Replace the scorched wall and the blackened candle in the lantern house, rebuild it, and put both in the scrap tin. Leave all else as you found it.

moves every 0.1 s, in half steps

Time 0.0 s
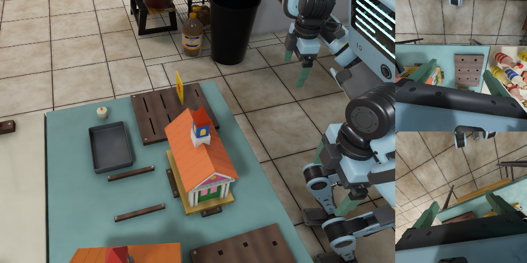C549 R572645434500600501510501400110e582619504 L568635331500600500511500401110e611617279

hold
B500499502
B502496506
B504491512
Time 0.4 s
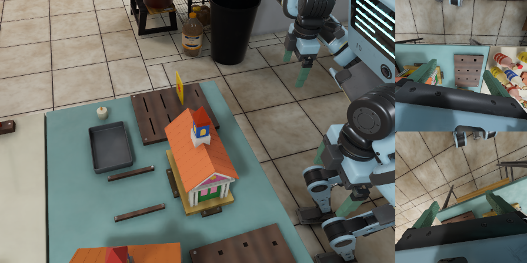C549 R572644434500600501511501401110e581619504 L569635330500600500512500401110e612617279

B506486518
B507482525
B509478530
B511475534
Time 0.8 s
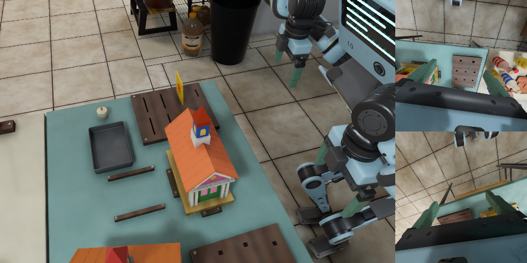C549 R565644434500600501519501402110e570619504 L571635330500600500520500402110e617617282

B512472538
B513470542
B515467546
B515466548
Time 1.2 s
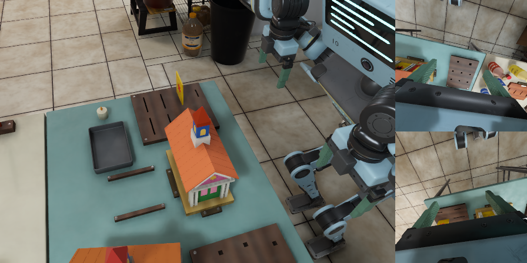C549 R554644431500600501532501405110e550619502 L573635330499600500533500405110e626617288

B516464550
B516464550
B516464550
B516464550
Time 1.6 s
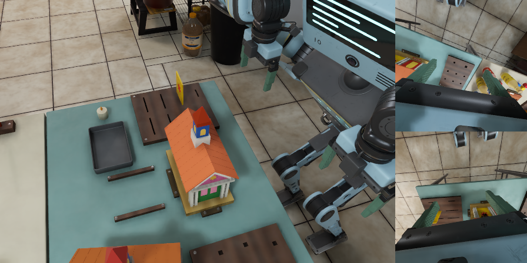C549 R541645427500600501546501411110e527619496 L577635330500600500547500412110e635617296

B515466548
B514468545
B514470542
B513472539
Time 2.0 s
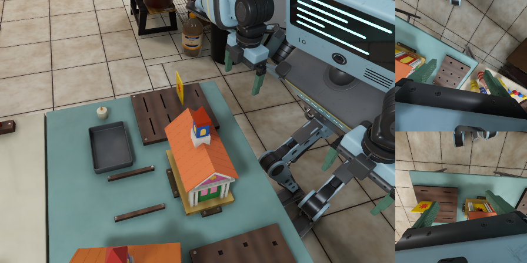C549 R531645421500600501558501418110e507619488 L580635330500600500559500419110e642617305

B511474535
B509478530
B507482525
B506486520
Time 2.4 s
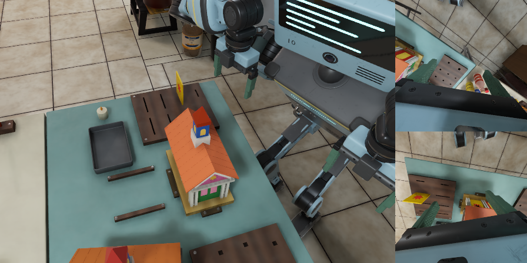C549 R525645417500600501565501424110e494619481 L581635330500600500566500425110e646617312

B504490514
B502495507
hold
hold
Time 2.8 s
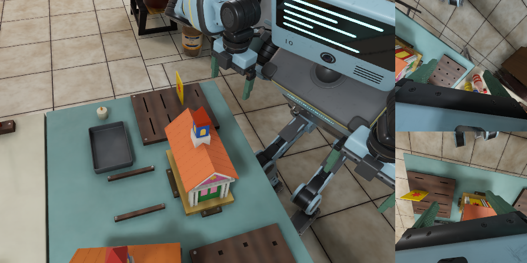C549 R524645416500600501566501425110e491619478 L582635330500600500567500426110e647617314

hold
hold
R488498508500508500460 L487502510498502506460
R476496516500516500460 L473504519493504512460e486504498
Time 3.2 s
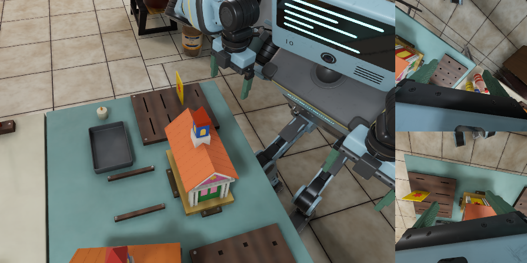C549 R522644417499600501563501422101e491619479 L580635331497600498566501425099e647617314

R464496524500524500460 L456504533488508519460e476508496
R453494528498530499460 L441506542485510526464
R450492531498534499460 L435506546483510530500
R453494530500532500500 L437506545485510531500e462508501
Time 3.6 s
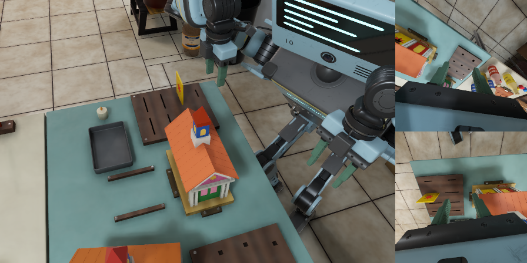C549 R512643424500600500544500410044e490622488 L567637341477596487560504420056e641617314

R459494524500526500500 L437506545486510529500
R471496518500520500500 L436506544484510528500e457508504
R485498509 L437502547483512530500e453512504
L439504548483512530500
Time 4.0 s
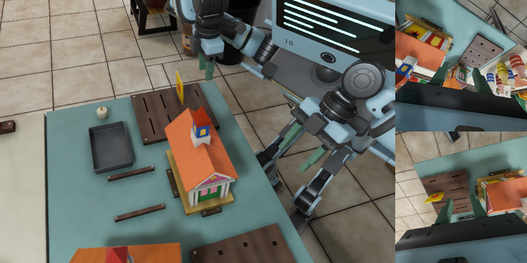C549 R507642427500600500533500405040e490623493 L553638351455587478552506415056e631620314

L439504546486510529500
R500500500 L437504547486510529500e448514510
L437502547483510530500e443518513
L436504549483510530500e449508518
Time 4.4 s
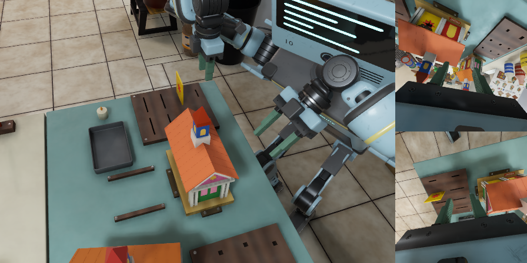C549 R507642427500600500533500406040e490623493 L539638361436571472545505411056e619622317

L438502550483510530500e451508518
L440500549484512528500e441522521
L440502549484512528500e443524522
L441502547484510528500
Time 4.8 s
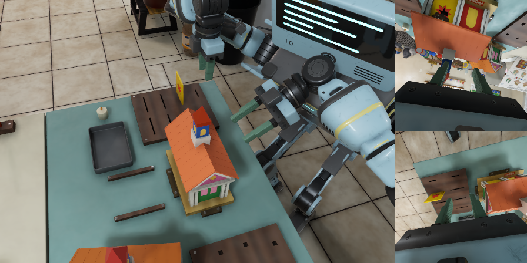C549 R507642427500600500533500406040e490623493 L525639372420552470536502407056e607625322

L454500537488508523500
L469498526491506516500
L484500513496504509500
hold
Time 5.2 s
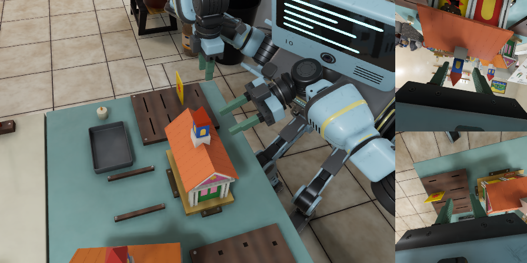C549 R507642427500600500533500406040e490623493 L519639377414542471532500405056e602626325

hold
hold
L490504498
L476510496498500499500
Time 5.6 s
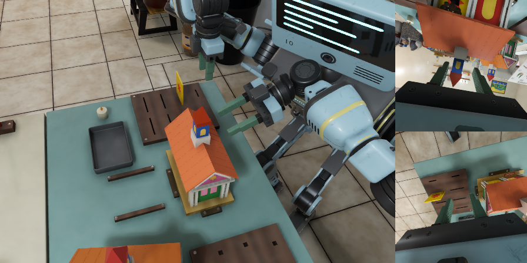C549 R507642427500600500533500406040e490623493 L517639376414542471532500405056e601626325

L457518493
L446524490
L447524486
L453522487
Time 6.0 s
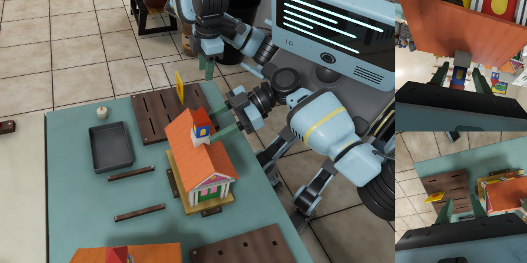C549 R507642427500600500533500406040e490623493 L506644374414542470532500405056e597630327

L467516490
L479510493
L491506496
L496502498
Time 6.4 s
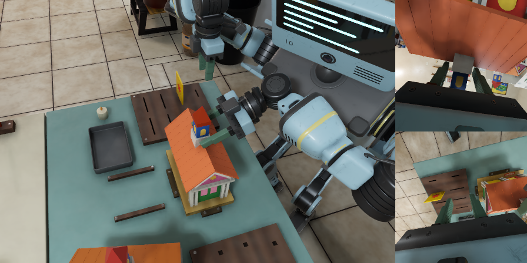C549 R507642427500600500533500406040e490623493 L502646372414542470532500405056e595632328

hold
hold
L500500500499500502476
hold
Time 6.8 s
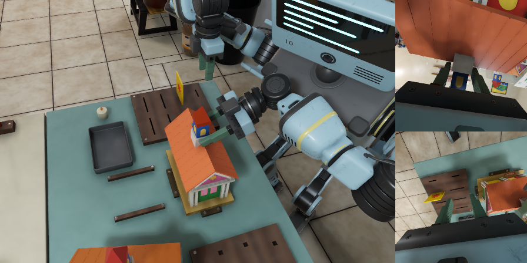C549 R507642427500600500533500406040e490623493 L502646372414541470532499405041e595632328

hold
hold
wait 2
R499502487 L500486500501500498490
R500502470 L502470496
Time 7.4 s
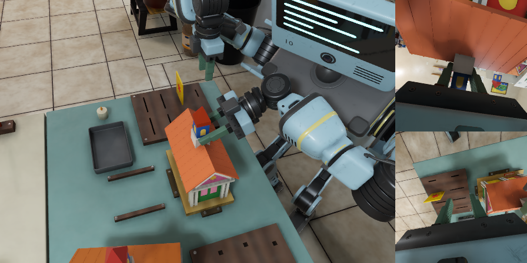C549 R507642426500600500533500406040e490623492 L502645372414542470532500405038e595632328

R499504445e503484458 L508454482
R497506425 L517446459499500502500
R496506412 L531450433
R495506404 L541464413
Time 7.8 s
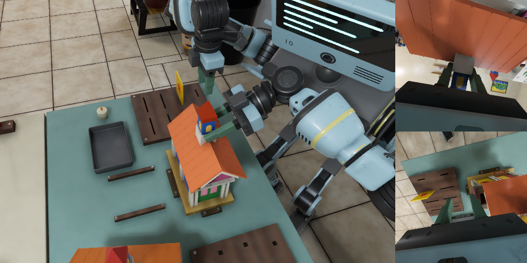C549 R506643411500600500533500406040e490620479 L506635364414542470532499405038e603628324

R496506403 L543474403
R497508405 L543480403
R495512404e522492422 L543484403
R496516407 L545484404
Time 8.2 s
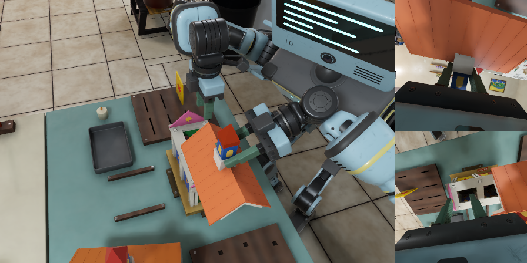C549 R505645389500600501533500406040e494619460 L516630343414542471532500405038e620631313

R497524414 L546484402500498500500
R497534425 L544484401
R496534453 L542486405
R498526480 L539486412
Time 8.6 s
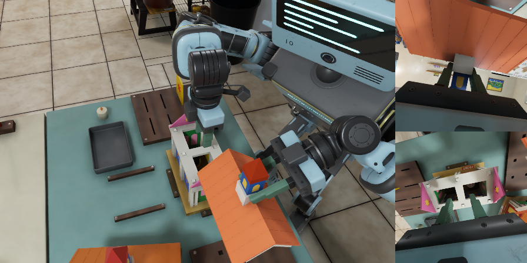C549 R505652374500600501533501406040e498621446 L526627321414542470533500405038e636636307

R498514495 L531488433
L520492458e532502496
L509496480
hold
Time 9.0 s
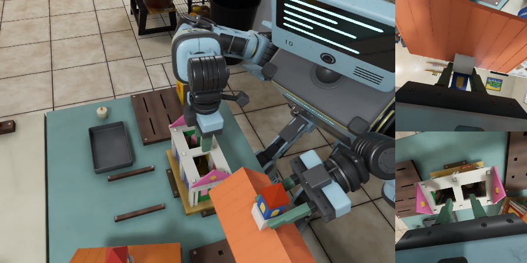C549 R504654373500600500533500406040e498622446 L531625311414542470533500405038e643637306

hold
R500500500500502500500
hold
hold
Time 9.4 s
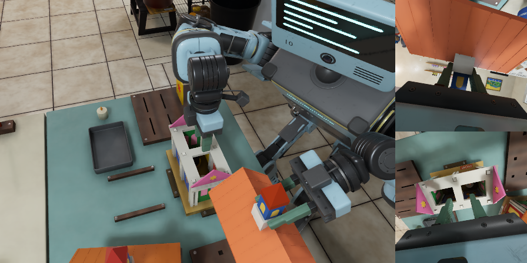C549 R504654373500600500532500405040e498622446 L531625311414542470533500406038e643637306

R498514504
R496528505
R492542508502502501500
R492548508502504501500
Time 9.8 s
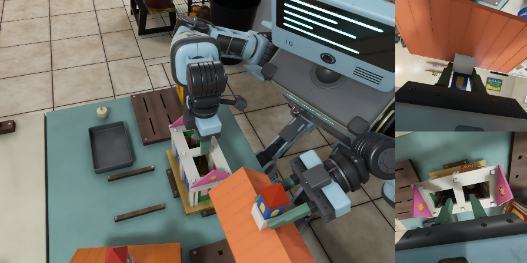C549 R504659374499600501532501405040e496625447 L531625311414542470533500406038e643637306

R496540505
R497528501
R500516500
R500506500
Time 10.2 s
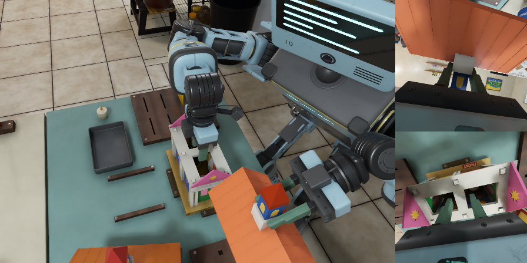C549 R503666375499600501530501405040e494628449 L531625311414542470533500406038e643637306

R500502500
R500500500500500500476
hold
hold
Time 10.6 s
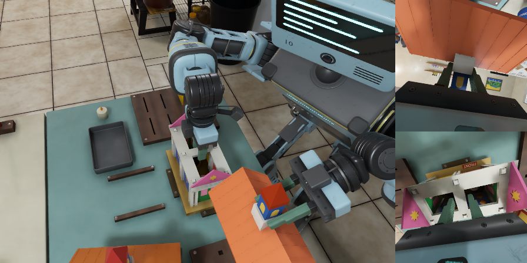C549 R503666375499600501530501405025e494629449 L531625311414542470533500406038e643637306

hold
hold
hold
R500490500500500500492e504488500
R500480500
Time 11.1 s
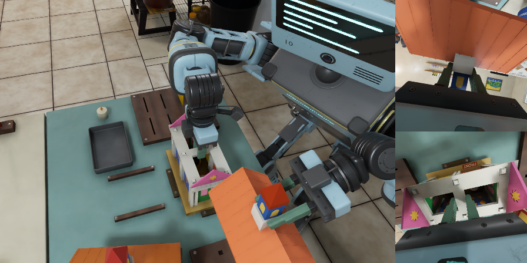C549 R503666375499600501530502405022e494628449 L531625311414542470533500406038e643637306

R503472499
R506470500
R527474509
R553482518
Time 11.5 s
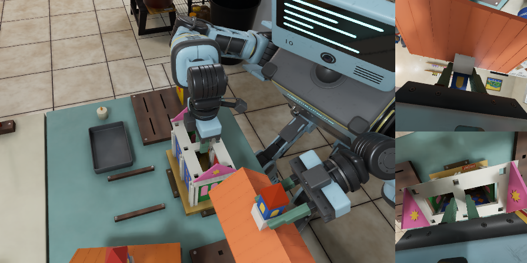C549 R506660375499600501530501405022e495625448 L531625311414542470533500406038e643637306

R580488527
R597492532e507478509
R599508533
R594530533
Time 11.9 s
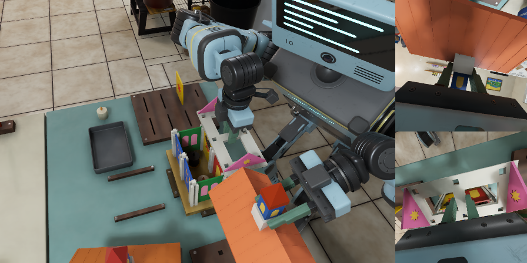C549 R525659382498600500530501405022e496621450 L531625311414542470533500406038e643637306

R572562524 L500500500
R549588517e490526493
R523602508
R509606504501500498500
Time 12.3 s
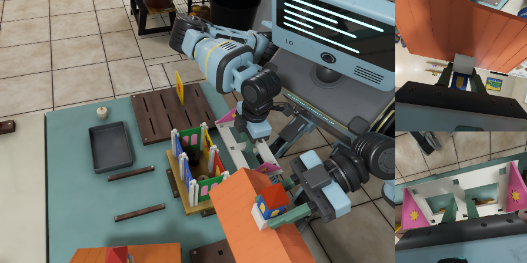C549 R537676386499600501530501405022e494626449 L531625311414542470533500406038e643637306

R502596501
R501580498
R501558498e493526495
R500536500e497514497
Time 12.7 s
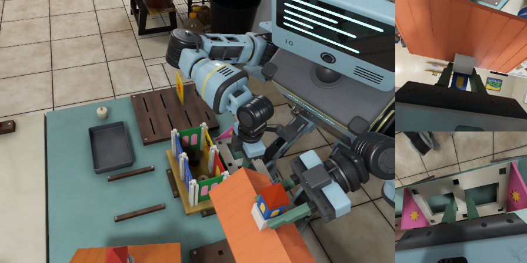C549 R537694386499600501531501405022e492636447 L531625311414542470533500406038e643637306

R500518500e499506497
R500508500500500500518
hold
hold
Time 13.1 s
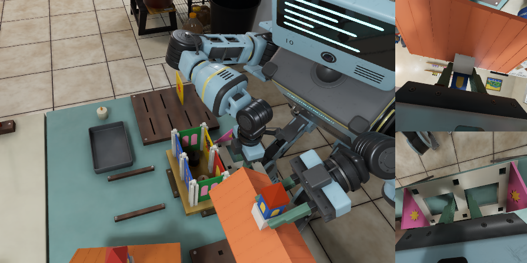C549 R537697386499600501531501405037e492636447 L531625311414542470533500406038e643637306

hold
hold
hold
R500490500
R500474500500504500500
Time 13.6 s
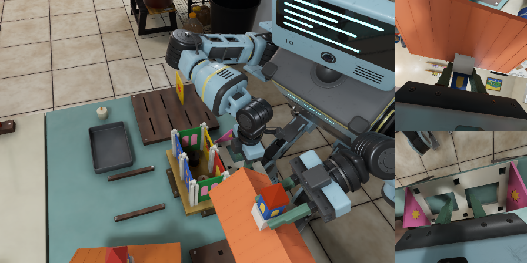C549 R537695386499600501530501405040e492636447 L531625311414542470533500406038e643637306

R500460500500516500500
R500456500500528500479
R498454499500534500500
R496456500500534500500
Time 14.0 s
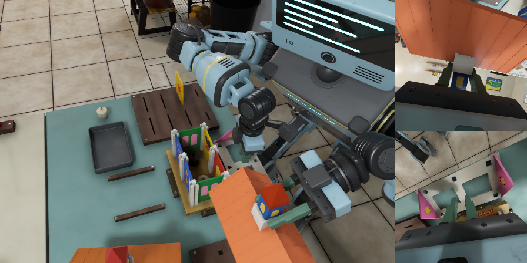C549 R537685386499600501509501400019e493631448 L531625311414542470533500406038e643637306

R493456501502536501500e509468508
R491456501500536500500
R487456499500534500500e502484512
R483458499500534500500e498500506
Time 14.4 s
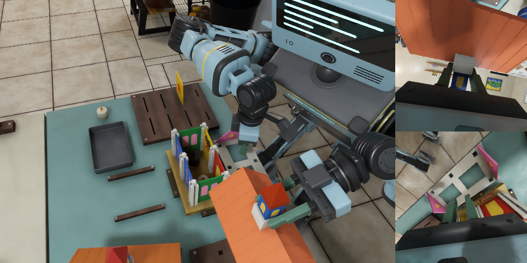C549 R534675386499600501482501402019e494625450 L531625311414542470533500406038e643637306

R480460500500534500500
R478462501500534500500
R474462500500536500500
R471466501500534500500
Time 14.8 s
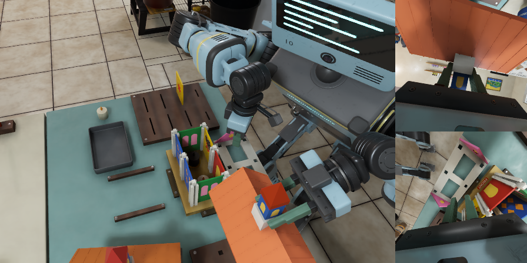C549 R529667386500600501456501410019e494623453 L531625311414542470533500406038e643637306

R467470501500534500500
R465474500500534500500
R463476500502534501500
R463478500499534502500
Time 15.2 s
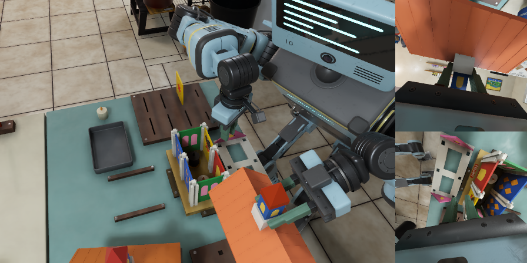C549 R521661386500600501434501425019e494621456 L531625311414542470533500406038e643637306

R461480499499534502500
R459482500500534500500e503486512
R456484501500534500500
R456486501500534500500
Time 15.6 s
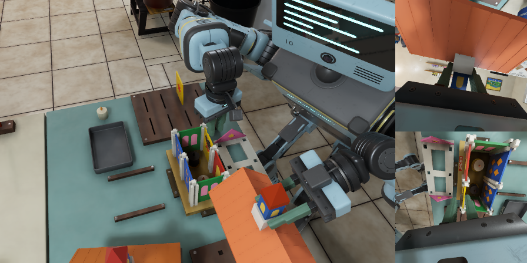C549 R512657386500600501417500444019e495618459 L531625311414542470533500406038e643637306

R456490501500534500500
R459496500499534502500
R468508499499530502500
R478516500500524500500
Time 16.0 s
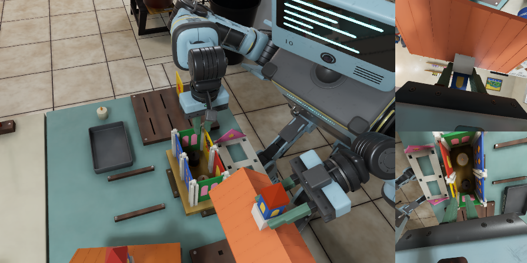C549 R504658386499600501406500466019e494619460 L531625311414542470533500406038e643637306

R491514501500514500500
hold
R500500500
hold
R502500501
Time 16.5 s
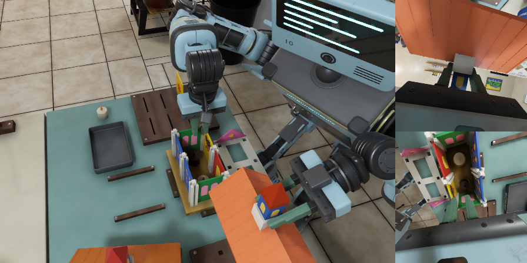C549 R503659386499600501405500470019e494619461 L531625311414542470533500406038e643637306

R511506505
R521512507
R528522510502498501500
R530530511
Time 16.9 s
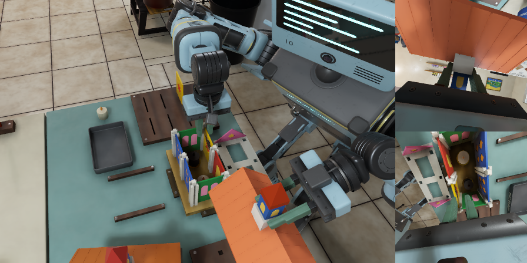C549 R507662388499600501405499469019e493620461 L531625311414542470533500406038e643637306

R521536507e487526501
R509538504e486530498
R502530501e489524500
R500520500e496510500
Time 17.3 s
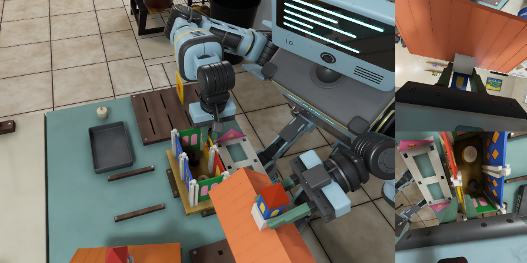C549 R510669389499600502405499469019e491625461 L531625311414542470533500406038e643637306

R500512500e497506503
R500504500
hold
hold
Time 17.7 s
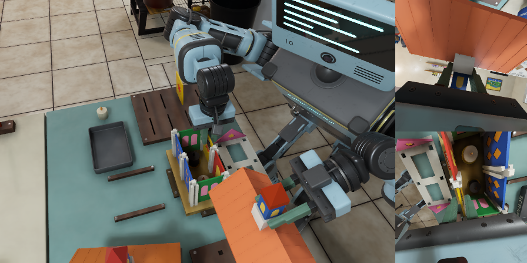C549 R510671389499600502405499469019e490626461 L531625311414542470533500406038e643637306

R500500500500500500481
hold
hold
hold
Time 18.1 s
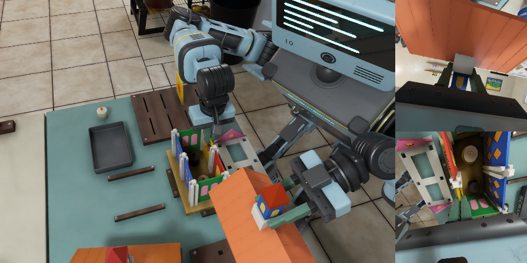C549 R510671389499600502405499469002e490626461 L531625311414542470533500406038e643637306

hold
hold
R500484500500500500504
R500466500
R500446500
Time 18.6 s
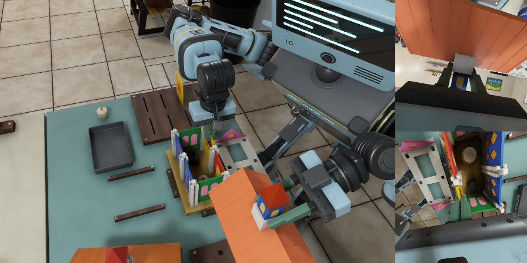C549 R510666389499600502405500469003e491624461 L531625311414542470533500406038e643637306

R500432500
R500426500
R500428500e519466495
R500428500e522464494
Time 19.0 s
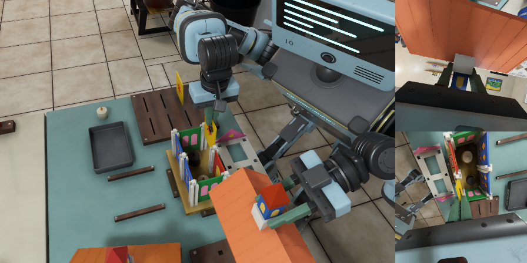C549 R510650388499600502405500469003e495618460 L531625311414542470533500406038e643637306

R500430500500498500500e522468494
R494432500495488502500
R485438500489480506500
R466452503485474509500
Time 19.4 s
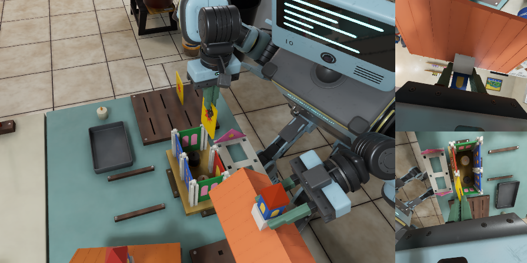C549 R508635389496600496409495459003e498612460 L531625311414542470533500406038e643637306

R448470506483470508500
R436492508483468508500
R433510509483468508500
R435520509483470508500
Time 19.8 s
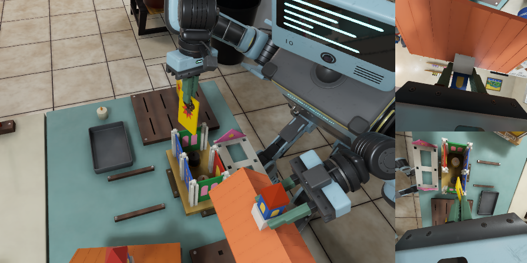C549 R494634390493598482422484440003e494616467 L531625311414542470533500406038e643637306

R438524508483470508500
R438526508483468508500
R439528507483470508500
R439528507483470508500e483534541
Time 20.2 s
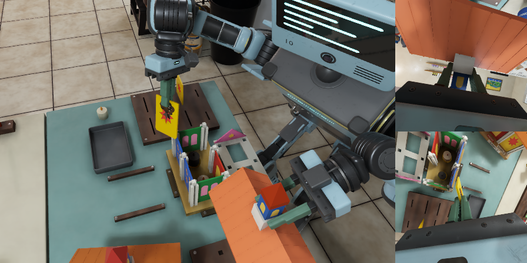C549 R480641392494595468439471426003e488624476 L531625311414542470533500406038e643637306

R438528508485470509500
R440526509483470508500
R440526507483468508500
R440528509483468508500
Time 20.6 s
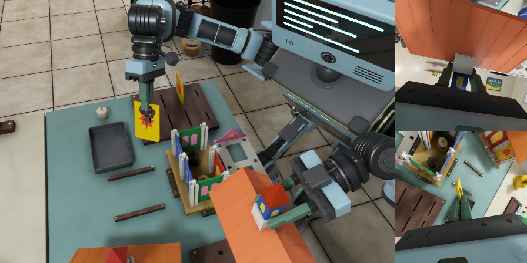C549 R466647394497590456461459418003e485632483 L531625311414542470533500406038e643637306

R440528509483470510500
R440528509483470510500
R442526508485470509500
R442528508485470509500
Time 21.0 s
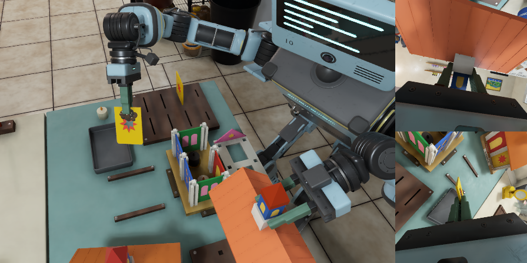C549 R453653396504584445483447417003e483640487 L531625311414542470533500406038e643637306

R442528508483468508500
R443530511483470508500
R446534510483470508500
R451540508485468511500
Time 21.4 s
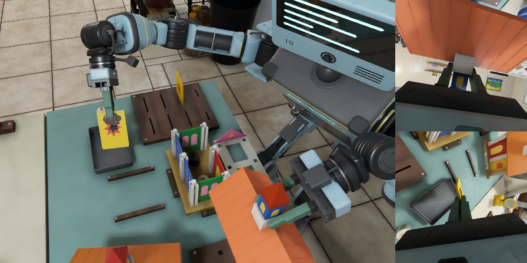C549 R441660398513577437506436423003e482647486 L531625311414542470533500406038e643637306

R458544506485470511500
R470542505488476508500
R484532502491482505500
R493518501
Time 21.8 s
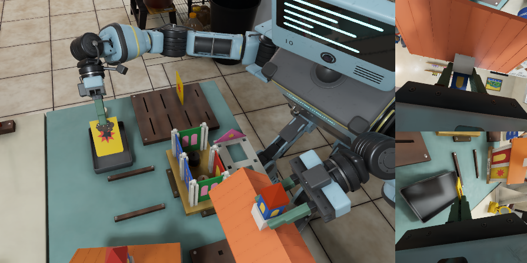C549 R436669399521572434521431431003e482652482 L531625311414542470533500406038e643637306

hold
hold
hold
R502512494500498500490
R504526491
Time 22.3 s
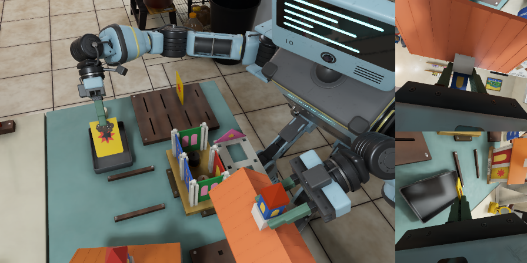C549 R436670399521572434522431431002e482652482 L531625311414542470533500406038e643637306

R505538487
R507540490e499514508
R504536491
R502526494499500502500
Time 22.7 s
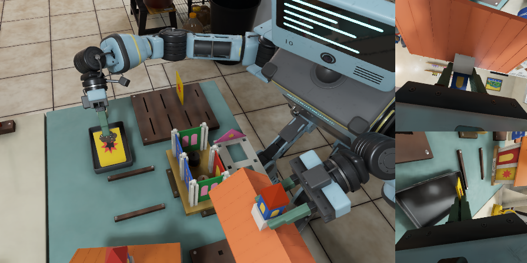C549 R437678396521572434522431431002e481656482 L531625311414542470533500406038e643637306

R502516496
R501506498500500500519
R501500498
hold
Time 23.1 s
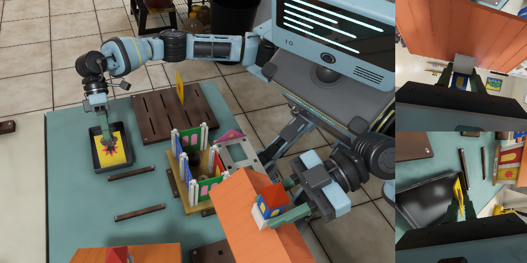C549 R437680396521572434523431432021e481657483 L531625311414542470533500406038e643637306

hold
R499502502
R497510507
R496520516
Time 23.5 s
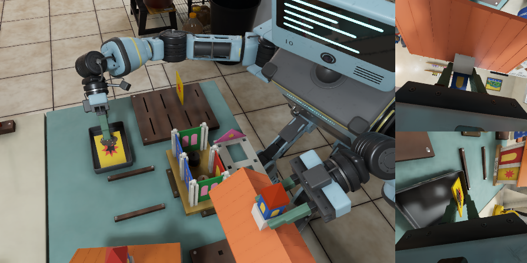C549 R437681396521572434523431432021e481657483 L531625311414542470533500406038e643637306

R493532521
R492538523
R492536525
R492530525
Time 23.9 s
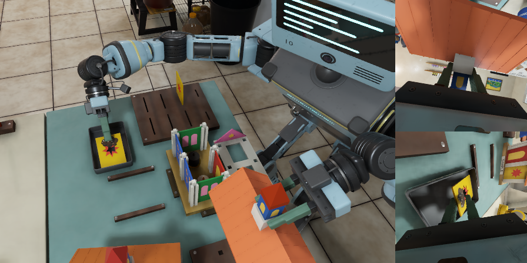C549 R435689401521572434523431432021e482661487 L531625311414542470533500406038e643637306

R492518525
R492506525
R496500516
hold
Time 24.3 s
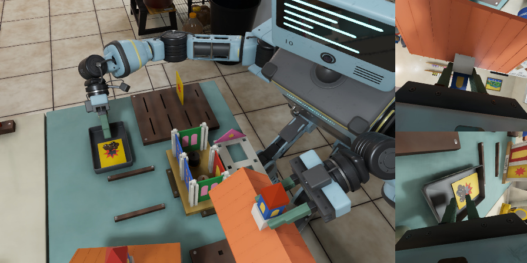C549 R434691406521572434523431432021e482662490 L531625311414542470533500406038e643637306

hold
R502486501503504499500
R507474505505510498500
R518470519510518496500
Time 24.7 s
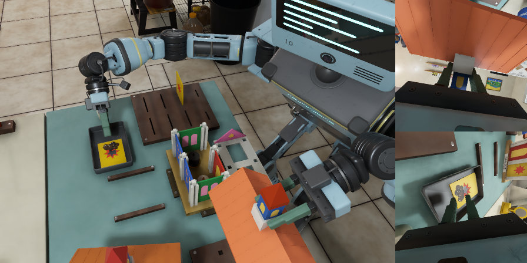C549 R434688407519573435520432430021e482661491 L531625311414542470533500406038e643637306

R529472530514526493497
R534472534515532491500
R537478535515532491500
R539482536517532492500
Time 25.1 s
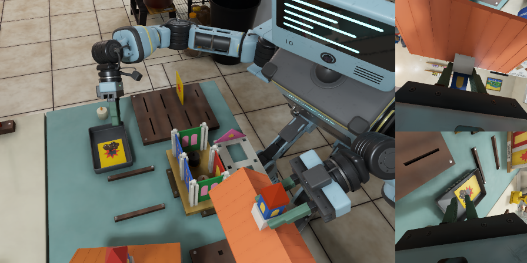C549 R441682414509580440499440420018e485657504 L531625311414542470533500405038e643637306

R541482537517532490500
R541482537517532490500e517478542
R540484539517532490500
R540484539515532489500
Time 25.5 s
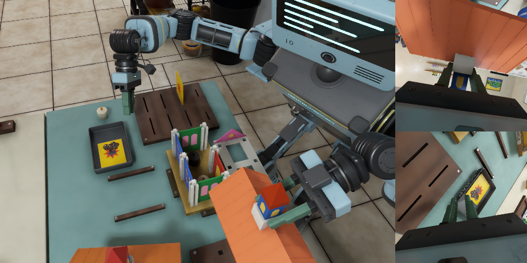C549 R450678422500587450475451416018e488653513 L531625311414542470533500406038e643637306

R540484539517532492500
R540484539517532492500
R540482539515532489500
R540484539517532490500
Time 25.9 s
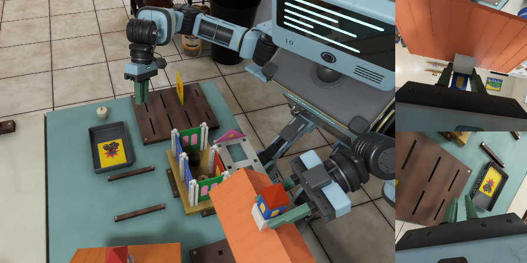C549 R459675431494592461451464421018e491651518 L531625311414542470533500406038e643637306

R542484539517532490500
R544484540517532490500
R542484539517530492500
R542484539517532492500
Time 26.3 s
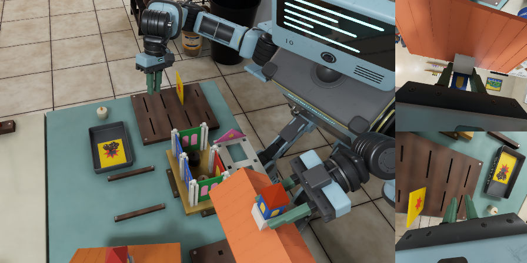C549 R468671439492597475431477431018e492650521 L531625311414542470533500406038e643637306

R542482539517532490500
R544482540517532490500
R545484538517532490500
R544484540517532492500
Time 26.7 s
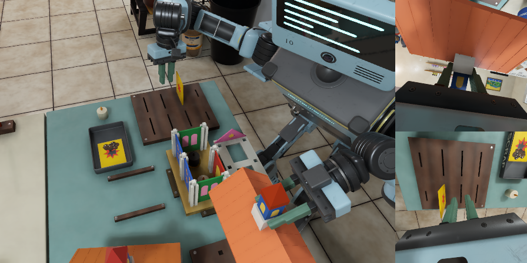C549 R478667448495599489415490449018e493648521 L531625311414542470533500406038e643637306

R543482538517532492500e507484505
R536484533515528491500e509474508
R528488527511522494500e512474512
R517494516506512496500e511480511
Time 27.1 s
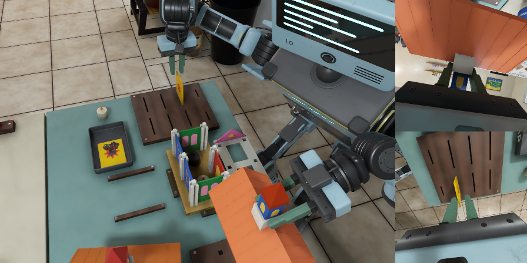C549 R486663456498600501405499468018e495643523 L531625311414542470533500406038e643637306

hold
hold
hold
hold
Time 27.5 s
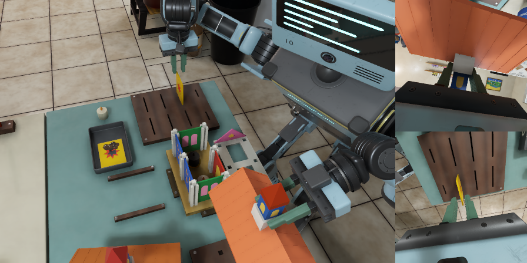C549 R487663456499600501405500469018e495642524 L531625311414542470533500406038e643637306

hold
hold
R501498498
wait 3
R501512498
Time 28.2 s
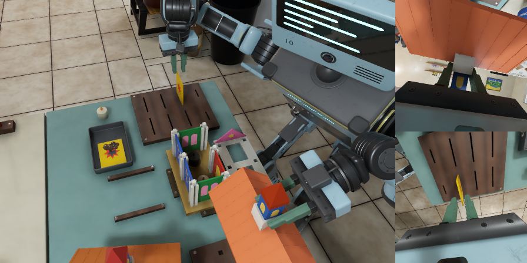C549 R487663456499600501405500469018e495642524 L531625311414542470533500406038e643637306

R503526499e498518504
R504536502e500524506
R502542501e501526509
R502534501
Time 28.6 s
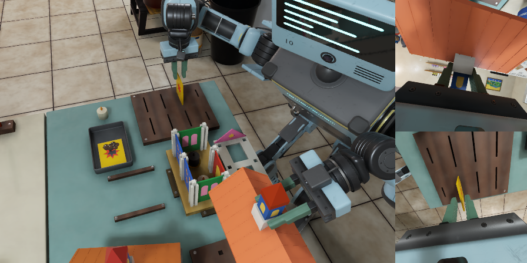C549 R487670456499600501405500469018e495647525 L531625311414542470533500406038e643637306

R500522500
R500512500
R500506500
hold
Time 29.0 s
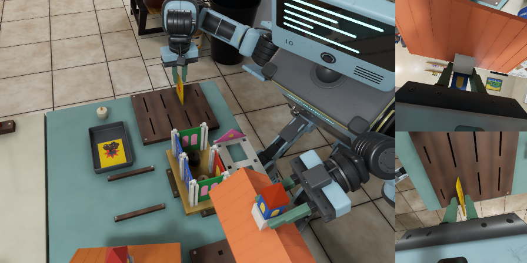C549 R487674456499600501405500469018e495648526 L531625311414542470533500406038e643637306

hold
R500500500500500500481
hold
hold
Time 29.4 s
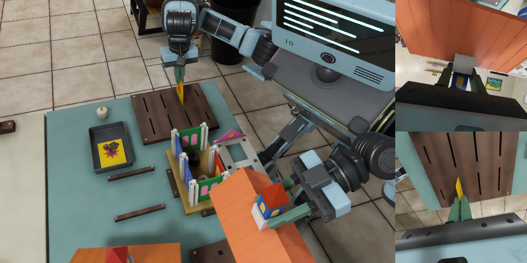C549 R487674456499600501405500469003e495648526 L531625311414542470533500406038e643637306

hold
hold
hold
R500486500500500500506
R501470498
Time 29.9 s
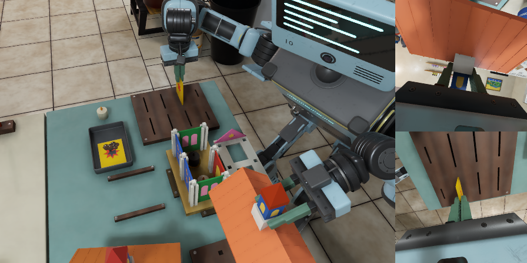C549 R487672456499600501405500469003e495648526 L531625311414542470533500406038e643637306

R504454495
R505440489e495462481
R510430472e494440467
R516426452e492428451
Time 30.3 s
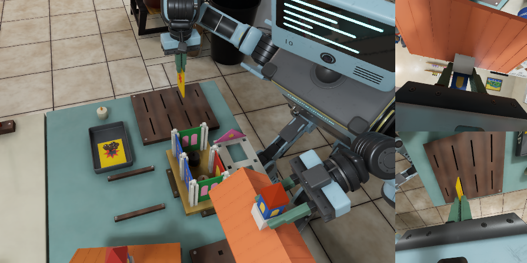C549 R489658451499600501405500469003e494640521 L531625311414542470533500406038e643637306

R524434434e487434434
R528446423
R530458415
R528466412e486466409
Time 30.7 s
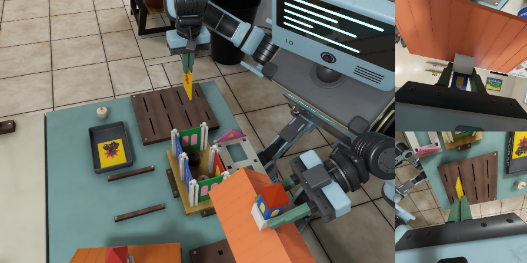C549 R495646434499600502405500469003e491626504 L531625311414542470533500406038e643637306

R529468410e490472407
R529470410
R531470411
R531470411
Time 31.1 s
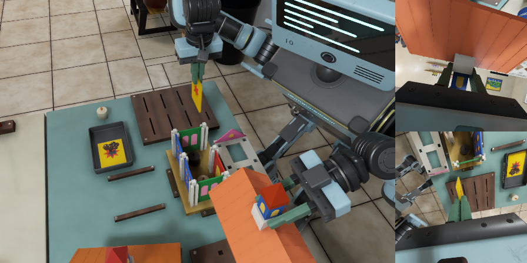C549 R502639414499600502405500469003e491619483 L531625311414542470533500406038e643637306

R531470411
R530474408e530466413
R529484410
R528496418
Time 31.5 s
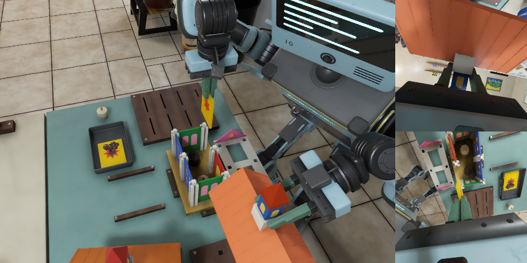C549 R508635394499600502405500469003e497613464 L531625311414542470533500406038e643637306

R518512447
R508524477
R500520494
hold
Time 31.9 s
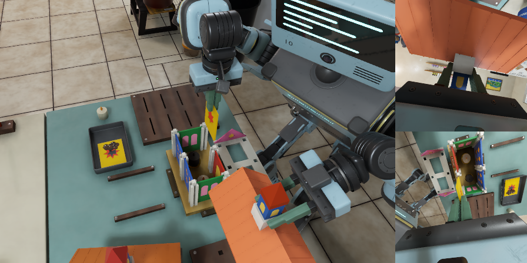C549 R510638388499600501405499469003e498613457 L531625311414542470533500406038e643637306

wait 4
R499500502
hold
hold
hold
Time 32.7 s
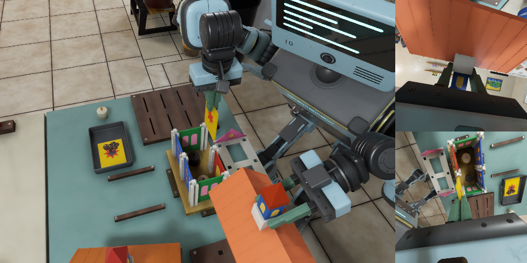C549 R510638389499600501405499469003e498613458 L531625311414542470533500406038e643637306

R500512500503500499508
R500524500
R498528499501500498500
R500524500
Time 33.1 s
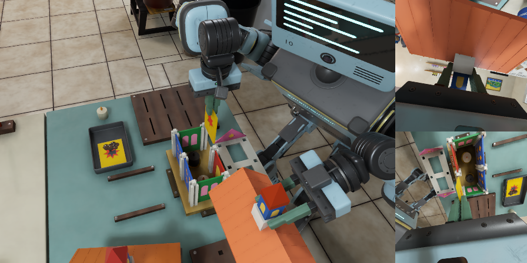C549 R510643388500600502405500469003e497615458 L531625311414542470533500406038e643637306

R500524500
R500528500
R500544500
R500558500e486520507
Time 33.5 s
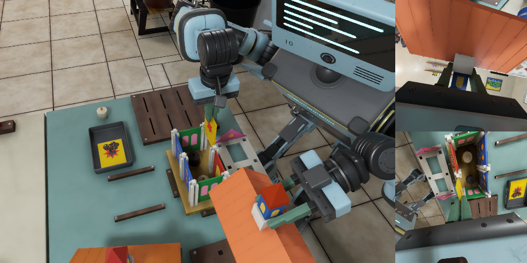C549 R510650388500600502405500469003e494619459 L531625311414542470533500406038e643637306

R500568500e485522509
R500568500
R500562500
R500552500
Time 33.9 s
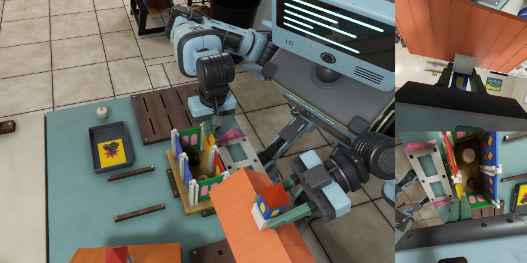C549 R510664388500600502405501469003e491625460 L531625311414542470533500406038e643637306

R500538500
R500524500
R500512500
hold
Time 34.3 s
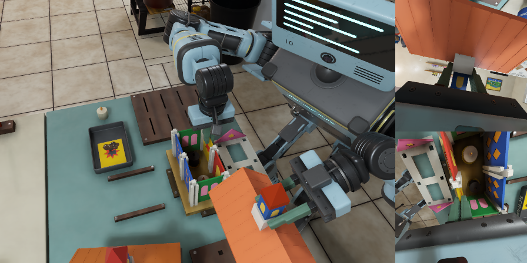C549 R510670388500600502405501469003e490628460 L531625311414542470533500406038e643637306

hold
R500500500500500500513
hold
hold
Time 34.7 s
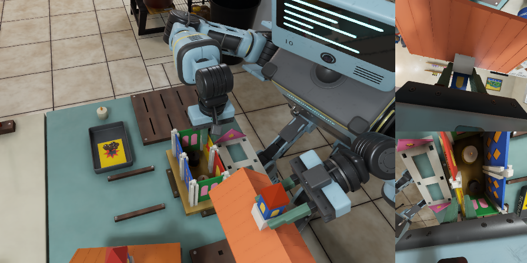C549 R510671388500600502405501469016e490628460 L531625311414542470533500406038e643637306

R500500500
R500492500
R500478500
R491462496500500500528
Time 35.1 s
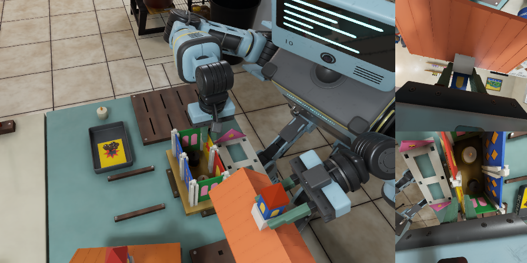C549 R510667388500600502405500469017e490627460 L531625311414542470533500406038e643637306

R472448490
R458470487
R454518485
R463560489e489526500
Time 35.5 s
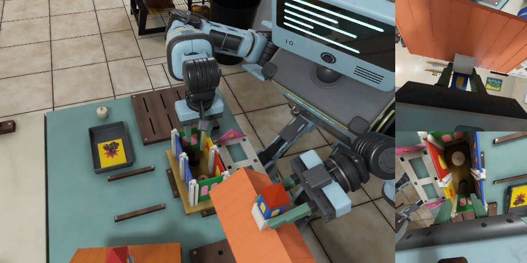C549 R501666385500600502405501469044e491626459 L531625311414542470533500406038e643637306

R481578494e487530505
R496576498
R502572501
R500558500
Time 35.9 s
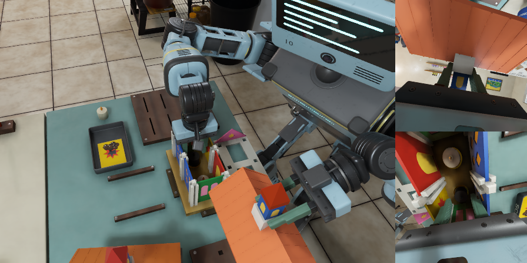C549 R500682385500600503405501469044e488633459 L531625311414542470533500406038e643637306

R500540500
R500524500
R500512500
R500504500
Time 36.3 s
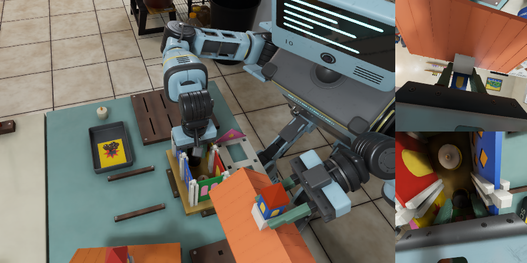C549 R500687385500600502405501469044e487636460 L531625311414542470533500406038e643637306

hold
R500500500500502500485
hold
hold
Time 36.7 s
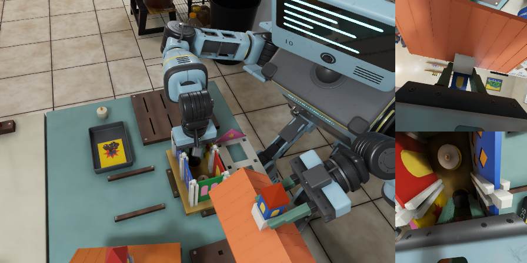C549 R500687385500600502405501470032e487637460 L531625311414542470533500406038e643637306

hold
hold
R500500500500500500495
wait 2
R500486500
R500466500
R500440500
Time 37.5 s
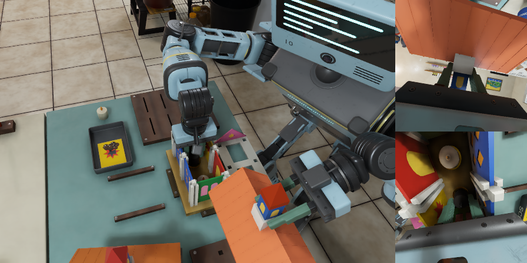C549 R499683385500600502405501470032e487635459 L531625311414542470533500406038e643637306

R502422501
R502412501e518452499
R499410502e519454497
R491408505499500502500e519458497
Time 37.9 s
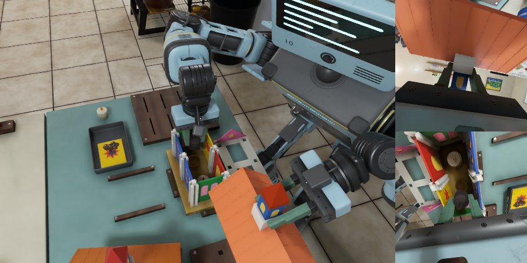C549 R500665385500600502405501470032e491626459 L531625311414542470533500406038e643637306

R483412510
R457438525
R429466539
R414498548
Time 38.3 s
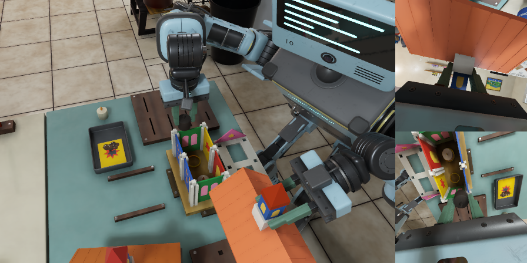C549 R490651390500600502405500470032e492622462 L531625311414542470533500406038e643637306

R414518550
R416530549
R417532547
R417534547e488522538
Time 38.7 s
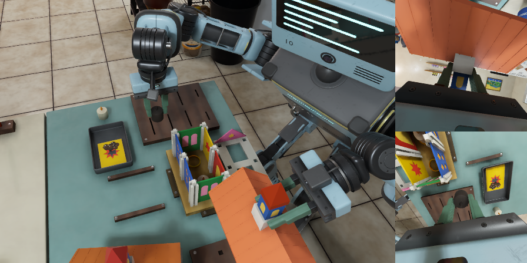C549 R472656402500600502405501470032e488627471 L531625311414542470533500406038e643637306

R417532547e491514531
R417532547
R417534547
R417536547
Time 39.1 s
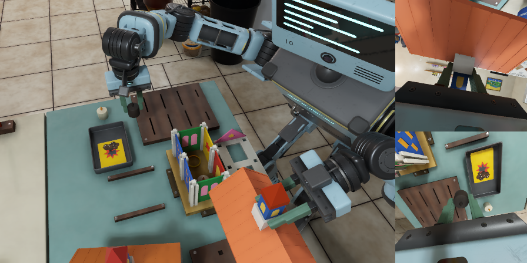C549 R453664412500600502405501470032e486632477 L531625311414542470533500406038e643637306

R420538546
R427546543499500502500
R437552536
R458546523
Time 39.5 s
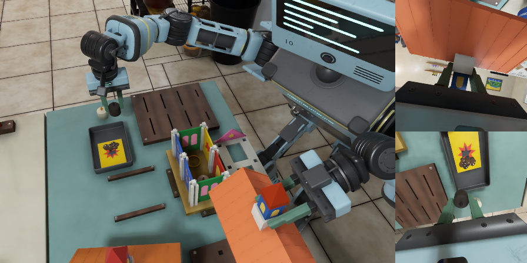C549 R437674422500600502405501470032e484637479 L531625311414542470533500406038e643637306

R480534511
R495518502
hold
hold
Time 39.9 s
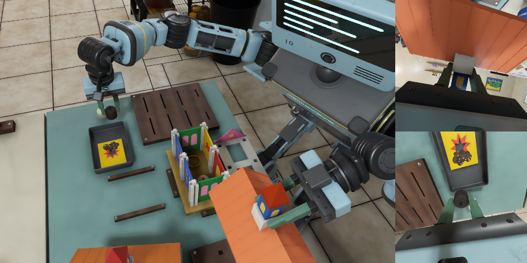C549 R435679423500600502405500470032e483639480 L531625311414542470533500406038e643637306

hold
hold
R505504489
R508510475
R512518466
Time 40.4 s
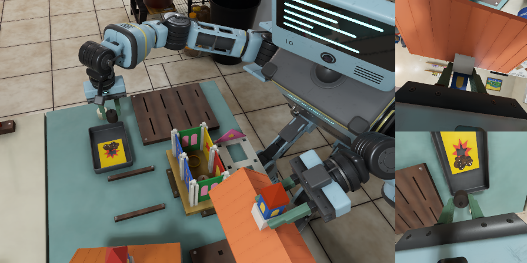C549 R436680420500600502405500470032e483640478 L531625311414542470533500406038e643637306

R513526464
R508534477
R503540493
R500534500
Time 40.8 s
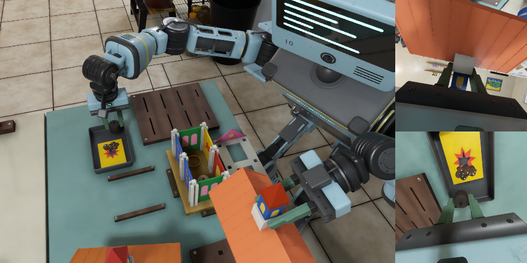C549 R437688416500600502405500470032e483643476 L531625311414542470533500406038e643637306

R499524502
R500512500
R500506500500500500515
hold
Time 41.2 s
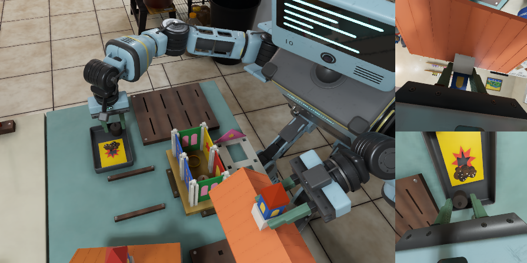C549 R437690416500600502405500470047e483644476 L531625311414542470533500406038e643637306

hold
hold
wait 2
R500490500
R499476502
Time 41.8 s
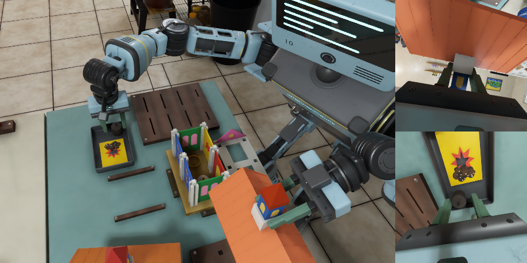C549 R437689416500600502405501470047e483644476 L531625311414542470533500406038e643637306

R492454509e503472497
R483442521
R468452541
R453470560500500500510
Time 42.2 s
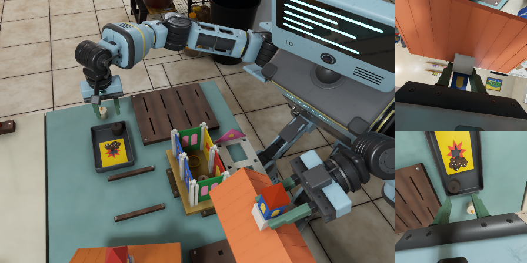C549 R432679422500600502405501470047e484639476 L531625311414542470533500406038e643637306

R446482566
R451486560
R466490544
R480494526
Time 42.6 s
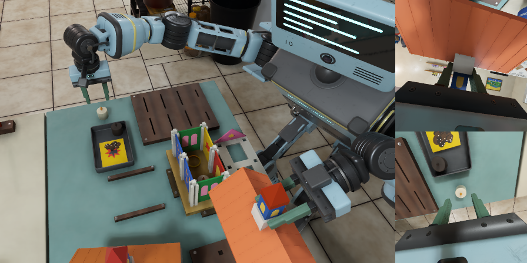C549 R423676434501600502405501470054e484638477 L531625311414542470533500406038e643637306

R489498511
R497500503
R500500500
hold
hold
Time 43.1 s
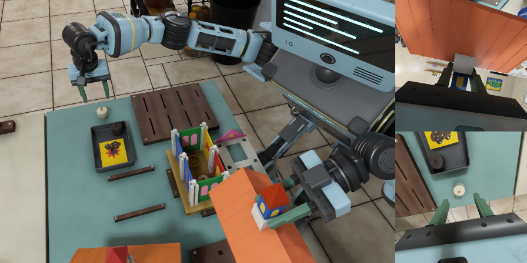C549 R422676435500600502405501470057e484638476 L531625311414542470533500406038e643637306

hold
R504514500
R509532499
R508552501
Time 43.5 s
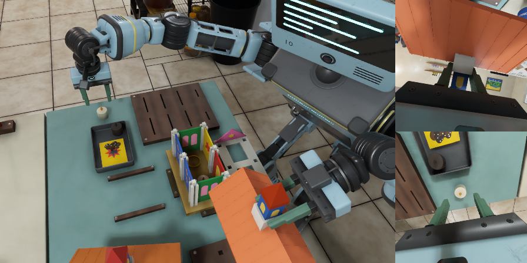C549 R423680435500600502405501470057e483640479 L531625311414542470533500406038e643637306

R504564502
R500556500
R500536500
R500518500
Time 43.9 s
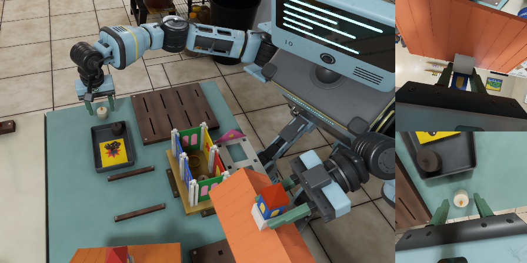C549 R423691435500600502405501470057e482645482 L531625311414542470533500406038e643637306

R500508500
hold
hold
R500500500500500500471
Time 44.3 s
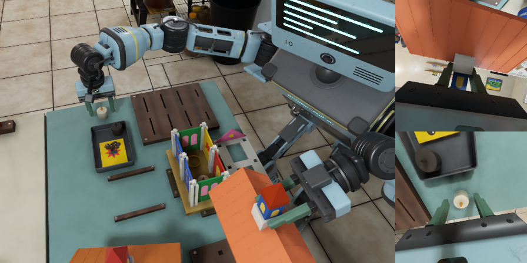C549 R423692435500600502405501470055e482646483 L531625311414542470533500406038e643637306

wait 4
R500500500500500500495
hold
hold
R502484501
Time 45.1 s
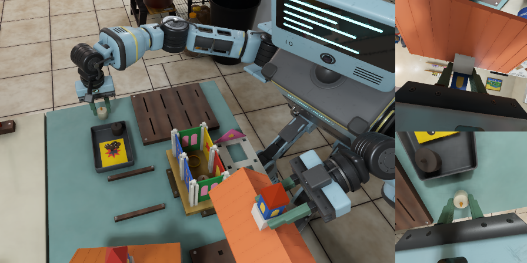C549 R423692435500600502405501470032e482646483 L531625311414542470533500406038e643637306

R506468496
R527450483
R548440468
R565440460e506470507
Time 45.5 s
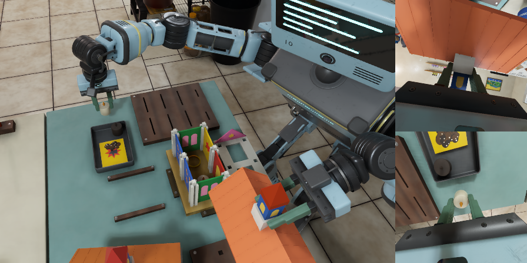C549 R429682431500600502405500470032e483641483 L531625311414542470533500406038e643637306

R574448453e508468506
R579456451e506474500
R583460448
R581462447
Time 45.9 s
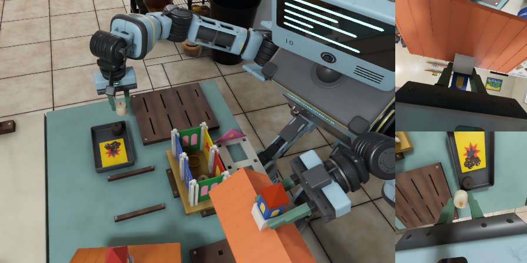C549 R446671420499600502405500470032e484636483 L531625311414542470533500406038e643637306

R581462447
R583460448
R580460449
R580462449
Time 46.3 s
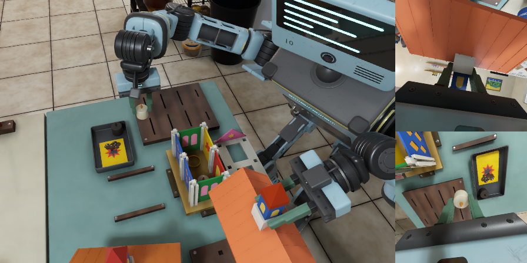C549 R464663409499600502405500470032e486631478 L531625311414542470533500406038e643637306

R581462447e514470462
R581462447e517466455
R581464447e518470451
R583468448501500498500e521472450
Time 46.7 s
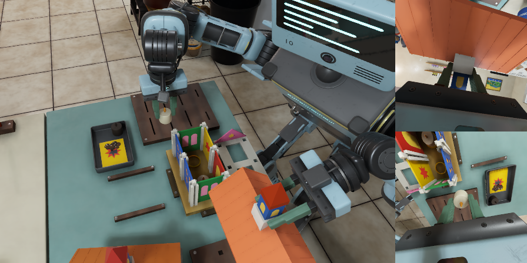C549 R482654397499600502405500470032e489624468 L531625311414542470533500406038e643637306

R581476447
R575502451
R563530459
R538540477
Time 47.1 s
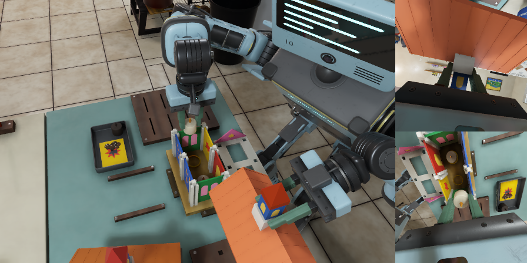C549 R498654386499600502405500470032e493622458 L531625311414542470533500406038e643637306

R515536491
R501520498
hold
hold
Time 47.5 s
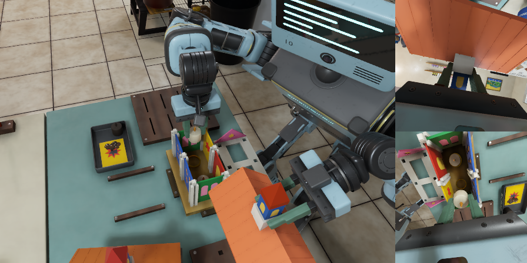C549 R500659385500600502405500470032e492624458 L531625311414542470533500406038e643637306

hold
R500514500
R500530500
R500552500
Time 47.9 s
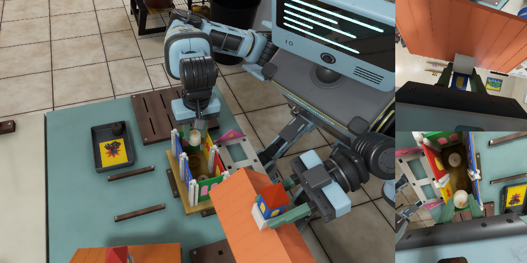C549 R500664385499600502405500470032e491626458 L531625311414542470533500406038e643637306

R500568500498498499500
R500576500e486530507
R502574501500500500500e489526506
R500562500
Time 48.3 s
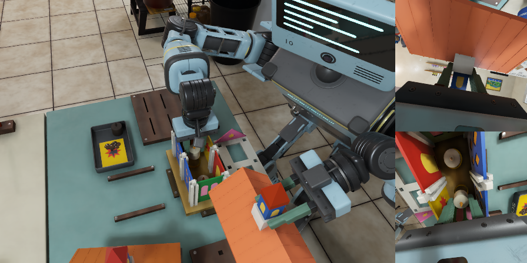C549 R500680385499600502405500469032e488632460 L531625311414542470533500406038e643637306

R500546500
R499534502
R500520500
R500512500
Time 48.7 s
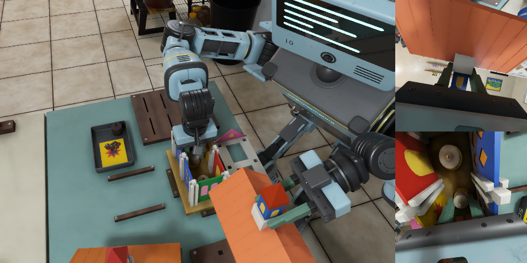C549 R500687385499600502405500469032e487636460 L531625311414542470533500406038e643637306

R500506500500500500511
hold
hold
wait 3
R500486500
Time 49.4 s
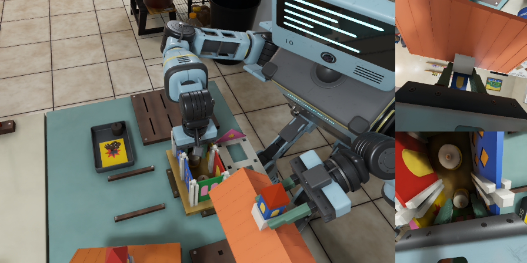C549 R500687385499600502405500469043e487636460 L531625311414542470533500406038e643637306

R500466500
R500440500
R500418500
R503404499500496500500e518454493
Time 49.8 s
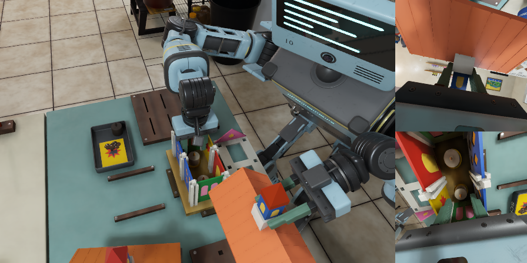C549 R500674385500600501405500469043e488631459 L531625311414542470533500406038e643637306

R503406493500492500500e523452486
R503430467500488500500
R503458442500482500496
R502488444500484500500
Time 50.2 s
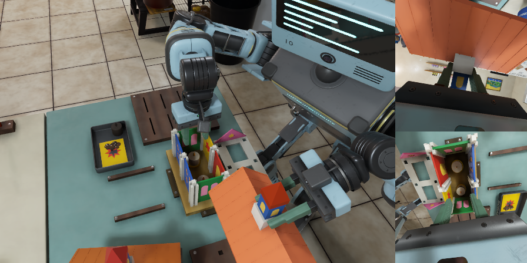C549 R500659378500600501408500460040e494624451 L531625311414542470533500406038e643637306

R502506464500486500500
R501508483499472502500
R500504494499452502500
R500500500500432500500
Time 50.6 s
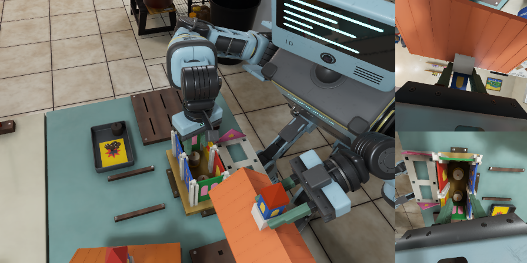C549 R501660373499600501420500440039e496625446 L531625311414542470533500406038e643637306

R500500500500420500500
R498500499500414500500
R500500500500414500500e499504497
R500500500500414500500
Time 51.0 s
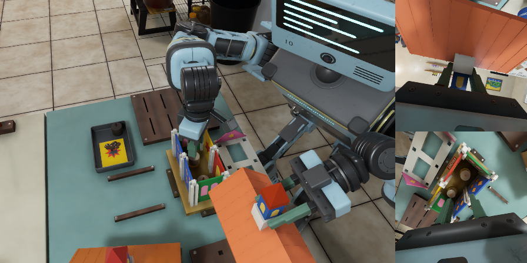C549 R501660373499600501471501404039e495627446 L531625311414542470533500406038e643637306

R499500502500414500500
R499500502500424500500
R500500500500442500500
R500500500500468500500
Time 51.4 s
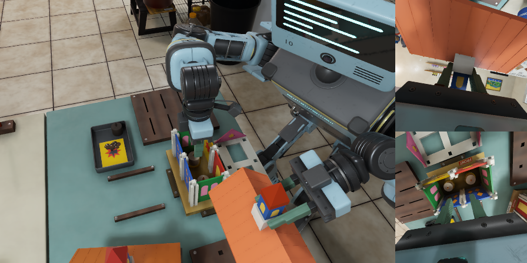C549 R501660373499600501526501404039e495629445 L531625311414542470533500406038e643637306

hold
R500500500500498500500
hold
hold
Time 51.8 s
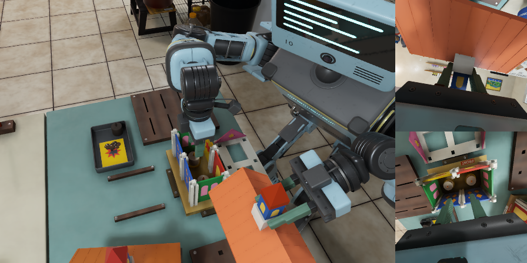C549 R501660373499600501531501405039e495629445 L531625311414542470533500406038e643637306

R509490504
R521484507
R546496515
R572516526e493496517
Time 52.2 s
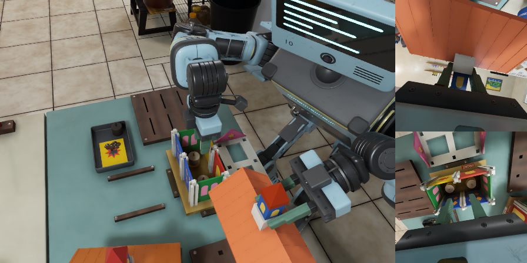C549 R506658375499600501531501405039e495628446 L531625311414542470533500406038e643637306

R581532530503502499500
R583540529
R582548528
R580552527
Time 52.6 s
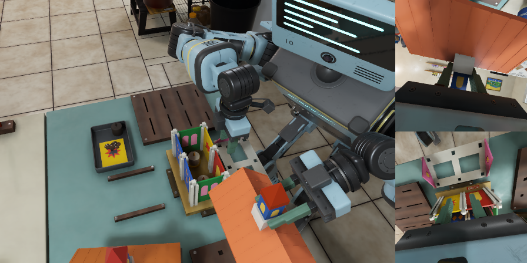C549 R524667381499600502530502405039e493630448 L531625311414542470533500406038e643637306

R570558525
R559558520
R538550514e498514495
R516534504
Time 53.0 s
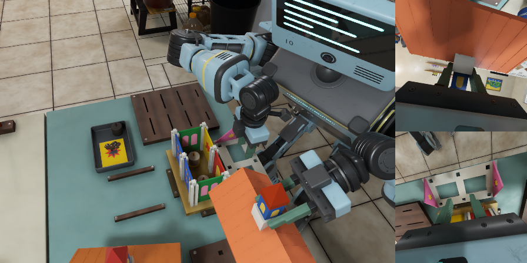C549 R537679386499600502530502405039e492634446 L531625311414542470533500406038e643637306

R504516502
hold
R500500500
hold
R500502500
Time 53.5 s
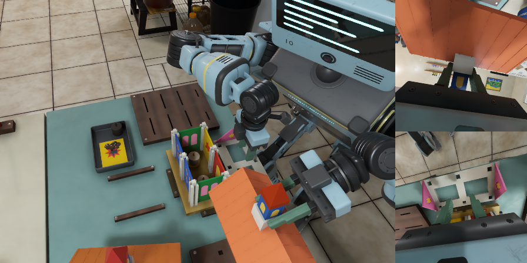C549 R537681386499600502530502405039e492635446 L531625311414542470533500406038e643637306

R500516500
R499534497
R499552497
R500562500
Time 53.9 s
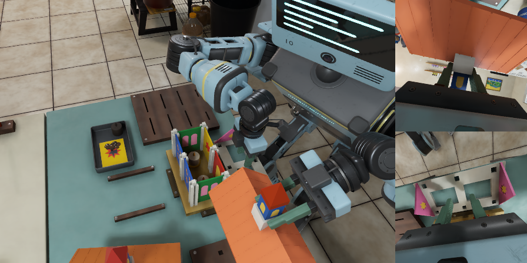C549 R537690385499600502530502405039e491639446 L531625311414542470533500406038e643637306

R500552500
R500536500
R501520498
R500508500
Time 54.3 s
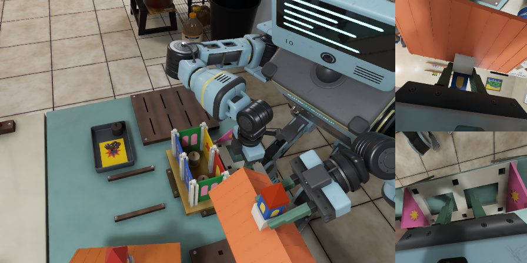C549 R537697385499600502531502405039e490644445 L531625311414542470533500406038e643637306

hold
R500502500500500500477
hold
hold
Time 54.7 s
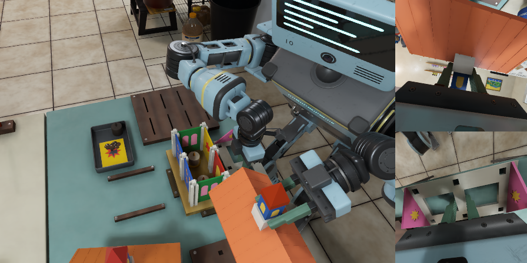C549 R537697385499600501531501405022e490644445 L531625311414542470533500406038e643637306

hold
hold
R499500502501500498492
hold
hold
R500502500
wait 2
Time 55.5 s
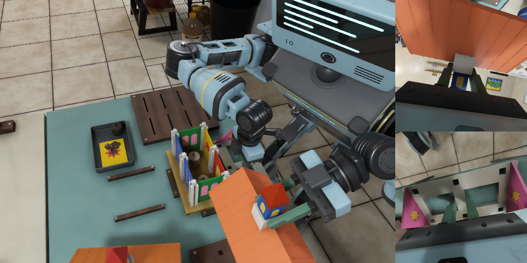C549 R537697385500600501531501405022e490644446 L531625311414542470533500406038e643637306

R500488500
R500470500e504478502
R500442500
R500420500
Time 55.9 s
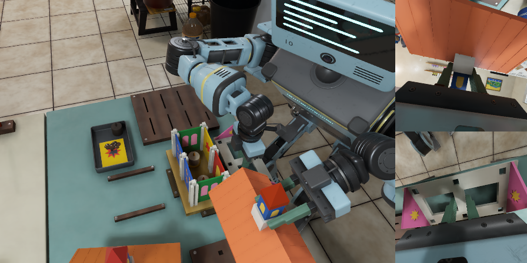C549 R537690385500600501530501405022e491640446 L531625311414542470533500406038e643637306

R500410500
R496406498
R484406496e516450504
R471412492
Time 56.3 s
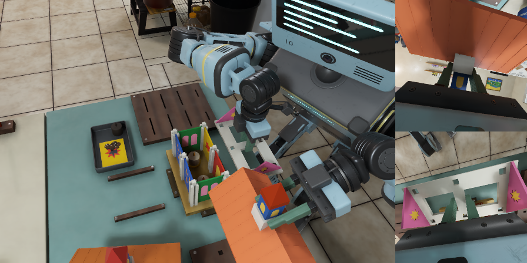C549 R535669385500600502530501405022e494630447 L531625311414542470533500406038e643637306

R451428483499500502500
R431448477
R416474473
R408492472
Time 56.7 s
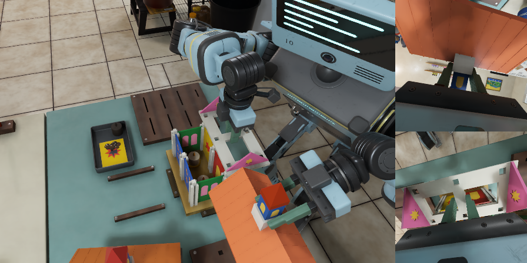C549 R521657380500600502531502405022e495627448 L531625311414542470533500406038e643637306

R410506473
R420512475e500506496
R443514480
R468510489
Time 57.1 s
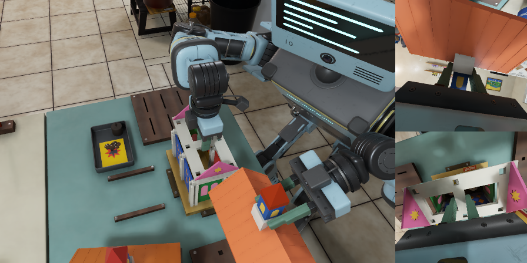C549 R504659375500600502530502405022e494629447 L531625311414542470533500406038e643637306

R486506496
hold
R502502501
hold
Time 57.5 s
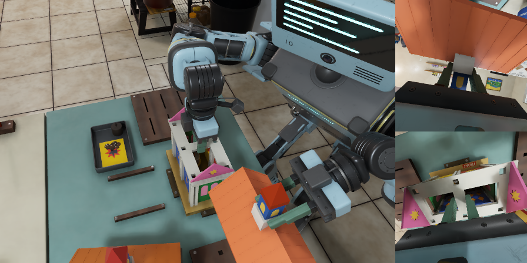C549 R503660375500600502530502405022e494629447 L531625311414542470533500406038e643637306

hold
R500508500
R500516500
R500518500
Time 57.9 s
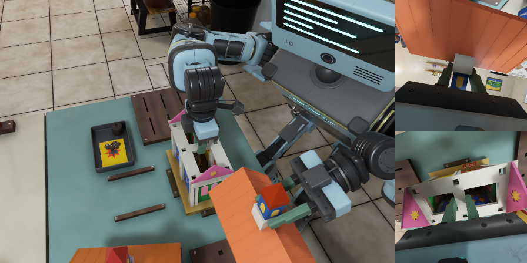C549 R503662375500600502530502405022e494630447 L531625311414542470533500406038e643637306

R500518500
R500518500
R500516500
hold
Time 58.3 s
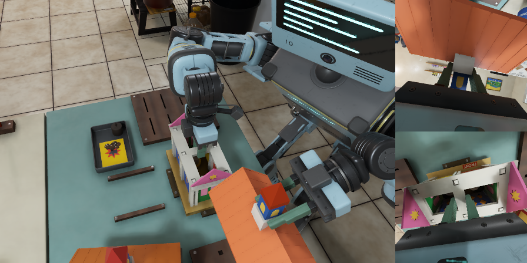C549 R503666375500600502530502405022e493632447 L531625311414542470533500406038e643637306

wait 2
R500506500
R500508500
R500510500
R498510499500500500518
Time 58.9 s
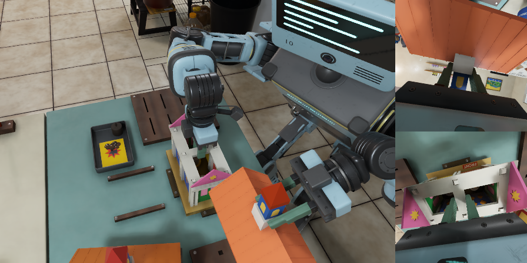C549 R503666375500600502530502405022e493633447 L531625311414542470533500406038e643637306

R498506499
R500496500 L497500501
R502480501 L495500513
R501466503 L488504528
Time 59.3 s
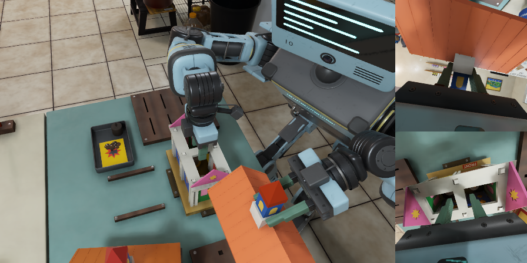C549 R503664375500600502530502405040e493632447 L530625313414542470533500406038e642637306

R495444511 L476510553
R492426523 L467512573
R485428546 L462514586
R478438567 L460516589
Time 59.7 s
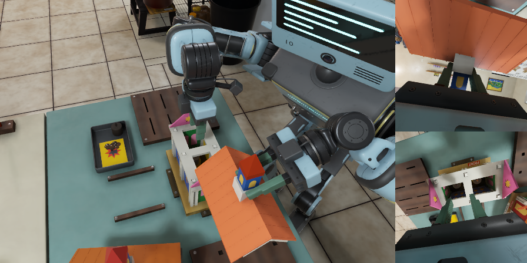C549 R500649382500600501530502405040e494626450 L522628329414542470533500406038e632635308

R475452580e485478565 L460516589
R474464587e486478579 L460514589
R473474590e489478587 L459514591
R473478590e495480589 L460516589
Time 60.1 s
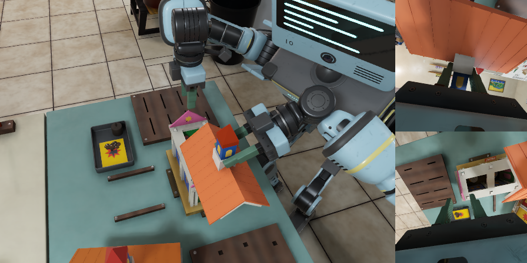C549 R494642402500600501530501405040e491621467 L513632349414542470533499406038e617631314

R471480590e499484589 L461516588
R472484592e503488590 L461520588
R473494590e505494585 L462524584
R474504578e505506576 L466526575
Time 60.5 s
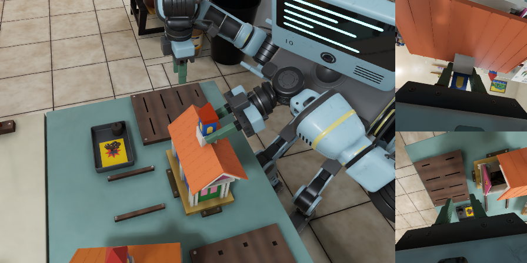C549 R488639422500600501530501405040e491619487 L504637367414542470533499406038e601629325

R482514553e502512553 L477528549
R490518528502500501500e498514530 L488526523
R498512510 L497516507
hold
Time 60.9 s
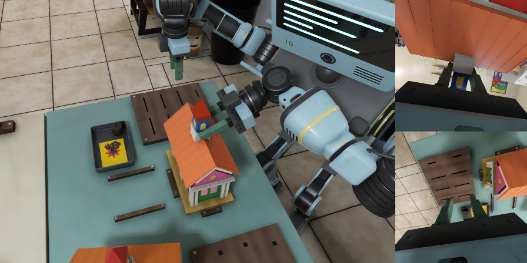C549 R486642427500600502531502405040e491621495 L502641372414542470533500406038e595630329

hold
hold
L500506500
L500514500
L500516500
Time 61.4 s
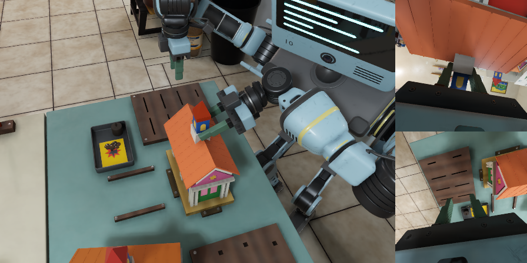C549 R486642427500600502530502405040e491621495 L502642373414542470533499406038e595631329

L500516500
L500516500
L500514500
L502508501
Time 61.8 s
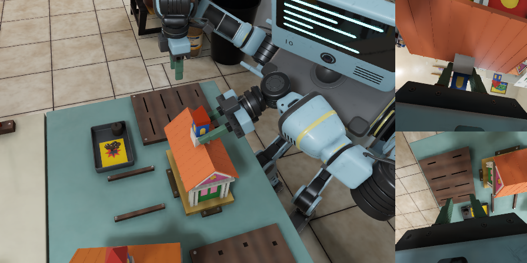C549 R486642427500600502530502405040e491621495 L502646372414542470533499406038e595632328

hold
L500500500
hold
L500500500500500500522
hold
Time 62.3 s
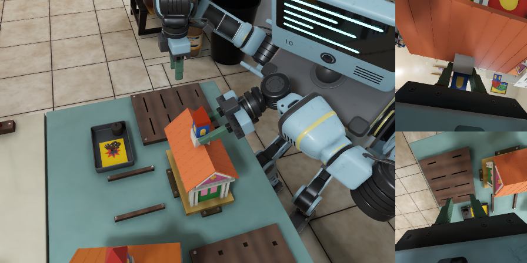C549 R486642427500600502530502405040e491621495 L502646372414541470533499406040e595633328

hold
hold
L502500501
L509496504
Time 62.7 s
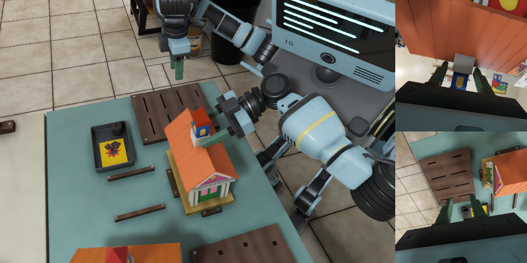C549 R486642427500600502530502405040e491621495 L502646373414541470533499406060e595633328

L523488508
L538480512
L551474517
L561470521
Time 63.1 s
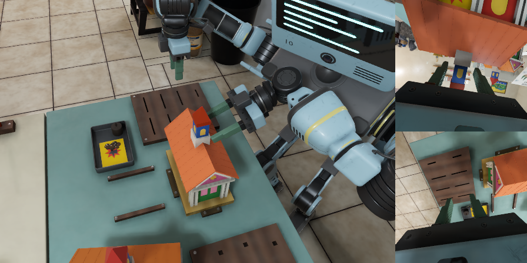C549 R486642427500600502530502405040e491621495 L510642375414541470533499405060e597629327

L562468522
L549476517
L531486509
L514494504
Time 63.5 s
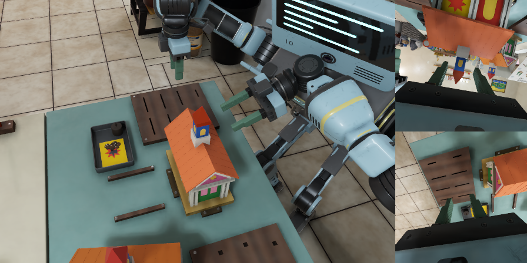C549 R486642427500600502530502405040e491621495 L521637379414541470533500405060e601625327

hold
hold
hold
hold
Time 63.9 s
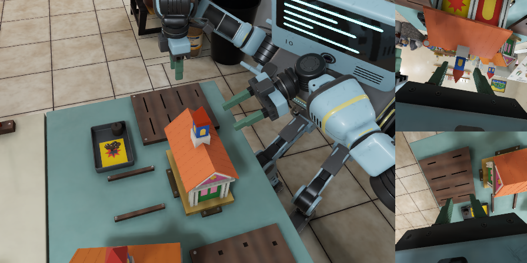C549 R486642427500600502530502405040e491621495 L521637379414541470533499406060e601624327

hold
hold
hold
hold
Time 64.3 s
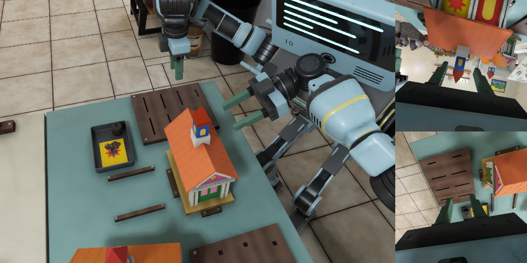C549 R486642427500600502530502405040e491621495 L521637379414541470533499406060e601624327

done
